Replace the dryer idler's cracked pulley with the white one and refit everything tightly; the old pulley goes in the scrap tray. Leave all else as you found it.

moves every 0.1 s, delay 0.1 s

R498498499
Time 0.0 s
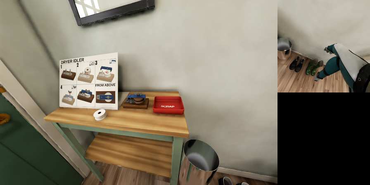C528 R643526263500600500536500593096t515488623i521606624m504606625r487607622l472604602e584492179 E523509

R498496499
R498492498e501496501
R498488498e501490499
R498483497501500499500e501484499
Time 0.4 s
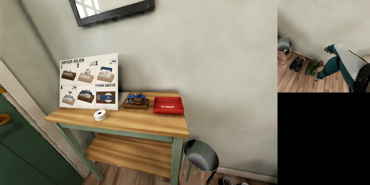C528 R644525263500600500536500593096t515488623i521606624m504606625r487607622l472604602e584492180 E523509

R498479498e500479500
R498476499e499475502
R498472499e498471503
R498470499e498470505
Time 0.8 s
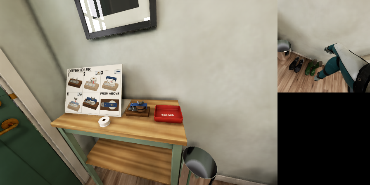C525 R646528268501600501536499593096t515488623i521606624m504606625r487607622l472604602e585493186 E523509

R498472499e498471504
R499473500e499473504
R499476500e500475503
R499476500e500475503
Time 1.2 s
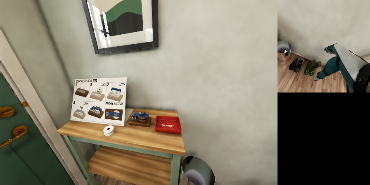C522 R648530273501600501537499593096t515488623i521606624m504606625r487607622l472604602e586496192 E523509

R498476499e500475502
R498476499e500476501
R498476500e500477502
R499477500e500477503
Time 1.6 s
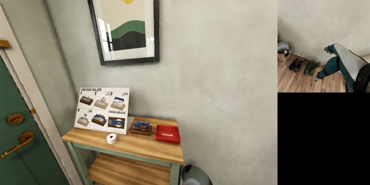C519 R651533279501600501537499593096t515488623i521606624m504606625r487607622l472604602e587496200 E523509

R499476500e500477503
R498477500e500477503
R498478500e500478502
R498476500e500478503
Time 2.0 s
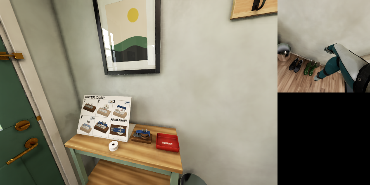C516 R653536285501600500537499593096t515488623i521606624m504606625r487607622l472604602e588498207 E523509

R499476500e500478503
R499476500e500478504
R499477500e501478503
R498476500e500478503
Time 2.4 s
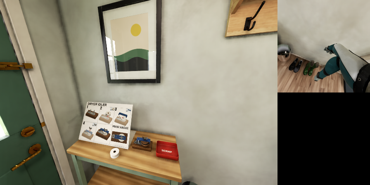C515 R655537289501600500538499593096t515488623i521606624m504606625r487607622l472604602e589500212 E523509

R498476499e500479503
R498477499e500480503
R498479500e501481502
R499479500e501481503
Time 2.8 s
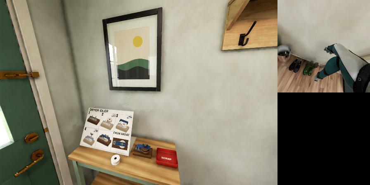C513 R657539293501600500538500593096t515488623i521606624m504606625r487607622l472604602e590501217 E523509

R499478500e501480502
R498477498e501480501
R497475497501500500500e501479498
R497472496e500478496
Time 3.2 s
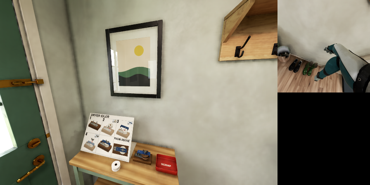C511 R658540296501600501538499593096t515488623i521606624m504606625r487607622l472604602e591501221 E523509

R496468495502500499500e500476495
R496468495e499477495
R496472496e500479495
R497477497e502479496
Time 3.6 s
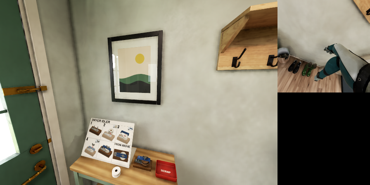C510 R659538297501600502538497593096t515488623i521606624m504606625r487607622l472604602e591502221 E523509

R498482498501500500500e503481494
R498488498e503488496
R498494499e502496498
R498497499
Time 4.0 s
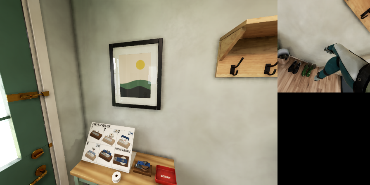C510 R659540298501600503538497593096t515488623i521606624m504606625r487607622l472604602e592501221 E523509

hold
hold
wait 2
E496502
E478510
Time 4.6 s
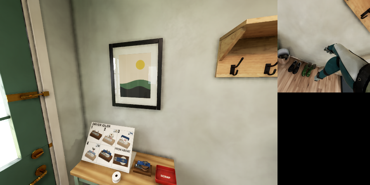C510 R659540298501600503537497593096t515488623i521606624m504606625r487607622l472604602e592501221 E522509

E449523
E415538
E385551
E363561
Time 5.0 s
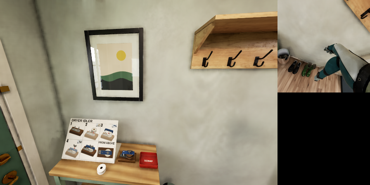C516 R639537333500600503516497599096t515488623i521606624m504606625r487607622l472604602e590499242 E509515

E352565
E354565
E367559
E391549
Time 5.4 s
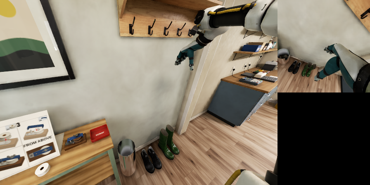C531 R552531396498600503456497590096t515488623i521606624m504606625r487607622l472604602e565493294 E474531

E425534
hold
hold
hold
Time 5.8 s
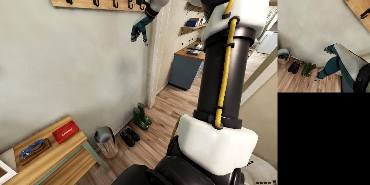C540 R496528406498600502430497571096t515488623i521606624m504606625r487607622l472604602e540489313 E455539

hold
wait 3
B500501502
B499505509
B497511520
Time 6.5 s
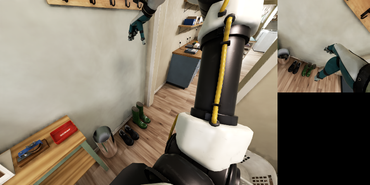C540 R495528406497600502429497571096t515488623i521606624m504606625r487607622l472604602e539489313 E455539

B495517531
B493523542
B492528552
B490533561
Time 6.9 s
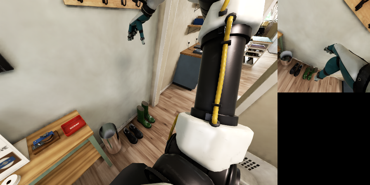C540 R494528405497600502429497571096t515488623i521606624m504606625r487607622l472604602e539489312 E455539

B489536567
B487539573
B487540576
B486543581
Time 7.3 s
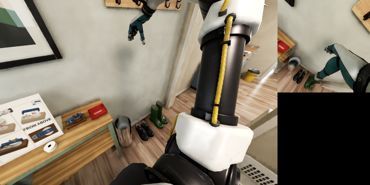C540 R494528405498600502429497571096t515488623i521606624m504606625r487607622l472604602e540489313 E455539

B486544582
B486543581
B486541578
B487539573
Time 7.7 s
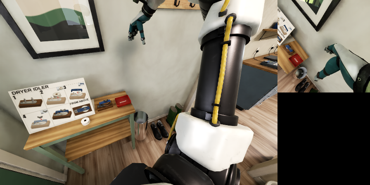C540 R495528405498600502429497571096t515488623i521606624m504606625r487607622l472604602e537489312 E455539

B489537568
B490532560
B491528553
B493523543
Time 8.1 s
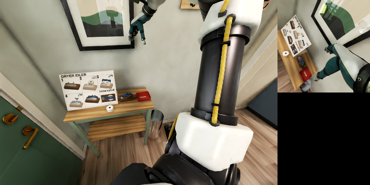C540 R495528406498600502429497571096t515488623i521606624m504606625r487607622l472604602e538490314 E455539

B495518533
B497512521
B499506510
hold
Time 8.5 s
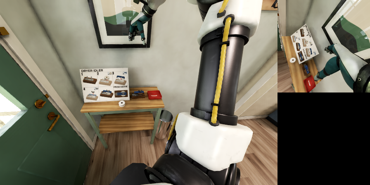C540 R495528406498600502429497571096t515488623i521606624m504606625r487607622l472604602e540490315 E455539

hold
hold
hold
hold
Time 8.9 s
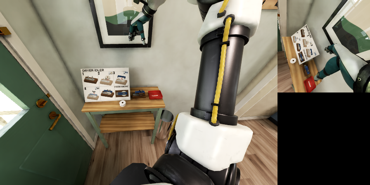C540 R495528406497600502429497571096t515488623i521606624m504606625r487607622l472604602e539489313 E455539

R499498497
Ri501500500r500495501
Rm501500500r500472499l501485506
Ri502500500m502500500r501440477l505454502
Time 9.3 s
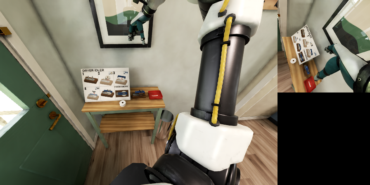C540 R495528406498600502429497571096t515488623i522605624m504606625r487603622l472604603e540490314 E455539

Rr502443452l507438477
Rr506470449l506455454
Rr502493473l504484459
Rr500500493
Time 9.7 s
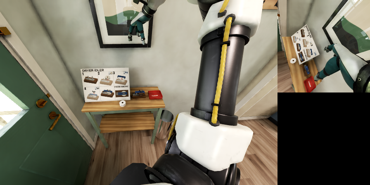C540 R495528406497600502429497571096t515488623i523605624m506606625r490540577l478539581e540489313 E455539

Rr500500496l501500495
R503501498t500509501i500488501m500491500l501501498
R511509498499501500500t500512501i500485501m500488500
R522518497t500514501i501487500m500488500
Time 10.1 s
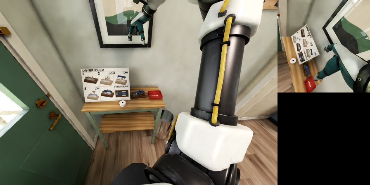C540 R496529406498600502429497571091t515493624i523597626m506601625r491540566l479539560e542490314 E455539

R530530496t500512500i501489500m500488500
R533537496499499501500t500512500i500488500m500488500
R532542496500497501500t500512500i500488500m500488500
R528544499501496502500t500511500i500495500m500488500
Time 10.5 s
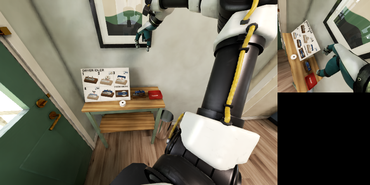C540 R506539405497600501430497571062t515507624i524583625m506587625r491540566l479539560e556496315 E455539

R522546503502496503500t500503500i500495500m500495500
R518548507502496503500t500502500m500495500
R513549510501496504500t500503500
R508550512501497504500t500502500m500498500
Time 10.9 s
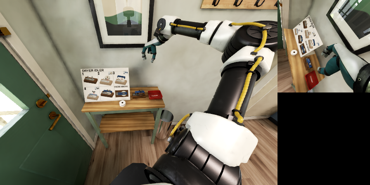C540 R515558407493600502426493567045t515516624i524575625m506577625r491540566l479539560e575519320 E455539

R503551512500498505500t501512498i499494499m500494498r499501498l500500498
R498552511500499505500t500501500i500499500m501500500r499500500l500499500e503566514
R495552511500500505500i500501500e498561510
R492551511501500505500m500503501r500500501l500500501
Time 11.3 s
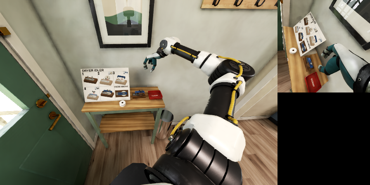C540 R517582412484599502425487565035t515522624i523572625m506573625r490540565l479539559e579551326 E455539

R491550512502502504500i500502500
R490549514502503503500
R490548516502505500500
R488548518501507496500
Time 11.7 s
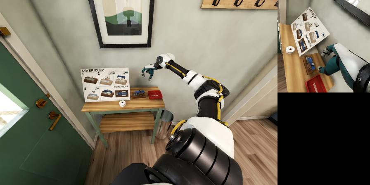C540 R514600417480598504427482566040t515519624i523574625m506574625r490540566l479539560e575568328 E455539

R486547518499509491500
R482542515497509488500
R479533509496508486500
R481520503496506488500
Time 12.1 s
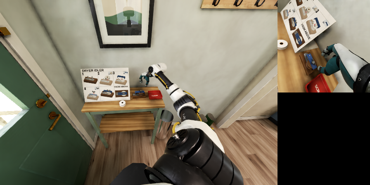C540 R508621425491600503434492574040t515519624i523575625m506575625r490540566l479539560e549593332 E455539

R489508499498504493500
hold
hold
hold
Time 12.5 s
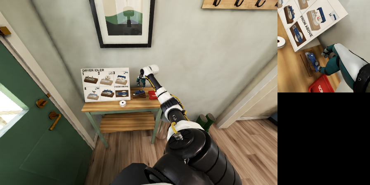C540 R505625425500600500437500577040t515519624i523575625m506575625r490540566l479539560e543596333 E455539

hold
hold
R499497498
R499496497
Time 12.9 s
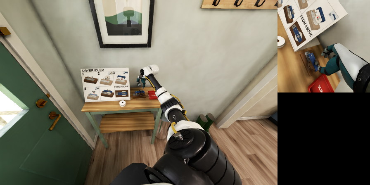C540 R505625425500600500437500577040t515519624i523575625m506575625r490540566l479539560e543596333 E455539

R499496497
hold
hold
R498516503
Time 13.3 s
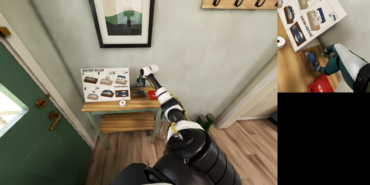C540 R504625425500600500437499577040t515519624i523575625m506575625r490540566l479539560e543596333 E455539

R496532507499499499500
R496534506
R498520503
R501510501501500500500
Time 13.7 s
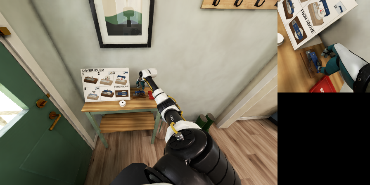C540 R503635428500600499436501577040t515519624i523575625m506575625r490540566l479539560e537597333 E455539

R502503501
R502500501
R502498503
R501498507
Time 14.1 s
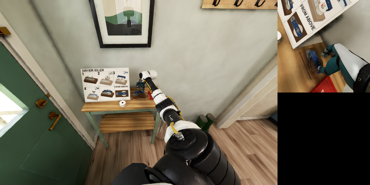C540 R504638429500600500436500577040t515519624i523575625m506575625r490540566l479539560e536597333 E455539

R499497512
R495497512t498502500
R490497510t497504499
R486498504t497506499
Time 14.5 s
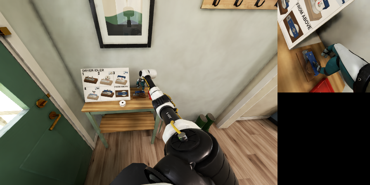C540 R504638433500600499436501577044t517515625i523575625m506575625r490540566l479539560e529592337 E455539

R485497500
R488497497t501507499
R493494496t503507500
R498489495t504507500
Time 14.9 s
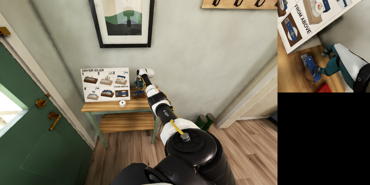C540 R499638435501600500436501577041t511518624i523575625m506575625r490540566l479539560e524590338 E455539

R501485493t504505500
R503487484t505503500
R504493473t504500500
R503503474t502497500
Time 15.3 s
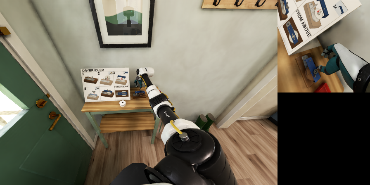C540 R499634431500600500436500577036t516524624i523575625m506575625r490540566l479539560e532596334 E455539

R502509486t499496500
R505510498
R511506503
R514501508
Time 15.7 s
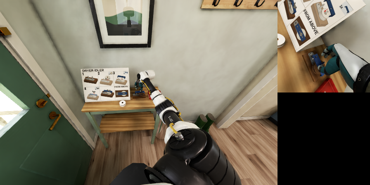C540 R501637427500600500436500577039t516520624i523575625m506575625r490540566l479539560e536599333 E455539

R512498513
R504498516t496498500
R496498516t494500500
R487498511
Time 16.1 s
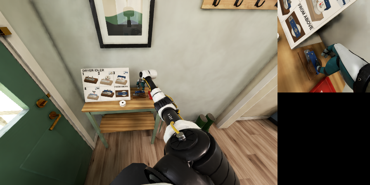C540 R504638433500600499436501577044t517516624i523575625m506575625r490540566l479539560e529592337 E455539

R482497504t496505500
R484496499t498506500
R490496496t501507500
R497491495t503507500
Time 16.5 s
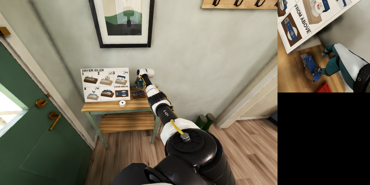C540 R499637435501600499436501577043t510516624i523575625m506575625r490540566l479539560e524590338 E455539

R500485494t505506500
R503485487t505505500
R503491476t506503500
R503501473t503499500
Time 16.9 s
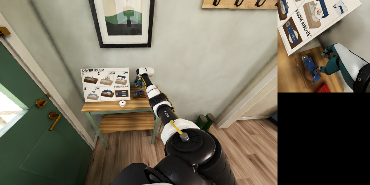C540 R499633432500600500436500577037t514523625i523575625m506575625r490540566l479539560e531595335 E455539

R502508482t500497500
R504510494t499496500
R510507502
R514502507
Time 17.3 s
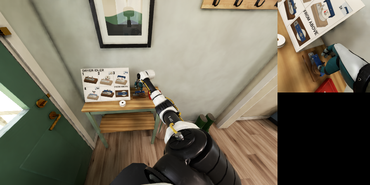C540 R500637427500600500436500577039t515520625i523575625m506575625r490540566l479539560e536599332 E455539

R513499512
R507499515t497499500
R498498516t495500500
R489498513
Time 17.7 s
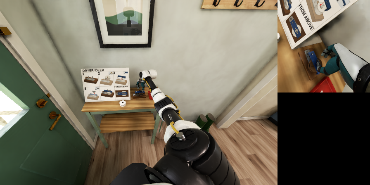C540 R504637431500600499436501577042t518517625i523575625m506575625r490540566l479539560e533595335 E455539

R483497506t496504499
R483497500t498506499
R488496497t500507499
R495492496t502508499
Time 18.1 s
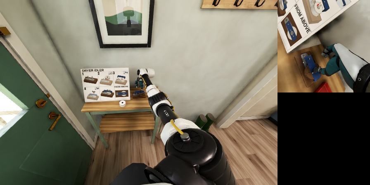C540 R499638435500600499436501577044t511516624i523575625m506575625r490540566l479539560e524590338 E455539

R499486495t504507499
R502485490t505505500
R503490479
R503497472t504499501
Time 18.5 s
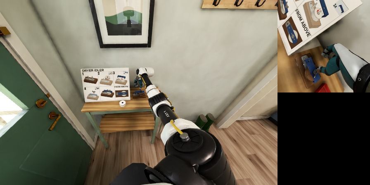C540 R499634433500600500436500577036t513523624i523575625m506575625r490540566l479539560e529594335 E455539

R502505478t501497501
R503510491t500496500
R508509500
R513504505
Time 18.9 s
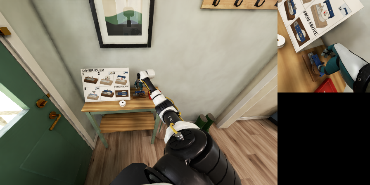C540 R500636427500600500436500577039t516520624i523575625m506575625r490540566l479539560e535599333 E455539

R514499510
R509498515t497499500
R501498516
R492498514t495501500
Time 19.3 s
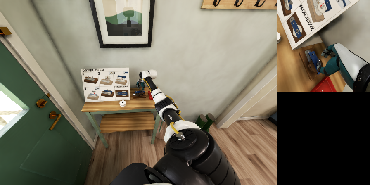C540 R504637432500600499436501577043t518517624i523575625m506575625r490540566l479539560e531593336 E455539

R485498508t495504500
R481497502
R486496498t499507500
R493494496t502508500
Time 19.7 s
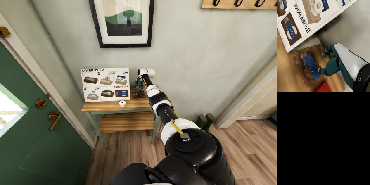C540 R499637435500600499436501577045t511515624i523575625m506575625r490540566l479539560e524590338 E455539

R498488495t504507500
R500485495t505506500
R501488496
Rt504501500
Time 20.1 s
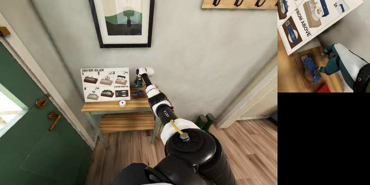C540 R498634434500600500436500577038t512522624i523575625m506575625r490540566l479539560e525591337 E455539

R500497497t503499500
Rt501497500
Rt500497500
R502498491t499497500
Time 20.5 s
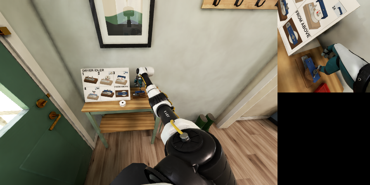C540 R499633434500600500436500577037t516522624i523575625m506575625r490540566l479539560e526591337 E455539

R503498480
R504500473
R502505480
R502509492500500501500
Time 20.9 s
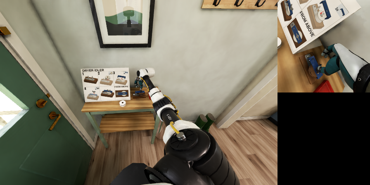C540 R500634427501600500436500577040t515519624i523575625m506575625r490540566l479539560e535599332 E455539

R508508501
R513504505
R514499510
R509498515
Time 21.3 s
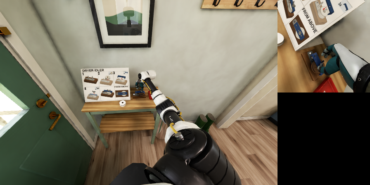C540 R502637428500600500436500577040t517520624i523575625m506575625r490540566l479539560e537598333 E455539

R501498517t496500500
R491498514t495502500
R483497507t496504499
R481497501t497505499
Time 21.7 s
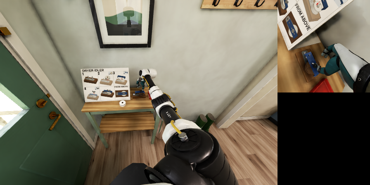C540 R502637434499600499436500577044t514515625i523575625m506575625r490540566l479539560e526590338 E455539

R487496497t500506499
R494494496t502507499
R499488495t504507500
R502484492t505505500
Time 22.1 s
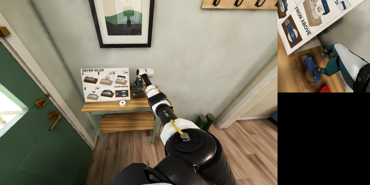C540 R498636434500600500436500577040t511519624i523575625m506575625r490540566l479539560e525591337 E455539

R503488482t505503500
R504496472t504500500
R503504476t501498500
R502509488t499497501
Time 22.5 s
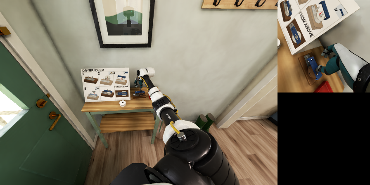C540 R499633428500600500436500577037t516523624i523575625m506575625r490540566l479539560e536598332 E455539

R507509499
R512506504t499498500
R514501510t500499500
R510499514
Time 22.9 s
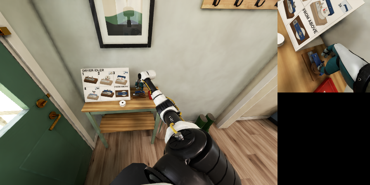C540 R502637427500600500436500577039t517520625i523575625m506575625r490540566l479539560e537598332 E455539

R502498516t496499500
R494498515
R486497510t495503499
R482497503t497506499
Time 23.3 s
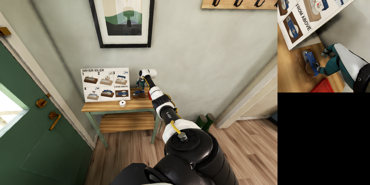C540 R503637434500600499436500577045t516515625i523575625m506575625r490540566l479539560e529592337 E455539

R485496498
R491495496t501508499
R498489495t503507500
R501485494t504506500
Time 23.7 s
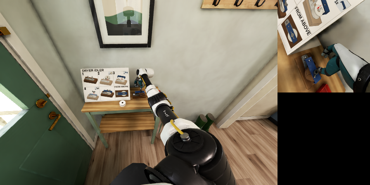C540 R498636434500600500436500577041t510519624i523575625m506575625r490540566l479539560e525590337 E455539

R503486485t505504500
R503493474t505502500
R503502474t502498500
R502508485t500496500
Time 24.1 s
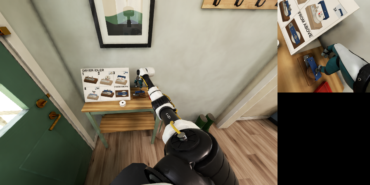C540 R499633430500600500436500577036t515523624i523575625m506575625r490540566l479539560e532596334 E455539

R505510496
R511507502
R514501507
R512499513
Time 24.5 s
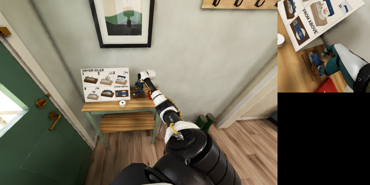C540 R501636427500600500436500577039t517520624i523575625m506575625r490540566l479539560e536599332 E455539

R505498516t497499501
R497498517t495500501
R488497512t494503500
R482497505
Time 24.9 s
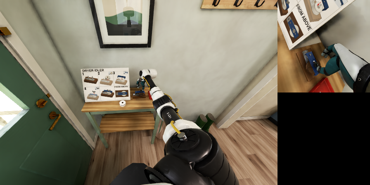C540 R503637434500600499436500577045t516514625i523575625m506575625r490540566l479539560e527590338 E455539

R483497499t498507499
R489496496t501507499
R496491495t503507499
R500486495t504506500
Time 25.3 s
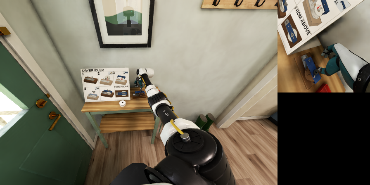C540 R498636434500600500436500577041t510518624i523575625m506575625r490540566l479539560e524590337 E455539

R502485488t505504500
R504491477t505502500
R504500472t503498500
R503506481t500497500
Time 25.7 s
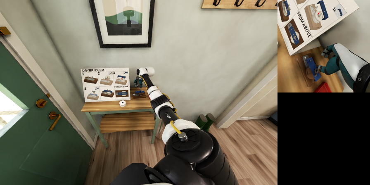C540 R499633431500600500436500577036t515523624i523575625m506575625r490540566l479539560e531595335 E455539

R503510493t499497500
R509507501
R513503506
R513499511
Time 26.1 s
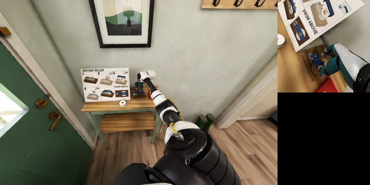C540 R502636427500600500436500577039t516521624i523575625m506575625r490540566l479539560e537598333 E455539

R507498515t497498500
R499498517
R491498514t495501500
R484498507t496504500
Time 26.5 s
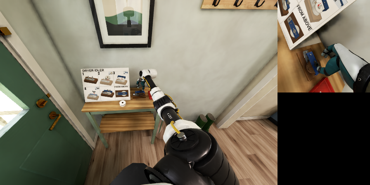C540 R503637434499600499436500577045t516515624i523575625m506575625r490540566l479539560e528591338 E455539

R482497500t498506500
R487496497t500508500
R494493495t502508500
R499487495t504507500
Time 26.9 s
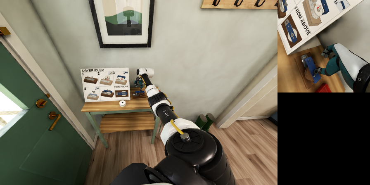C540 R498636435500600500436500577042t510517624i523575625m506575625r490540566l479539560e524590338 E455539

R501485495t505505500
R501488497t506503500
Rt503499500
Rt501497500
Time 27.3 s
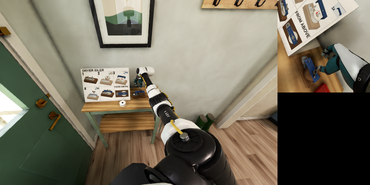C540 R498633434500600500436500577036t514523624i523575625m506575625r490540566l479539560e526591337 E455539

hold
Rt499498500
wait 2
R501498497
hold
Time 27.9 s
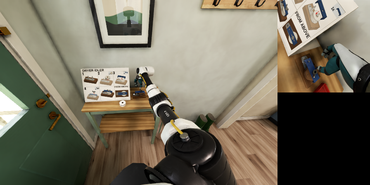C540 R498632434500600500436500577040t515520625i523575625m506575625r490540566l479539560e526590338 E455539

R501498497
hold
hold
R502498485
R503499473
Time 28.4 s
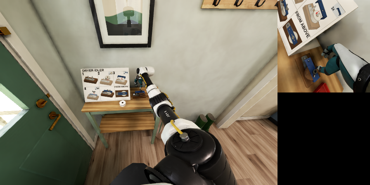C540 R499633434500600500436500577040t515520625i523575625m506575625r490540566l479539560e526591337 E455539

R503504473
R502508486500500500500
R505509497
R509505502
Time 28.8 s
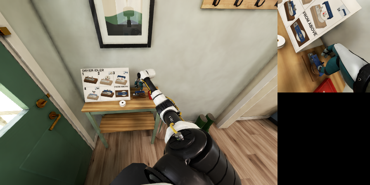C540 R500634426500600500436500577040t515520625i523575625m506575625r490540566l479539560e536599332 E455539

R512500506
R511499508t499499500
R508498508t497499500
R504498506
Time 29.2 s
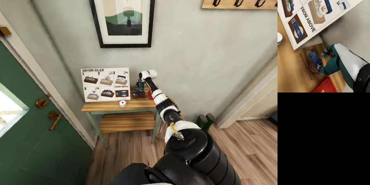C540 R504636429500600500436500577040t518519625i523575625m506575625r490540566l479539560e536596334 E455539

R501497504t495500499
R499498503t495501499
R499497502t498501500
R499496500t501501500
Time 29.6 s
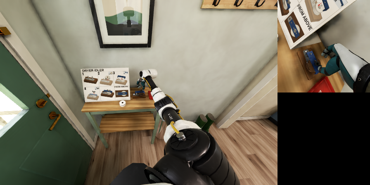C540 R504636431500600500436500577041t513519624i523575625m506575625r490540566l479539560e533594335 E455539

R499490498
R499485496
R500484492501498501500t501500500
R503489486502495502500
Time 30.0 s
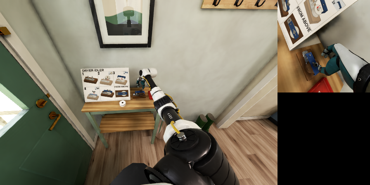C540 R504634431500600500436500577040t514520624i523575625m506575625r490540566l479539560e533594335 E455539

R504493481503493502500
R505493481503493502500
R503495486
R501496493500498501500
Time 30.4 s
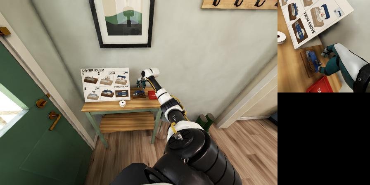C540 R505630425498600504430495571040t515519624i523575625m506575625r490540566l479539560e546597331 E455539

R499498497500499501500
hold
hold
R499505500500498500500t500504500i500495500m500495500
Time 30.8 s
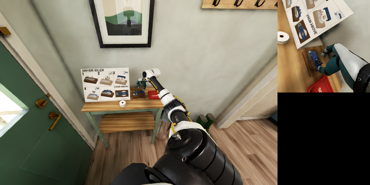C540 R505630425497600504429495570040t515519624i523575625m506575625r490540566l479539560e547596331 E455539

R498512501500496500500
R497514500t500504500i500495500m500495500
R498511499t500500501i501500500m500499500
R500509499500500500500t501509498i500496499m500495498r500500499l500500499
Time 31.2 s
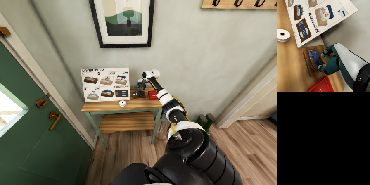C540 R505634425496600504426495568031t515523624i523570625m506570625r490540566l479539560e544597332 E455539

R500507499t500502500i500499500m500499500r500501500l501500500
R500503498t500509498i499495499m500495499r500500499l500500499
Rt499497501i500501501m500502501r500500501l501500500
R500498498
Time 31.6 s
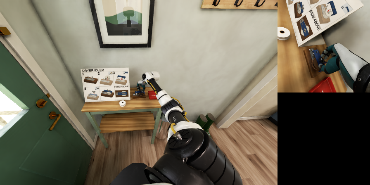C540 R504638425496600503426495567021t515530623i523566625m506565625r490540565l479539559e544598331 E455539

hold
hold
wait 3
R499498498
hold
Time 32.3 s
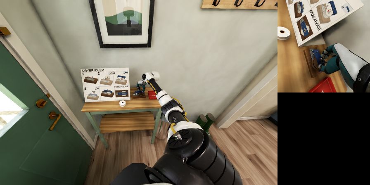C540 R504638425496600503426495568028t515525624i524568626m506568625r490540566l479539559e543598331 E455539

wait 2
Rt500506500i500494500m500495500
hold
Rt500506500i500493500m500495500
Rt500505500i500493500m500495500
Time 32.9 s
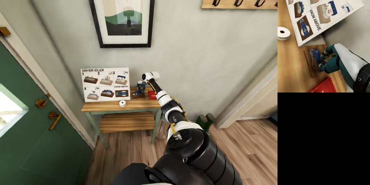C540 R504638425496600503426495568018t515530625i524563626m506564625r490540566l479539559e543598331 E455539

Rt500505500i500493500m500495500
Rt500499500i500493500m500495500
Ri500498499m500495500
Rt501502499i499497499m500499500
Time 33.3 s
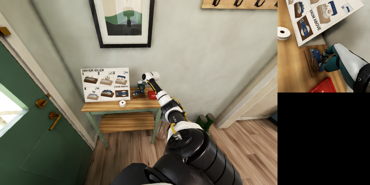C540 R504638425496600503426495567011t514532625i524557627m506559626r490540566l479539559e543598331 E455539

Rt501509498i499496499m500499499r500500499
Rt501514497i499494498m500498498r500500497l500500498
R500496498i499493498m500496498l500500497
R500494499r500500497
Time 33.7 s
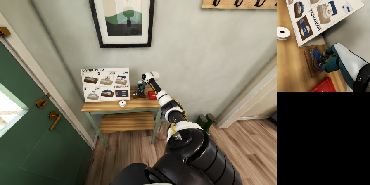C540 R504638425496600503426495568009t515533625i524556626m506558625r490540565l479539559e543598331 E455539

R500491499m500495498r500500497l501500497
R500488499t501513496i498493497r500500497
R500489499m500494497r500500497l501501498
Rr500500497l500500498
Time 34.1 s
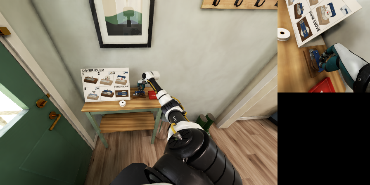C540 R504636426496600503426495567008t515533625i524555626m506558625r490540561l479539555e544597332 E455539

Rl500500498
R500497498
Rr500501498l500501498
R500497498500501500500
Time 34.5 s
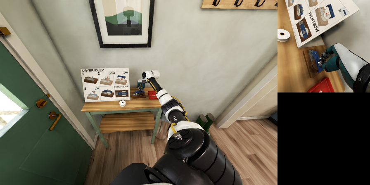C540 R504635426496600503426495568007t514534625i524554625m507559625r490540558l479540553e544597332 E455539

R500495496500507500500
R499492494500514500500i499495498r499501499l500501499
R498493490500519500500
R497495487500520500500
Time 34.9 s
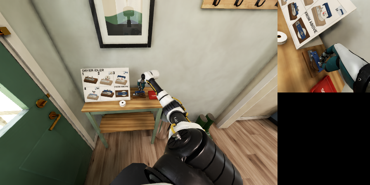C540 R504633424497600504438495578007t515534625i525554625m507559625r490541556l478541551e547600329 E455539

R495500484500520500500t502512496m499493497r500502499
R494503482500519500500
R494506480500519500500
R494508478500519500500
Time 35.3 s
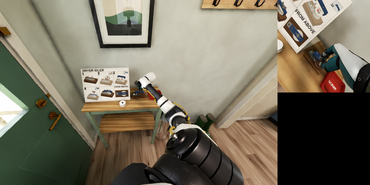C540 R502634418498600505461495592007t515534624i525554625m506559625r490543556l478541551e549606324 E455539

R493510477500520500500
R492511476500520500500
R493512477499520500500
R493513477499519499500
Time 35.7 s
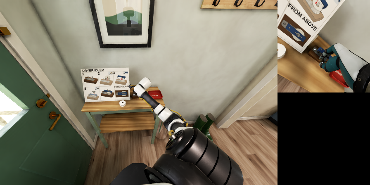C540 R500639409499600505488495599007t515534624i525554625m506559625r490543556l478541551e546614317 E455539

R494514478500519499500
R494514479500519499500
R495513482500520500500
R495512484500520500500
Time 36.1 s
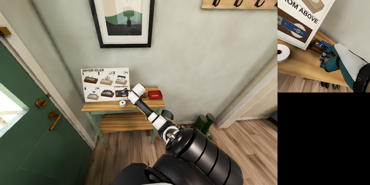C540 R498645402501600505511495599007t515534624i525554625m506559625r490543556l478541551e539620312 E455539

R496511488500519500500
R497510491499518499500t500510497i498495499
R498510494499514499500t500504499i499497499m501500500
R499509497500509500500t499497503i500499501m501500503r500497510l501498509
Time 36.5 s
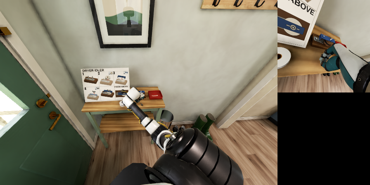C540 R497650398502600504537495593000t516542622i523551625m506552623r490543556l478541551e530624307 E455539

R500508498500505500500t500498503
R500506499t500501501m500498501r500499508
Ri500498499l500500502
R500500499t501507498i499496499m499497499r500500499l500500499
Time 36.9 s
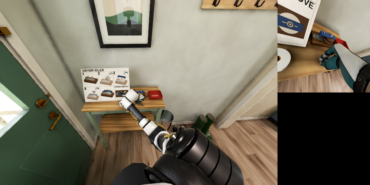C540 R496653398502600504543496590000t515541625i524551626m507552625r490540566l479539559e526625306 E455539

Rt501508497i499496498m499496498r500500497l500500497
R500497499t500504498i499498499m500498499r500500498l501500498
R500491499501502501500t500494501i501508502m501508502
R500482499502504502500t500470504i503530505m501527505r500500501l500500501
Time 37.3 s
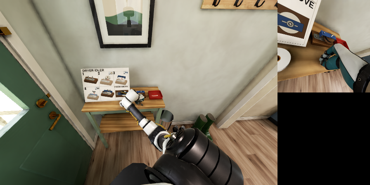C540 R496653398502600504543496590000t515542624i524551625m506551625r490540563l479539557e526625306 E455539

R501478501504511503500t500454501i502546501m501546502r500500502l500500502
R502478505507518506500t500456497i501541497m499544498r500500502
R504479510509522507500i497525495m499527496
R506479514509523508500t500489497r500500501
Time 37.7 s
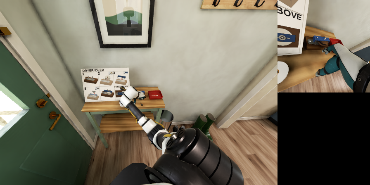C540 R497646399498599511558493581089t515495625i526598627m507600627r490540565l479539559e525624308 E455539

R507477518509523508500
R507477520509524508500
R507478521510524507500
R507480521510524507500
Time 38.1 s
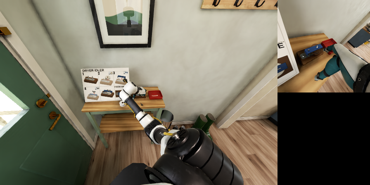C540 R499637408493597525582492557096t515489623i523601626m506605626r490540566l479539559e520620314 E455539

R506485520509523507500
R505489519509523508500
R504497515509523508500
R502503511509523507500
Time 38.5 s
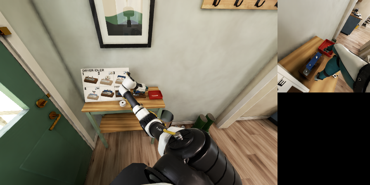C540 R502632417493592539596496527096t515489623i523602626m506605626r490540566l479539559e514613320 E455539

R501504505507516505500
hold
hold
R500498499500500500500
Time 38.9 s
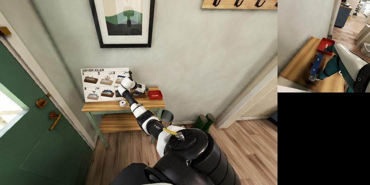C540 R502634419496588547600500509096t515489623i523602626m506605626r490540566l479539559e510610322 E455539

R500498499
hold
R499501501
R499508507
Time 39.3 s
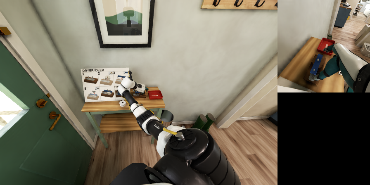C540 R502634419496588547600500508096t515489623i523602626m506605626r490540566l479539559e509610322 E455539

R498513512
R499515511
R499513507
R500510502
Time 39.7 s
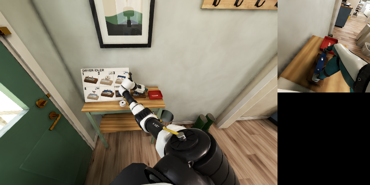C540 R502640424496588547600500508096t515489623i523602626m506605626r490540566l479539559e507607324 E455539

R500506500
hold
R500500498
hold
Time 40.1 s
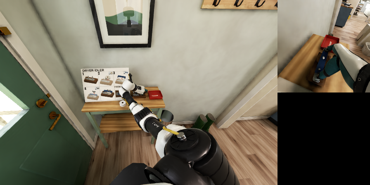C540 R502643425496588547600500509096t515489623i523602625m506605626r490540566l479539559e506607324 E455539

hold
Rt500505501i500499500m500497500
Rt500514501i500490500m500489500
Rt500511501i500493500m500489500
Rt500502501i500504499m500495500
Rt500507502i500502501m500501500r500500499
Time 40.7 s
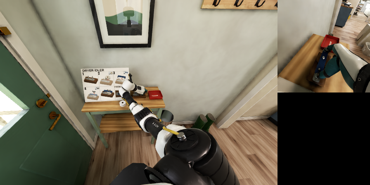C540 R502643425496588547600500509088t515495624i523598625m506598625r490540566l479539559e506607324 E455539

Rt500516502i500497501m500497500r500500497l500500498
Rt500521502i500492502m500493500
R501495499t500518501m500491500r500500497l501500497
R501491499i499492502m500490500r500500497
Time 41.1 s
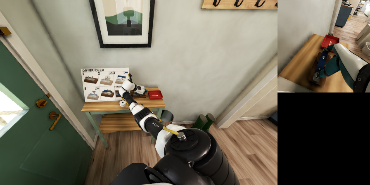C540 R502643425496588547600500509088t515498625i524601626m506600625r490540564l479539558e506607324 E455539

R501488499r500500497l501500498
R501485498r500500497l500500498
R500481496t501518501r500500497l500500498
R499476494
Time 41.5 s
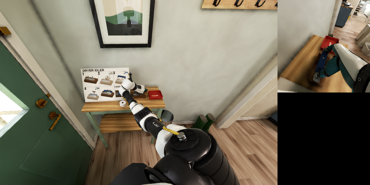C540 R502640425496588547600500509087t515497625i523600626m506599625r490540560l479539555e506606324 E455539

R495484481r500501498l500501498
R490498466
R487515459
R488525462r499501499l500501499
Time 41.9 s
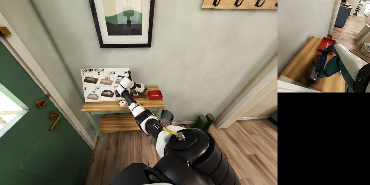C540 R500635418496588547600500509087t515498625i523600626m506600625r491541558l479540552e508610321 E455539

R492530473
R495528484
R498517494t500517501r500501499l500501499
hold
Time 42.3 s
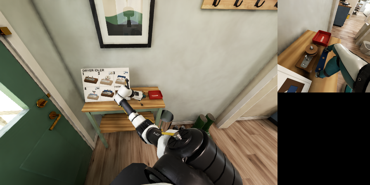C540 R496647407496588547600500509087t515498625i523600626m506600625r490541557l478541552e509619312 E455539

R500499498
hold
hold
R500503498
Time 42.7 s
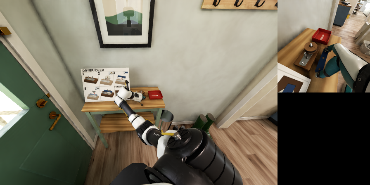C540 R496648407496588547600500508087t515498625i523600626m506600625r490542556l478542551e509619312 E455539

R499509499
R499511499
R500507499
hold
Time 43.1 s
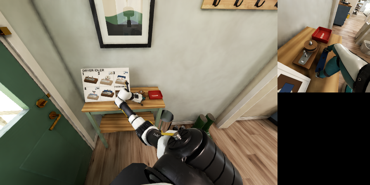C540 R496652407496588547600500508087t515498625i523600626m506600625r490542556l478542551e509620311 E455539

hold
R500498498500500501500
hold
hold
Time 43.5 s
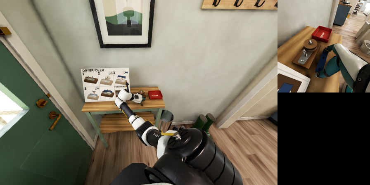C540 R496652407496588547600500508087t515498625i523600626m506600625r490542556l478542551e509620311 E455539

Rt500509501i500497501m500495501
Rt500501500i500499500m499500500
Rt500498500i500502500m500502500
Rt500496500m500504500
Rt500493499i500503499m500505500r500499502l500499501
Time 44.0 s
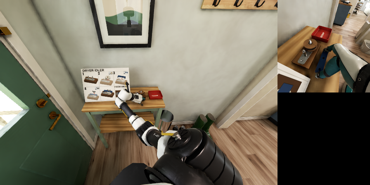C540 R496652407496588547600500508090t515495624i524601626m506601625r490542556l478542551e509620311 E455539

Ri500503499m500505500r500497503l501498505
R500498499r500499506l500499503
Rr500500504l501499505
Rr500499503l500499504
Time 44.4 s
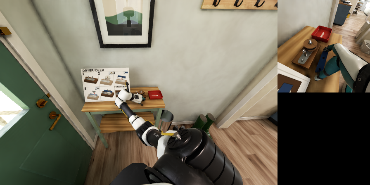C540 R496652407496588547600501508096t515489623i524604625m506606625r490540560l478540554e509620311 E455539

Rr500500502
Rm500499500r500500502l500499502
Rr500500502
R500493499500499500500r500500502l501500501
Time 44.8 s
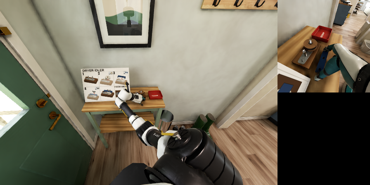C540 R496652407495588547600501508096t515488623i524605625m506606625r490540564l478539559e509620311 E455539

R501484499500497499500
R506475504499491499500r500501501
R515470512499481499500
R522468521498474499500
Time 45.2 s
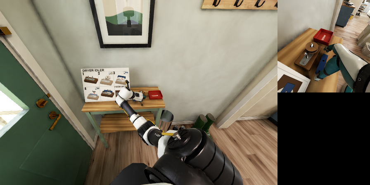C540 R498646408492589545599500517096t515488623i524605625m506606625r490540565l479539559e511620312 E455539

R527470526498472499500
R525476527498473499500
R519486524498473499500
R511493516499479500500
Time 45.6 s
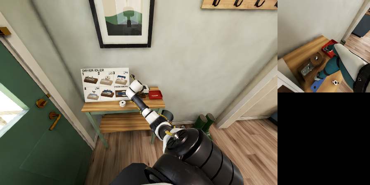C540 R506636418478590537585500552096t515488623i524605625m506606625r490540566l479539559e528617317 E455539

R504497507500489500500
hold
hold
hold
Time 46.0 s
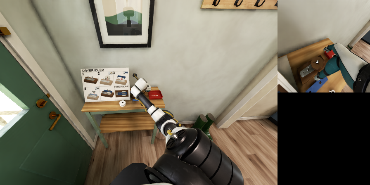C540 R508636421473591532577500564096t515488623i524605625m506606625r490540566l479539559e536614319 E455539

hold
hold
R501499499
R501499499
hold
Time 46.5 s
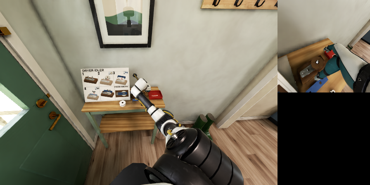C540 R508636422473591533577500564096t515488623i524605625m506606625r490540566l479539559e537614319 E455539

R500498499
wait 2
R495505504t500511501i500486501m500488500
R491512508
R490516508t501513501i500488500m500489500
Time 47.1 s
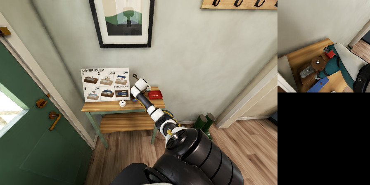C540 R507638423473591533577500564087t514495624i524596626m506599625r490540566l479539559e535614320 E455539

R494514505t500501500i500501500m500499500
R497511501t500507501i500498500m500496500r500500499l500500499
R499508499t500504500i500497500m500495500r500500501l500499500
R500504498t500503500i500497500r500500501l500500501
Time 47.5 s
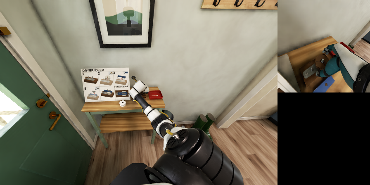C540 R505644425473591533577500564070t515505625i524589626m506591625r490540565l479539559e530615319 E455539

Rt500501499i500498500m500497500l500500501
Rt500501500
Rt500509500i500495500m500495499r500500498l500500498
Rt500503500i500499500m500498500r500500499l500500499
R500498499t500499500i500501500m500501500r499500500
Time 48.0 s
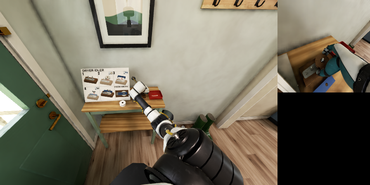C540 R505645425473591533577500564064t515508625i524586626m506587625r490540566l479539560e530615319 E455539

Rt500503500i500495500m500494501r500500501
Rt500510500i500489500m500488500
Ri500489500m500488500l501500501
Rt500510500i500489500
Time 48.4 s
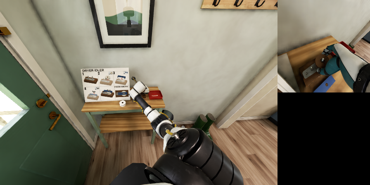C540 R505645425473591533577500564048t515514625i524577626m506577626r490540566l479539559e530615319 E455539

Rt500502499i500499499m500498499
Rt501509498i499497499m500496498r500500498l500500498
Rt501516497i499494498m500493497r500500497
Rt501518497i499492499m500492498l501500497
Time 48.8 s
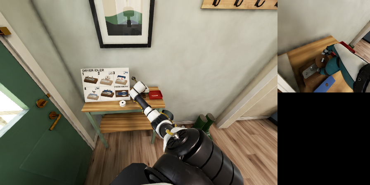C540 R505645425473591533577500564046t515515624i523576625m506576625r490540564l479539558e530615319 E455539

R500497498t501518497i499490499m500490498r500500497
R500494498r500500497l501501497
R500490499r500500497
R500487499r500500497l500500498
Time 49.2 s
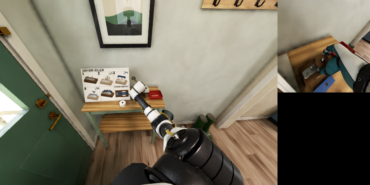C540 R505644425473591533577500564045t515515624i523576626m506576625r490540561l479540555e530615319 E455539

R500484498m500491498r500500497l500500498
R500477498
R503472499500501500500
R518476498500505500500r499501498l500501498
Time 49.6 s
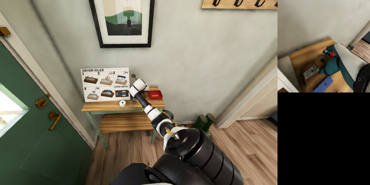C540 R505638425473590533577500564045t515515624i523576626m506576625r491540558l479540553e530614320 E455539

R536486498499509500500
R548496498500510500500
R551503498500509500500r500502499l500501499
R550510497500509500500
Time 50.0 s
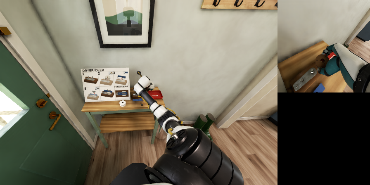C540 R520634425476590535584500555045t515515624i523576626m506576625r490541557l479541551e540611322 E455539

R546514498500509500500
R535517498500508499500
R522517498500507499500
R510511498
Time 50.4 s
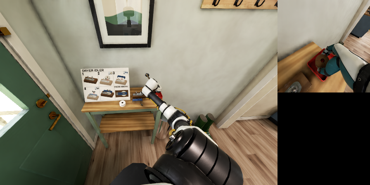C540 R537641425481591538590500544045t515515624i523576626m506576625r490543556l478542551e552608320 E455539

R503504499500502500500
hold
hold
hold
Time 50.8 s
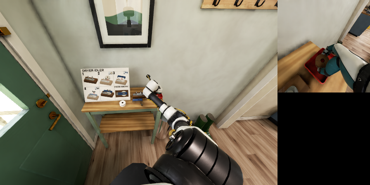C540 R538643425482591538591500542045t515515624i523576626m506576625r490543556l478542551e552609320 E455539

hold
hold
R499497498
hold
hold
R499498499
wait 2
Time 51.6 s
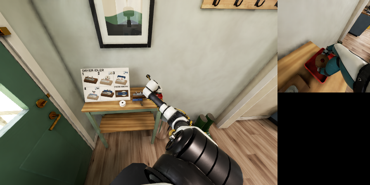C540 R538642425482591538591500542045t515515624i523576626m506576625r490543556l478542551e552609320 E455539

R501507498
R502515498
R502518498
R500513498
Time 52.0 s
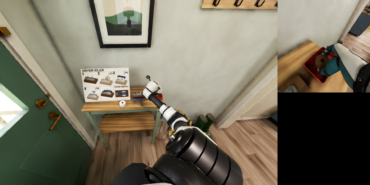C540 R538646425482591538591500542045t515515624i523576626m506576625r490543556l478542551e552610319 E455539

R500509498
R500506499
R500503499
hold
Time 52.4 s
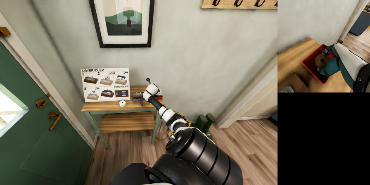C540 R538651425482591538591500542045t515515624i523576626m506576625r490543556l478542551e550611318 E455539

hold
Rt500513499i500493499m500493499
Rt500505500i500498500m500498500
Rt500499500i500501500m500501500
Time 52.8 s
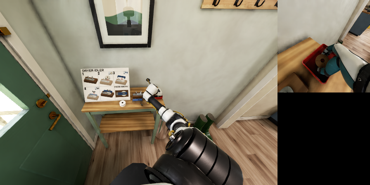C540 R538651425482591538591500542046t515515624i524576626m506576626r490543556l478542551e550611318 E455539

Rt500497500i499503500m500503500
Rt500495500i500505500m500505500
Rt500490500i500511500m500511500r500500503l500499503
Rt500494500i500509500m500511500r500499504
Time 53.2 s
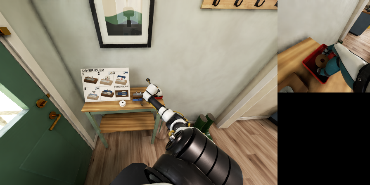C540 R538651425482591538591500542059t515508625i524583626m506582626r490542557l478541551e550611318 E455539

Rm500509500r500498507l501498506
R500496499501500500500t500501500i500501500m500505499r500499504l500499503
R498486498502498501500r500500503
R494475495503496503500m500498500r500500502l500500502
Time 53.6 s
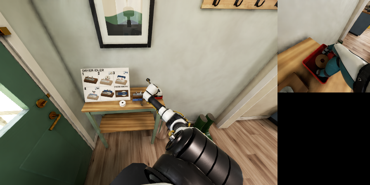C540 R538650424482590539590500543068t514506625i523588626m506591625r490541563l478540556e551611318 E455539

R480472486505492505500m500496501
R465477477507489506500r500500502
R454485472507488506500m500498500r500500502l501500502
R450490471507490506500
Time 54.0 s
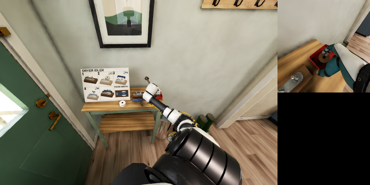C540 R528641419472586543585502553066t514506625i524588626m506588626r490541565l478539558e559609315 E455539

R449495472506491505500r500499501
R449497473505492505500
R448498473505492505500
R449499473505492504500
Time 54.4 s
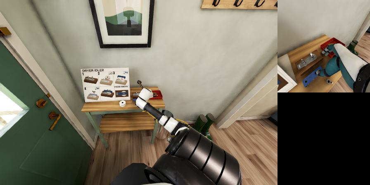C540 R508640408461580545578503563066t514506625i524588626m506587625r490540566l479539560e556617308 E455539

R449501473505492504500
R449502473506491505500
R449504474506491506500
R452505476507490506500
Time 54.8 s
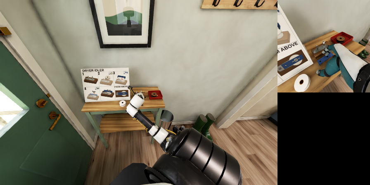C540 R485641397449573546569502572066t514506625i524588626m506587625r490540566l479539560e538630295 E455539

R458507481507489506500
R468508486507488506500
R482505492505492504500
R493501497
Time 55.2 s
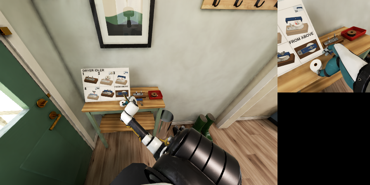C540 R472643391439566544559500581066t514506625i524588626m506587625r490540566l479539560e532633288 E455539

R499498499501499501500
hold
hold
R493503503
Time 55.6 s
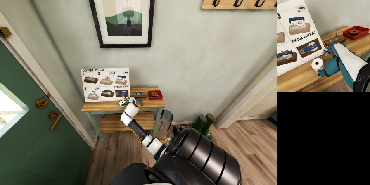C540 R471643391437564544558500582066t514506625i524588626m506587625r490540566l479539560e532634286 E455539

R487508508
R483512510
R485513509
R489512506
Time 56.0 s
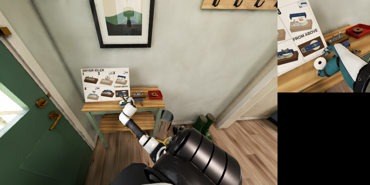C540 R465648395437564544557500582066t514506625i524588626m506587625r490540566l479539560e526633288 E455539

R493509504
R497507501
R498506500
R499504499
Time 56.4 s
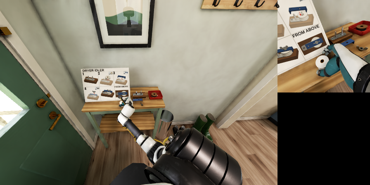C540 R464652396437564544557500582066t514506625i524588626m506587625r490540566l479539560e524633288 E455539

hold
hold
Rt501505500i500496500m500494500
Rt501511500i500490500m500488500
Rt500511500i500490500m500488500
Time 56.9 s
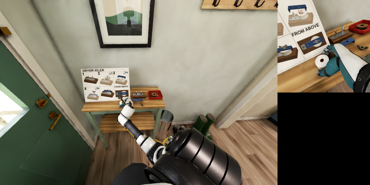C540 R463652396437564544557500582060t515509625i524585626m506584625r490540566l479539560e523633288 E455539

Rt500510500i500489500m500488500
Rt500500499i500499499m500499499
Rt501508499i500498499m500497498r500501498l500500499
Rt501516498i499496499m500495498r500500497l500500497
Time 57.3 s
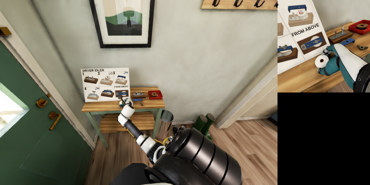C540 R463652396437564544557500582048t515513625i524577626m506576626r490540566l479539560e523633288 E455539

Rt501518497i499494499m500492498r500500497
Rt501518497i499491499m500490498r500500497l501500497
R500495499m500489498r500500497
R500491499r500500497l501501498
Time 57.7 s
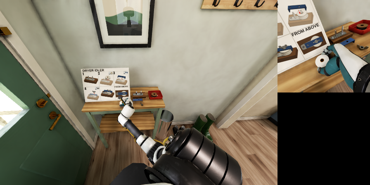C540 R463653396437564544558500582046t516516624i523577625m506577625r490540563l479539556e524633288 E455539

R501486500500501500500r500500497l500500498
R503484501500502500500
R510479506500504500500r500501497l500500498
R518475511500505500500
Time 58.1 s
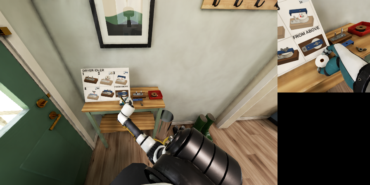C540 R464649396438564545559500581046t516516624i523577625m506577625r491540559l479540554e524633289 E455539

R527471518500505500500
R534472523500505500500t500518497r499501499l500501499
R539473526500506500500
R540476527500506500500
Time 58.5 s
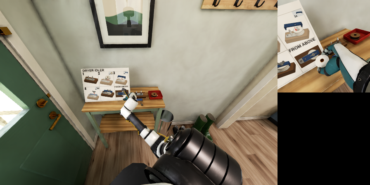C540 R474639403441564549564500577046t516516624i523577625m506577625r490541557l479540552e531630297 E455539

R541480527500505499500r500501499l500501499
R543484528500505499500
R543489528500506500500
R541494528501507500500
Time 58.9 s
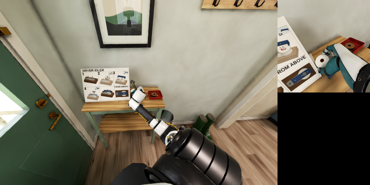C540 R491631415445565553569500572046t515516624i523577625m506577625r490542556l478542551e544622307 E455539

R532504521501507500500
R522511514500507500500
R510510506
hold
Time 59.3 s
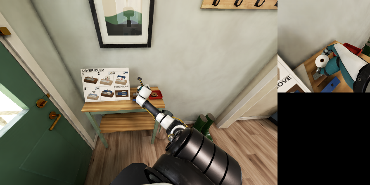C540 R504633424450564558576500565046t515516624i523577625m506577625r490542556l478542551e550617311 E455539

R500499499
hold
hold
hold
R499499499
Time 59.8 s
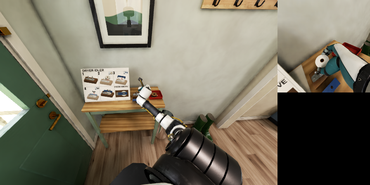C540 R505634425451564559577500564046t515516624i523577625m506577625r490542556l478542551e549617312 E455539

R499501499501500499500
R499503499
R499504499
R500505499
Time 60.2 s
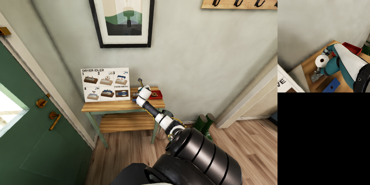C540 R505636425451564559577499564046t515516624i523577625m506577625r490542556l478542551e549618311 E455539

R500507499
R500510499
R499513499
R499513499
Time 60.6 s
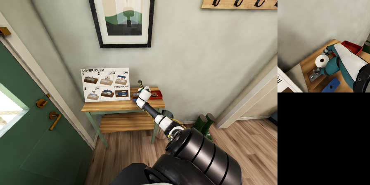C540 R505640425451564559577499564046t515516624i523577625m506576625r490542556l478542551e547619310 E455539

R500512499
R500508499
R500505499
R500502499
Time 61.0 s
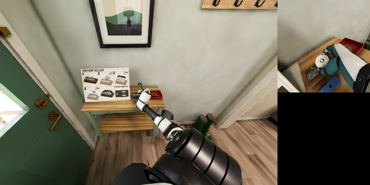C540 R505644425451564559577499564046t515516624i523577625m506576625r490542556l478542551e546620309 E455539

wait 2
Rt501513498i500494499m499492498r500501500
Rt500505500i500498500m500497500r500501500
Rt500499500i500501500m500501500r500499500
Rt500497500i500503500m500503500r500499500
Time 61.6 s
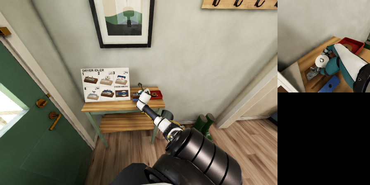C540 R505645425451564559577499564047t515514625i524577625m506577626r490543556l478542551e546620309 E455539

Rt500496500i500505500m500505500
Rt500484500i500516500m500517500r500499504l500498504
Rt500476498i500522500m500526499l500499503
Rt500481498m500521499r500499507l501498506
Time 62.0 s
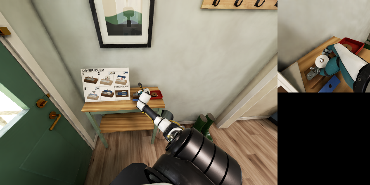C540 R505645425451564559577499564071t515503625i524590626m506590626r490541558l478540553e546620309 E455539

hold
Rt500497500i500504499r500500504l500500503
Rl500500502
Rr500500502
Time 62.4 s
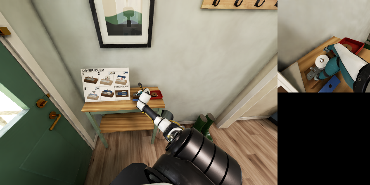C540 R505645425451564559577499564096t515488623i524603625m506605625r490541564l478540558e546620309 E455539

Ri500501500
Rl500500501
R499496499499501500500
R499486498498504499500
R497476494496508498500
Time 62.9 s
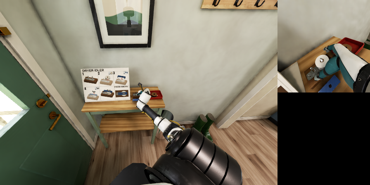C540 R505644425452565559577500563096t515488623i524605625m506605625r490540566l478539560e545620310 E455539

R491474480491515496500
R486481465487522495500
R481491453484526494500
R480502450483527493500
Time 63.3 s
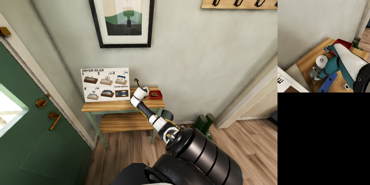C540 R502637416469574559590503544096t515488623i524605625m506606625r490540566l478539560e531623309 E455539

R482513460484526493500
R487518474486523494500
R492514487490516496500
R497506494
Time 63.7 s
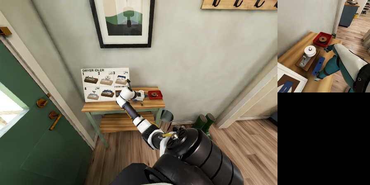C540 R498641403491586550599501515096t515488623i524605625m506606625r490540566l478539560e515623309 E455539

hold
hold
hold
R499505505
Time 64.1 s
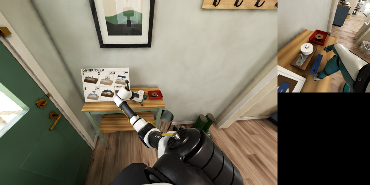C540 R497644401496588547600500509096t515488623i524605625m506606625r490540566l478539560e512622309 E455539

R498513511500499500500
R498516512
R499513508
R499510503
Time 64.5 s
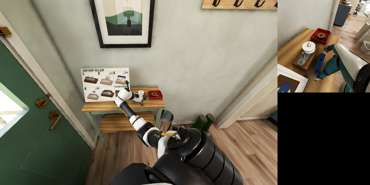C540 R497648405496588547600500510096t515488623i524605625m506606625r490540566l478539560e510621310 E455539

R500508500
R500504499
hold
hold
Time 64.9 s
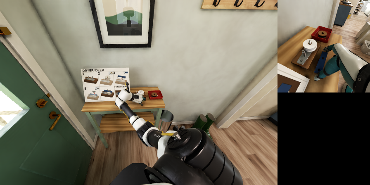C540 R497652406496588547600500510096t515488623i524605625m506606625r490540566l478539560e510620310 E455539

hold
Rt500511501i500488501m500487500
hold
Rt500512500i500489499m500488500
Rt500507502i500502501m500501501r500500499l501500499
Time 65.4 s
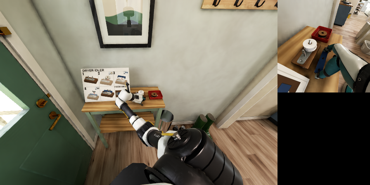C540 R497652406495588547600500510088t515494624i524597625m506597625r490540566l478539560e510620310 E455539

Rt500513503i499498502m500498501r500500497l501500497
Rt500518503i499493502m500494500
R500496498i499491501m500491500r500500497l501500497
R500493498i499490502r500500497
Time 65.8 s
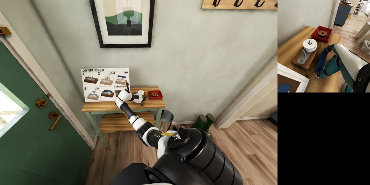C540 R497652406496588547600500510088t515496625i524599626m506599626r490540564l479539557e510620310 E455539

R500488499m500491500l500500498
R500483500r500500497l500500498
R501476503t501516502l500500498
R503467509r500500497l500501498
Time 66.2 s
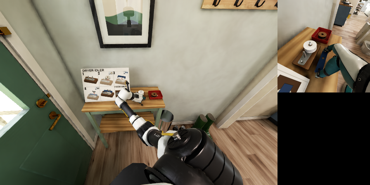C540 R497648407495588547600500510087t515496625i524599626m506599625r491540560l479539554e510619312 E455539

R506462520
R510463533
R512475538500501499500r499501499l500501499
R511490534
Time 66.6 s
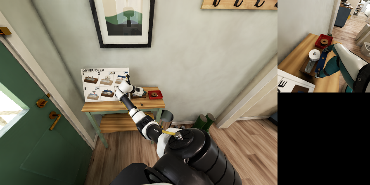C540 R499636414495588547600500510087t515496625i524598626m506599625r491540558l479540553e509613319 E455539

R507500522
Ri500491501r500501499l500501499
R500498501
hold
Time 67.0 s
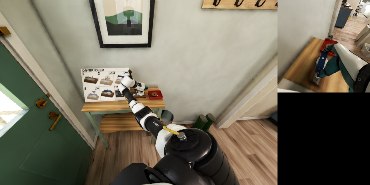C540 R502635425496588547600499509087t515496625i524598626m506599625r490541557l478542551e507605325 E455539

R500498498r500502499
R500500498
R500506497500501501500
R500512497501501501500
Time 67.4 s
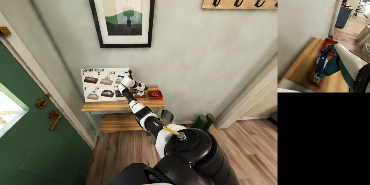C540 R502635425496588547600499509087t515496625i524598626m506599625r490543556l478542551e506606325 E455539

R500511497501501501500
R500506498
R500502498
R500503498
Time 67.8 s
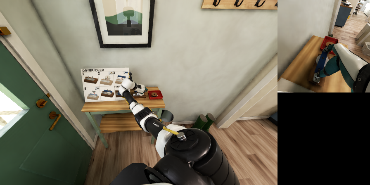C540 R502639424496588548600500508087t515496625i524598626m506599625r490543556l478542551e507607324 E455539

R500504498
R500504499
R500504499
R500503499
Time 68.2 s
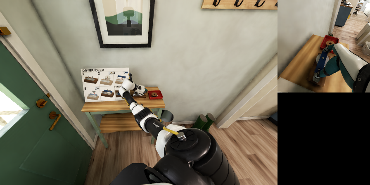C540 R502642424496588548600500508087t515496625i524598626m506598625r490543556l478542551e506607324 E455539

hold
hold
Rt501513501i499494501m499494500
Rt500504500i500498500m500498500
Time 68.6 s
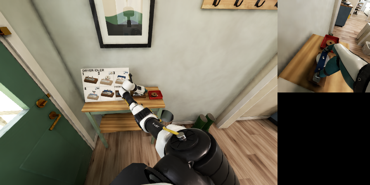C540 R502643425496588548600501508088t515496625i524598626m506598625r490543556l478542551e506607324 E455539

Rt500499500i500501500m500501500
R500498498t500497500i500502500m500503500
Rt500496499i500502500m500505500
Ri500503499
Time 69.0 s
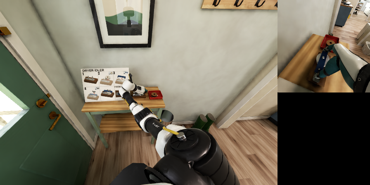C540 R502643424496588548600500508094t515492624i524601626m506602625r490543556l478542551e506607324 E455539

Rm500504500r500499501l500499501
Rt500498500i500503500m500502500r500499502l500500503
Rr500498506l500499504
Rt500499500i500501500r500499504l501497504
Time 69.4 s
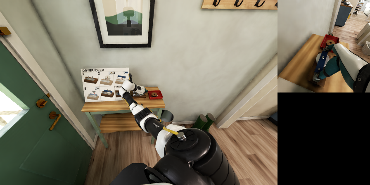C540 R502643424496588548600501508096t515489623i524604625m506605625r490542559l478541554e506607324 E455539

Rr500497504l501498505
Rr500498504
hold
Rl500500502
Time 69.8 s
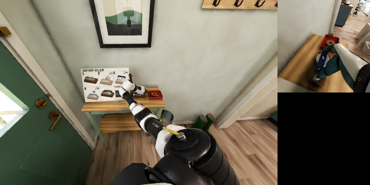C540 R502643424496588548600501508096t515489623i524605625m506605625r490539564l479539558e506607324 E455539

Rr500501501
Rr500501501
Rr500501501
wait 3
R500496498
R500489498499498499500
R501481496496495498500
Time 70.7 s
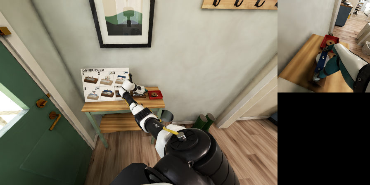C540 R502642424496588547600500508096t515489623i524605625m506605625r490540566l478539560e506607324 E455539

R503482485491489495500
R504488471487483493500
R505498459485480492500
R505502454485481492500
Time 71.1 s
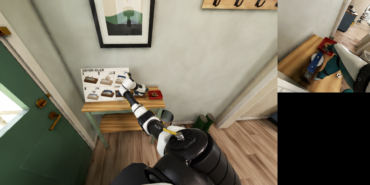C540 R503637417495594535597496525096t515489623i524605625m506605625r490540566l478539560e511610322 E455539

R506508452485482492500
R505511454485481492500
R504513463485481492500
R502512475486482493500
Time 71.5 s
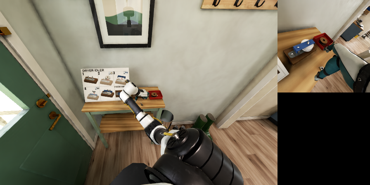C540 R505641398499599514586493551096t515489623i524605625m506605625r490540566l478539560e521620313 E455539

R501508487490488495500
hold
R500499498
hold
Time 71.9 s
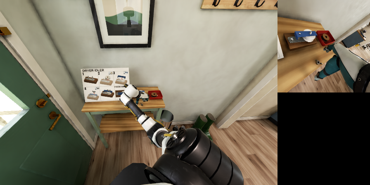C540 R506644393504600503578495563096t515489623i524605625m506605625r490540566l478539560e524623310 E455539

hold
R500501499t500511501i500486501m500488500
R500504499
R500506499t500513500i500489500m500488500
R500506499t500511500i500490500m500488500
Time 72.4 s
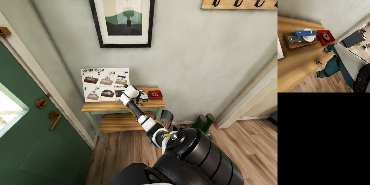C540 R506646393504600503578495562078t515499625i524591626m506594625r490540566l478539560e524623310 E455539

R500506499t500512500i500489500m500488500
R500506499t500513500i500490500m500488500
R500506499t500511500i500489500m500488500
R500506499t500510500i500488500m500488500
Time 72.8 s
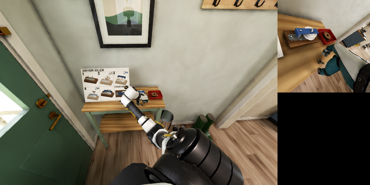C540 R506649393504600503578495562049t515515625i524579626m506579625r490540566l478539560e524623309 E455539

R500505499t500509500i500494500m500495500
R500505499t500503500i500496500m500495500
R500505499t500503500
R500505499t500503499i499496499m500497499l500500499
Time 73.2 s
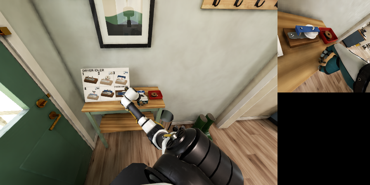C540 R506652393504600503578495562031t515523625i524569626m506569625r490540566l478539560e524624308 E455539

R500503499t500501500i500499500m500499500
Rt500501500l501500500
Ri500501500
hold
hold
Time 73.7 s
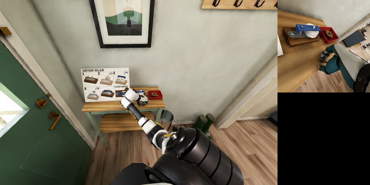C540 R506653394504600503578495562028t515525624i524568625m506568625r490540566l479539560e524624308 E455539

Rt500505500i500495500m500495500
R500499499
Rt500505500i500495500m500495500
Rt500505500i500495500m500495500
Rt500505500i500495500m500495500
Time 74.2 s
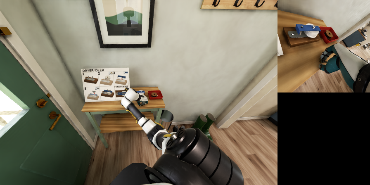C540 R506653394504600503578495562019t515529625i524563626m506563625r490540566l479539560e524624308 E455539

Rt500506500i500494500m500495500
Rt500506500i500494500m500495500
Rt500502499i500499499m500499499
Rt500507497i499498498m500498498r500500499l500500499
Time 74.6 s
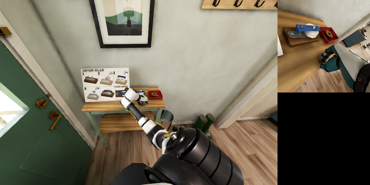C540 R506653394504600503578495562011t515532625i524557626m506558626r490540566l479539560e524624308 E455539

R500498499t501510497i499496498m500496498r500500497l500500497
R500494498i499496499
R500489500500495500500r500500497l501500497
R499486502500486500500t500508498r500500497
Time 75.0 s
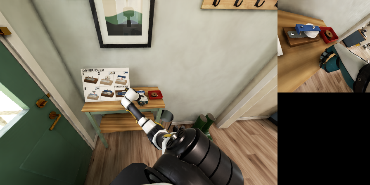C540 R506653393504600503578495562010t515533624i524558625m507558625r490540563l479539557e524624308 E455539

R499485506500478500500l500500498
R500483511501475500500r500500497l500500498
R500481517501474500500
R499480521500473500500r500501498l500501498
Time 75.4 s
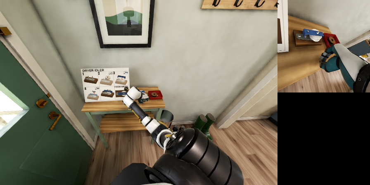C540 R506647397503600504556495583010t515533625i524558626m507558626r491540560l479539554e533622310 E455539

R498479525500473500500
R498479527501473500500
R499479528501473500500t501508498m499496498r499501498l500501499
R499480528501474500500
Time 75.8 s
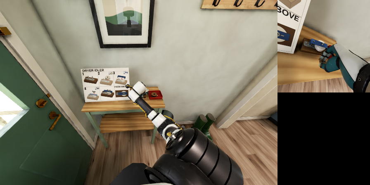C540 R505640406502600505527495596010t515533625i524558626m507558626r491541558l479540553e540618315 E455539

R499482528500474500500
R499485527500474501500
R499488524501473501500
R499492521501473501500
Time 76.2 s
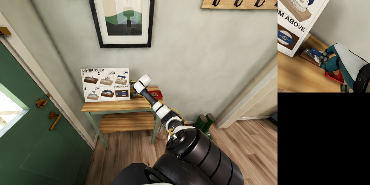C540 R505634419500600504486495599010t515533625i524558626m506558625r490542557l478541552e545607324 E455539

R500497516501473500500
R500502511500473500500
R500504505500479500500
R500502502501489501500
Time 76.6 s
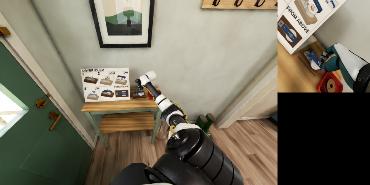C540 R504634425498600504451496587010t515533625i524558626m506558625r490542557l478541552e545601329 E455539

R500499499
hold
hold
hold
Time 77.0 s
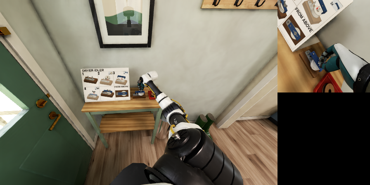C540 R504634426497600505446494584010t515533625i524558626m506558625r490542557l478541552e545601329 E455539

hold
R500500498
R499503497500500499500
R499504497
R500504498
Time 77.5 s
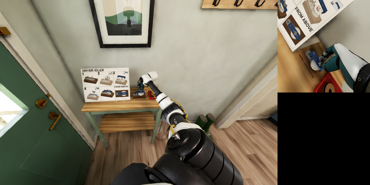C540 R504636425498600505446495584010t515533625i524558626m506558625r490542557l478541552e545602328 E455539

R500503499
R500503498
R500501498
hold
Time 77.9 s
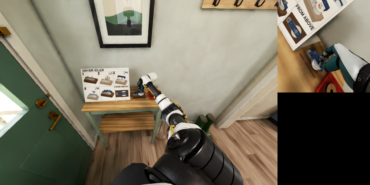C540 R504638425498600505446495584010t515533625i524558626m506558625r490542557l478541552e545602328 E455539

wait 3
Rt500508498r500501500
hold
hold
Rt500504499i500498499m500498499
Rt501500500i500499500m500499500r500499500
Rt500498500i500502500m500502500
Rt500496500i500504500m500504500
Rt500490500i500512500m500511500r500500502l500499502
R500498498t500487500i500515500m500515500r500500504l501498503
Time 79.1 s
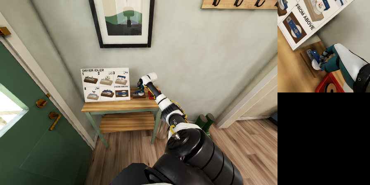C540 R505638425498600504446495584016t515530625i524561626m506561625r490541557l478541552e545602328 E455539

Rt500491500i500511500m500511500r500499503l500499505
Rr500498504l500499504
Rr500498503l500500504
Rr500499503l501500502
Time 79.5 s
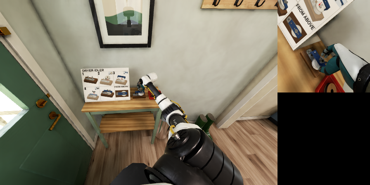C540 R504638425498600505446495584040t515519625i524575626m506574625r490540562l478539557e545602328 E455539

Rr500500502l501500502
hold
R496496501498504499500r500501501
R489493506496510498500r500501501
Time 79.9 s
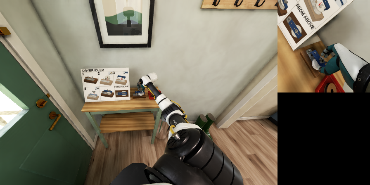C540 R505638425498600504446495584040t515519625i524575626m506575625r490539565l479539560e545602328 E455539

R484493509496515498500r500501501
R485496510497517498500
R490499510499516499500
R495498513501512500500
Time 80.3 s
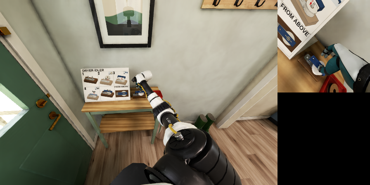C540 R500637430501600499467501594043t514516625i524575626m506575625r490540566l479539560e529601331 E455539

R500498514501507500500
R505498514t501506499
R507498511t500508499
R507497506t497509499
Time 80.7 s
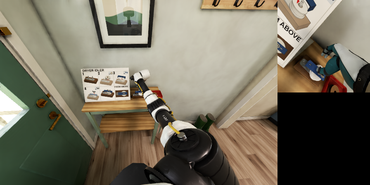C540 R500637435500600499473501596045t519514625i524575626m506575625r490540566l479539560e524598334 E455539

R506492501t495508499
R504486498501500500500t495507499
R508485492t495504499
R518491483t495502499
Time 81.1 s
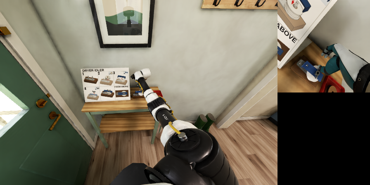C540 R501633435500600500473500596035t517525624i524575626m506575625r490540566l479539560e526597334 E455539

R521500480t495499500
R513508486t499496501
R500509492t502495501
R490506491
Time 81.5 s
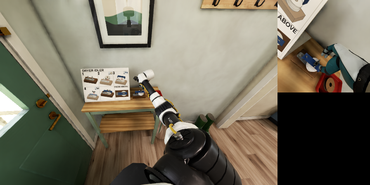C540 R507635430500600500473500596037t513522624i524575626m506575625r490540566l479539560e534601331 E455539

R484502492
R482500496
R483499504
R487498511t504500501
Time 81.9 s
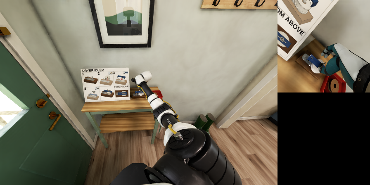C540 R501637428500600500473501596041t512518624i524575626m506575625r490540566l479539560e532603330 E455539

R494497516t505502500
R502498517t505506500
R506498513t503509499
R507497507t499511499
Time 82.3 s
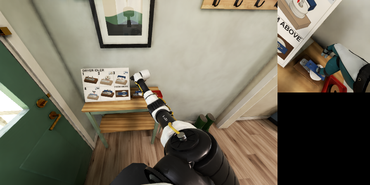C540 R500637435500600499473501596046t520514625i524575626m506575625r490540566l479539560e524597334 E455539

R505492502t496510499
R503486498t495508499
R508485492t494505499
R518491483
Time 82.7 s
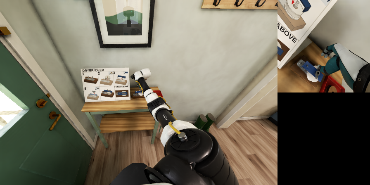C540 R501634435500600500473500596035t518525624i524575626m506575625r490540566l479539560e526597334 E455539

R521500481t495499500
R514508487t498496501
R501509492t500495501
R490506491
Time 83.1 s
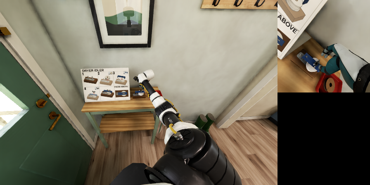C540 R506636430500600500473500596037t514522624i524575626m506575625r490540566l479539560e534602331 E455539

R483502491t501497500
R482500496
R483498504
R487498512t504500500
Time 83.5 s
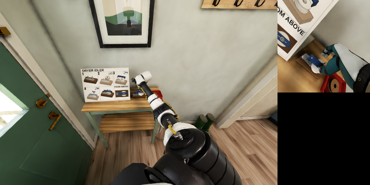C540 R501637428500600500473501596041t512518624i524575626m506575625r490540566l479539560e532603330 E455539

R494498516t505502500
R502498517t505506500
R506497513t503509500
R507496507t499511500
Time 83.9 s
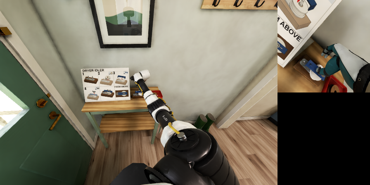C540 R500637435500600499473501596046t520514625i524575626m506575625r490540566l479539560e524597334 E455539

R505492502t496510499
R504486498t495508499
R508485491t495505499
R518491482t495502499
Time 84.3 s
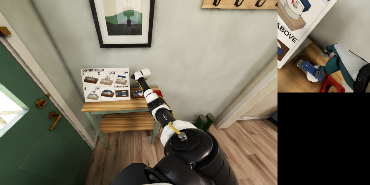C540 R501634435500600500473500596036t518524624i524575626m506575625r490540566l479539560e524596334 E455539

R521500481t494499500
R514508487t497496501
R501509493t500495501
R490507491t502496500
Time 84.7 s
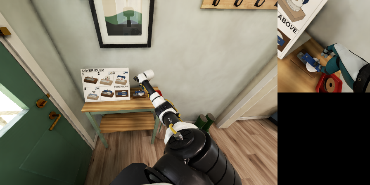C540 R506636430500600500473500596038t513522624i524575626m506575625r490540566l479539560e534602331 E455539

R484502492
R482499496t501499500
R483498504
R486498511
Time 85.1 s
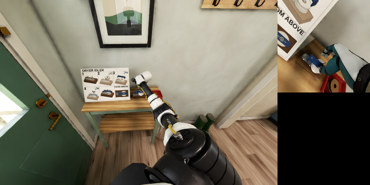C540 R501637429500600500473501596041t512518624i524575626m506575625r490540566l479539560e532603330 E455539

R493498516t505502500
R502498517t505506500
R507497514t503509500
R507497507t499510499
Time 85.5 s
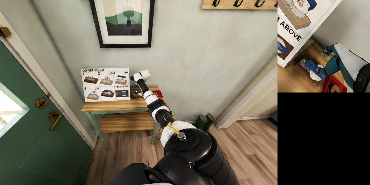C540 R500637435500600499473501596046t519513625i524575626m506575625r490540566l479539560e524598334 E455539

R505492502t496510499
R504486497t495508499
R502484496t495505499
Rt495502499
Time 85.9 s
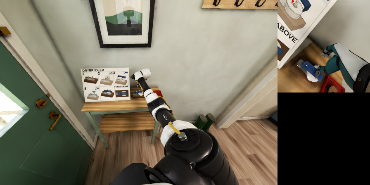C540 R501634435500600500473500596035t518524624i524575626m506575625r490540566l479539560e525597334 E455539

R501495498t495499500
Rt499496501
Rt501495501
R502498497
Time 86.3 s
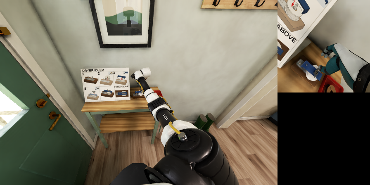C540 R501633435500600500473500596037t514522624i524575626m506575625r490540566l479539560e525596334 E455539

R511498488
R519499480501500500500
R516504482
R506509491
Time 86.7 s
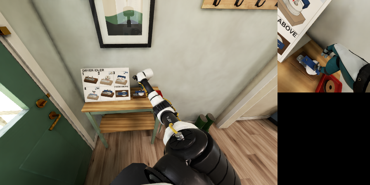C540 R507634430501600501473499596040t515520625i524575626m506575625r490540566l479539560e535601331 E455539

R494509493
R486505491
R482500494
R481498501t502499500
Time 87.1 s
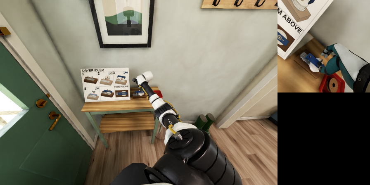C540 R504637428501600501473500596039t513520624i524575626m506575625r490540566l479539560e535603329 E455539

R484498508
R490498514t505501500
R498498516t506504500
R505497516t504507500
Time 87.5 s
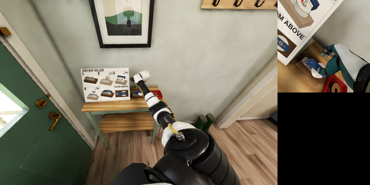C540 R499637433500600500473500596047t516512625i524575626m506575625r490540566l479539560e525599333 E455539

R507497510t501510499
R506495504t498510499
R504489499t496509499
R504484495t495506499
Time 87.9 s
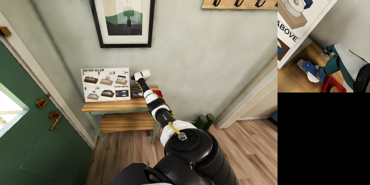C540 R501637436500600500473500596040t520520624i524575626m506575625r490540566l479539560e524597334 E455539

R512487487t494503500
R521495481t495500500
R518504484t497497500
R507509491t500496501
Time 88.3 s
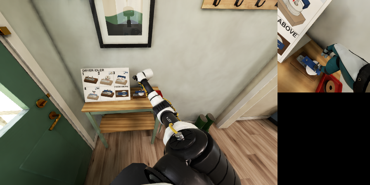C540 R507634431501600501473499596036t514523624i524575626m506575625r490540566l479539560e535601331 E455539

R494508492
R486504490t501497500
R483500494
R482499500
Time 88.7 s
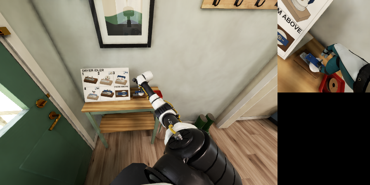C540 R504637428501600501473500596039t512520624i524575626m506575625r490540566l479539560e535603329 E455539

R484498508t504499500
R489497514
R497497517t506504500
R504498516t505508500
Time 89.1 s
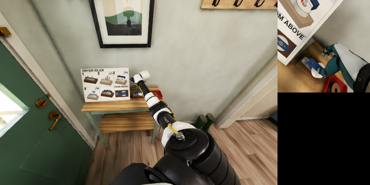C540 R499637433500600500473500596047t516512625i524575626m506575625r490540566l479539560e525599333 E455539

R507497510t502510500
R506495504t498510500
R504489499t496508499
R504484495t495506499
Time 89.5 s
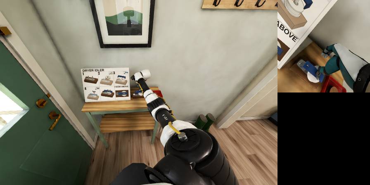C540 R501636436500600500473500596038t520521625i524575626m506575625r490540566l479539560e524597334 E455539

R512487487t495503499
R521495480t495500500
R518505483t498497500
R506509491t500495501
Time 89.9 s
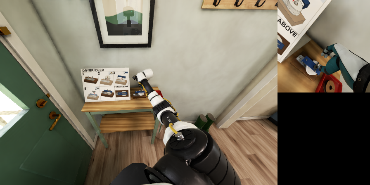C540 R507634431501600501473499596036t514524624i524575626m506575625r490540566l479539560e535601331 E455539

R494509493
R486505490
R483500493
R482498500t502499500
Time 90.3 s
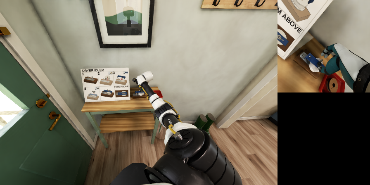C540 R503637428501600500473500596040t512520625i524575626m506575625r490540566l479539560e534604329 E455539

R484498508t504499500
R489498514
R497498517t506504500
R504497516t505508499
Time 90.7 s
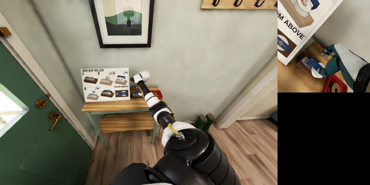C540 R499637433500600500473500596048t516512625i524575626m506575625r490540566l479539560e525600333 E455539

R507497511t501510499
R506495504t498511499
R504489499t496509499
R504484495t495506499
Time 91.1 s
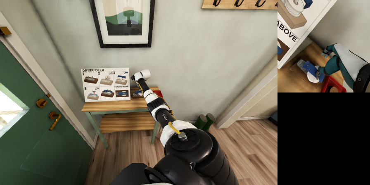C540 R501637436500600500473500596039t520520624i524575626m506575625r490540566l479539560e524597334 E455539

R512487487t495503499
R521495480t495500500
R517505483t498496501
R507509491t500495501
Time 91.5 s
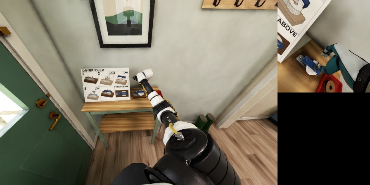C540 R507634431501600501473499596036t514523624i524575626m506575625r490540566l479539560e535601331 E455539

R494509493
R486505491
R482500493
R482498500t502499500
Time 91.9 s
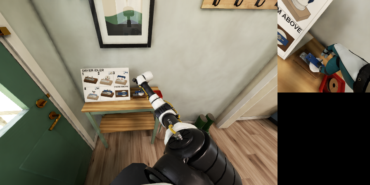C540 R504637428501600501473500596039t512520624i524575626m506575625r490540566l479539560e534603329 E455539

R484498508
R489498514t505501501
R497498516t506504500
R504498516t505508500
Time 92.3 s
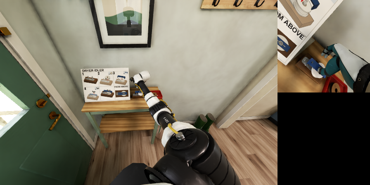C540 R499637432500600500473500596048t514511625i524575626m506575625r490540566l479539560e526601332 E455539

R507497511t502511499
R506495505t499512499
R504489499t496510499
R502484496
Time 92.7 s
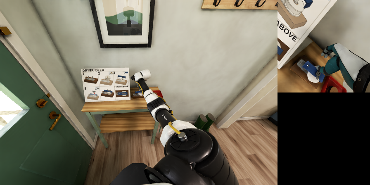C540 R501637436500600500473500596039t520520624i524575626m506575625r490540566l479539560e524597334 E455539

R501486496t495503500
Rt495500500
Rt498496500
Rt500495500
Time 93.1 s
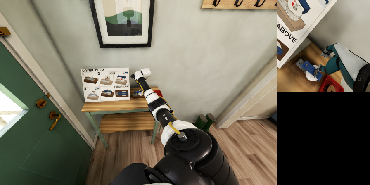C540 R501633435500600500473500596035t515524624i524575626m506575625r490540566l479539560e525597334 E455539

hold
R506498493
R517499484t500499500
R520503481
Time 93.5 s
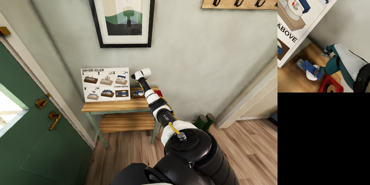C540 R504634433500600501473500596040t515520624i524575626m506575625r490540566l479539560e530599332 E455539

R512509487499499501500
R500510492
R491507492
R486502491
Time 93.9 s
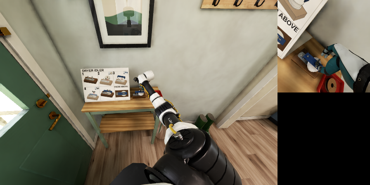C540 R506637430499600500472500596040t515520624i524575626m506575625r490540566l479539560e535602331 E455539

R484499495
R485498498
R489498501t504499501
R493498502t505501501
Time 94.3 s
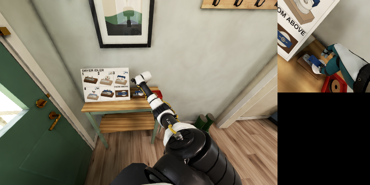C540 R501638428500600499472500596042t511518624i524575626m506575625r490540566l479539560e532603330 E455539

R495498502t506502501
R496498502t505504500
R496498503t505505500
R497497504t504506499
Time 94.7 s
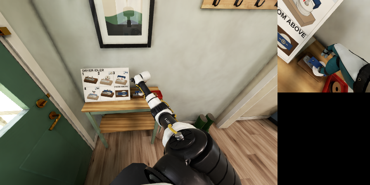C540 R499638430500600499472501596044t515516625i524575626m506575625r490540566l479539560e528602331 E455539

R497497504t503507499
R498497504
R498497504t502509499
R499497505t501510499
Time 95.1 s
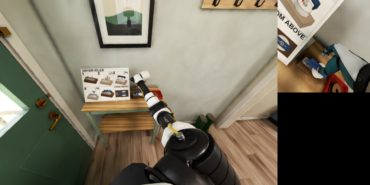C540 R499638431500600499472501596045t517515625i524575626m506575625r490540566l479539560e527601332 E455539

R499497505
R500497505t500512498
R501497505t499514498
R501497505t499515498
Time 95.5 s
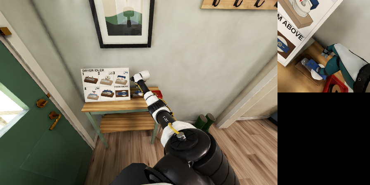C540 R499638433500600499472501596047t518513625i524575626m506575625r490540566l479539560e525599333 E455539

Rt498517498
Rt497518497
Rt496520497
Rt496521497
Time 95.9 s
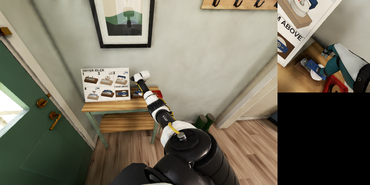C540 R499638434499600499472501596047t518513625i524575626m506575625r490540566l479539560e524599334 E455539

Rt495522496
R500497502t495515497i500507500m500508500
R499497499t494501500i500519500m500520500
R498496496t493491502i499526500m500529500
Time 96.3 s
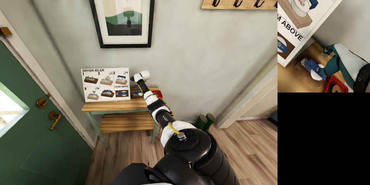C540 R499638434499600499472501596055t516513624i524583626m506584626r490540566l479539560e525599334 E455539

R498495491t494487501
R498493488t496481498i500509499
R498486489t501484497i500504499
R500478492502501500500t504489498
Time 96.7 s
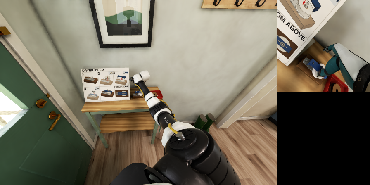C540 R498636430500600500472500596095t511494624i524604625m506605626r490540566l479539560e528602331 E455539

R502474494507504502500
R505475493512507505500
R508476491515509507500
R511477488516510507500
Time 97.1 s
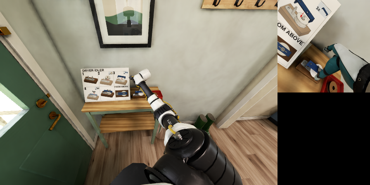C540 R500626428495599514481485597096t515489623i523604625m506605626r490540566l479539560e538606327 E455539

R513480486517510507500
R514482484517510508500
R515485482516510508500
R516486480516510507500
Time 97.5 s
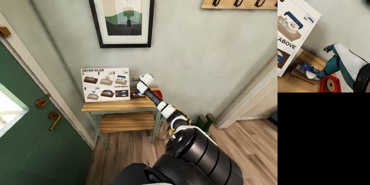C540 R505619424489592538497462592096t515489623i523604625m506605626r490540566l479539560e556607319 E455539

R516489479516510507500
R515490478517510507500
R514493477517510508500
R512495477517510508500
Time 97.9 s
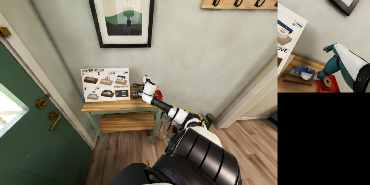C540 R511615416488579560514442580096t515489623i523604625m506605626r490540566l479539560e571603312 E455539

R509497477516510508500
R506498478515509507500
R503499486510506504500
hold
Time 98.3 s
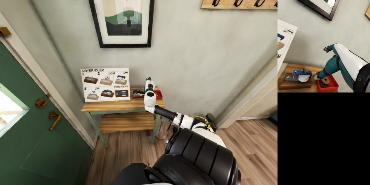C540 R514614409489565575528429565096t515489623i523604625m506605626r490540566l479539560e574606306 E455539

R499499500501501500500
hold
hold
hold
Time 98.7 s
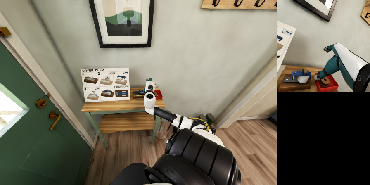C540 R514614409490564576529429564096t515489623i523604625m506605626r490540566l479539560e574607305 E455539

hold
hold
R499499500
hold
R498499500
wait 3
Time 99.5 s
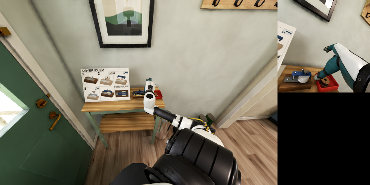C540 R514614409490564576529429564096t515489623i523604625m506605626r490540566l479539560e573608305 E455539

hold
hold
hold
hold
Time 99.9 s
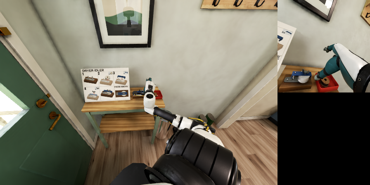C540 R514614409490564576529429564096t515489623i523604625m506605626r490540566l479539560e573608305 E455539

hold
hold
hold
hold
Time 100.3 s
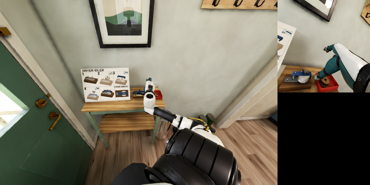C540 R514614409490564576529429564096t515489623i523604625m506605626r490540566l479539560e573608305 E455539

done
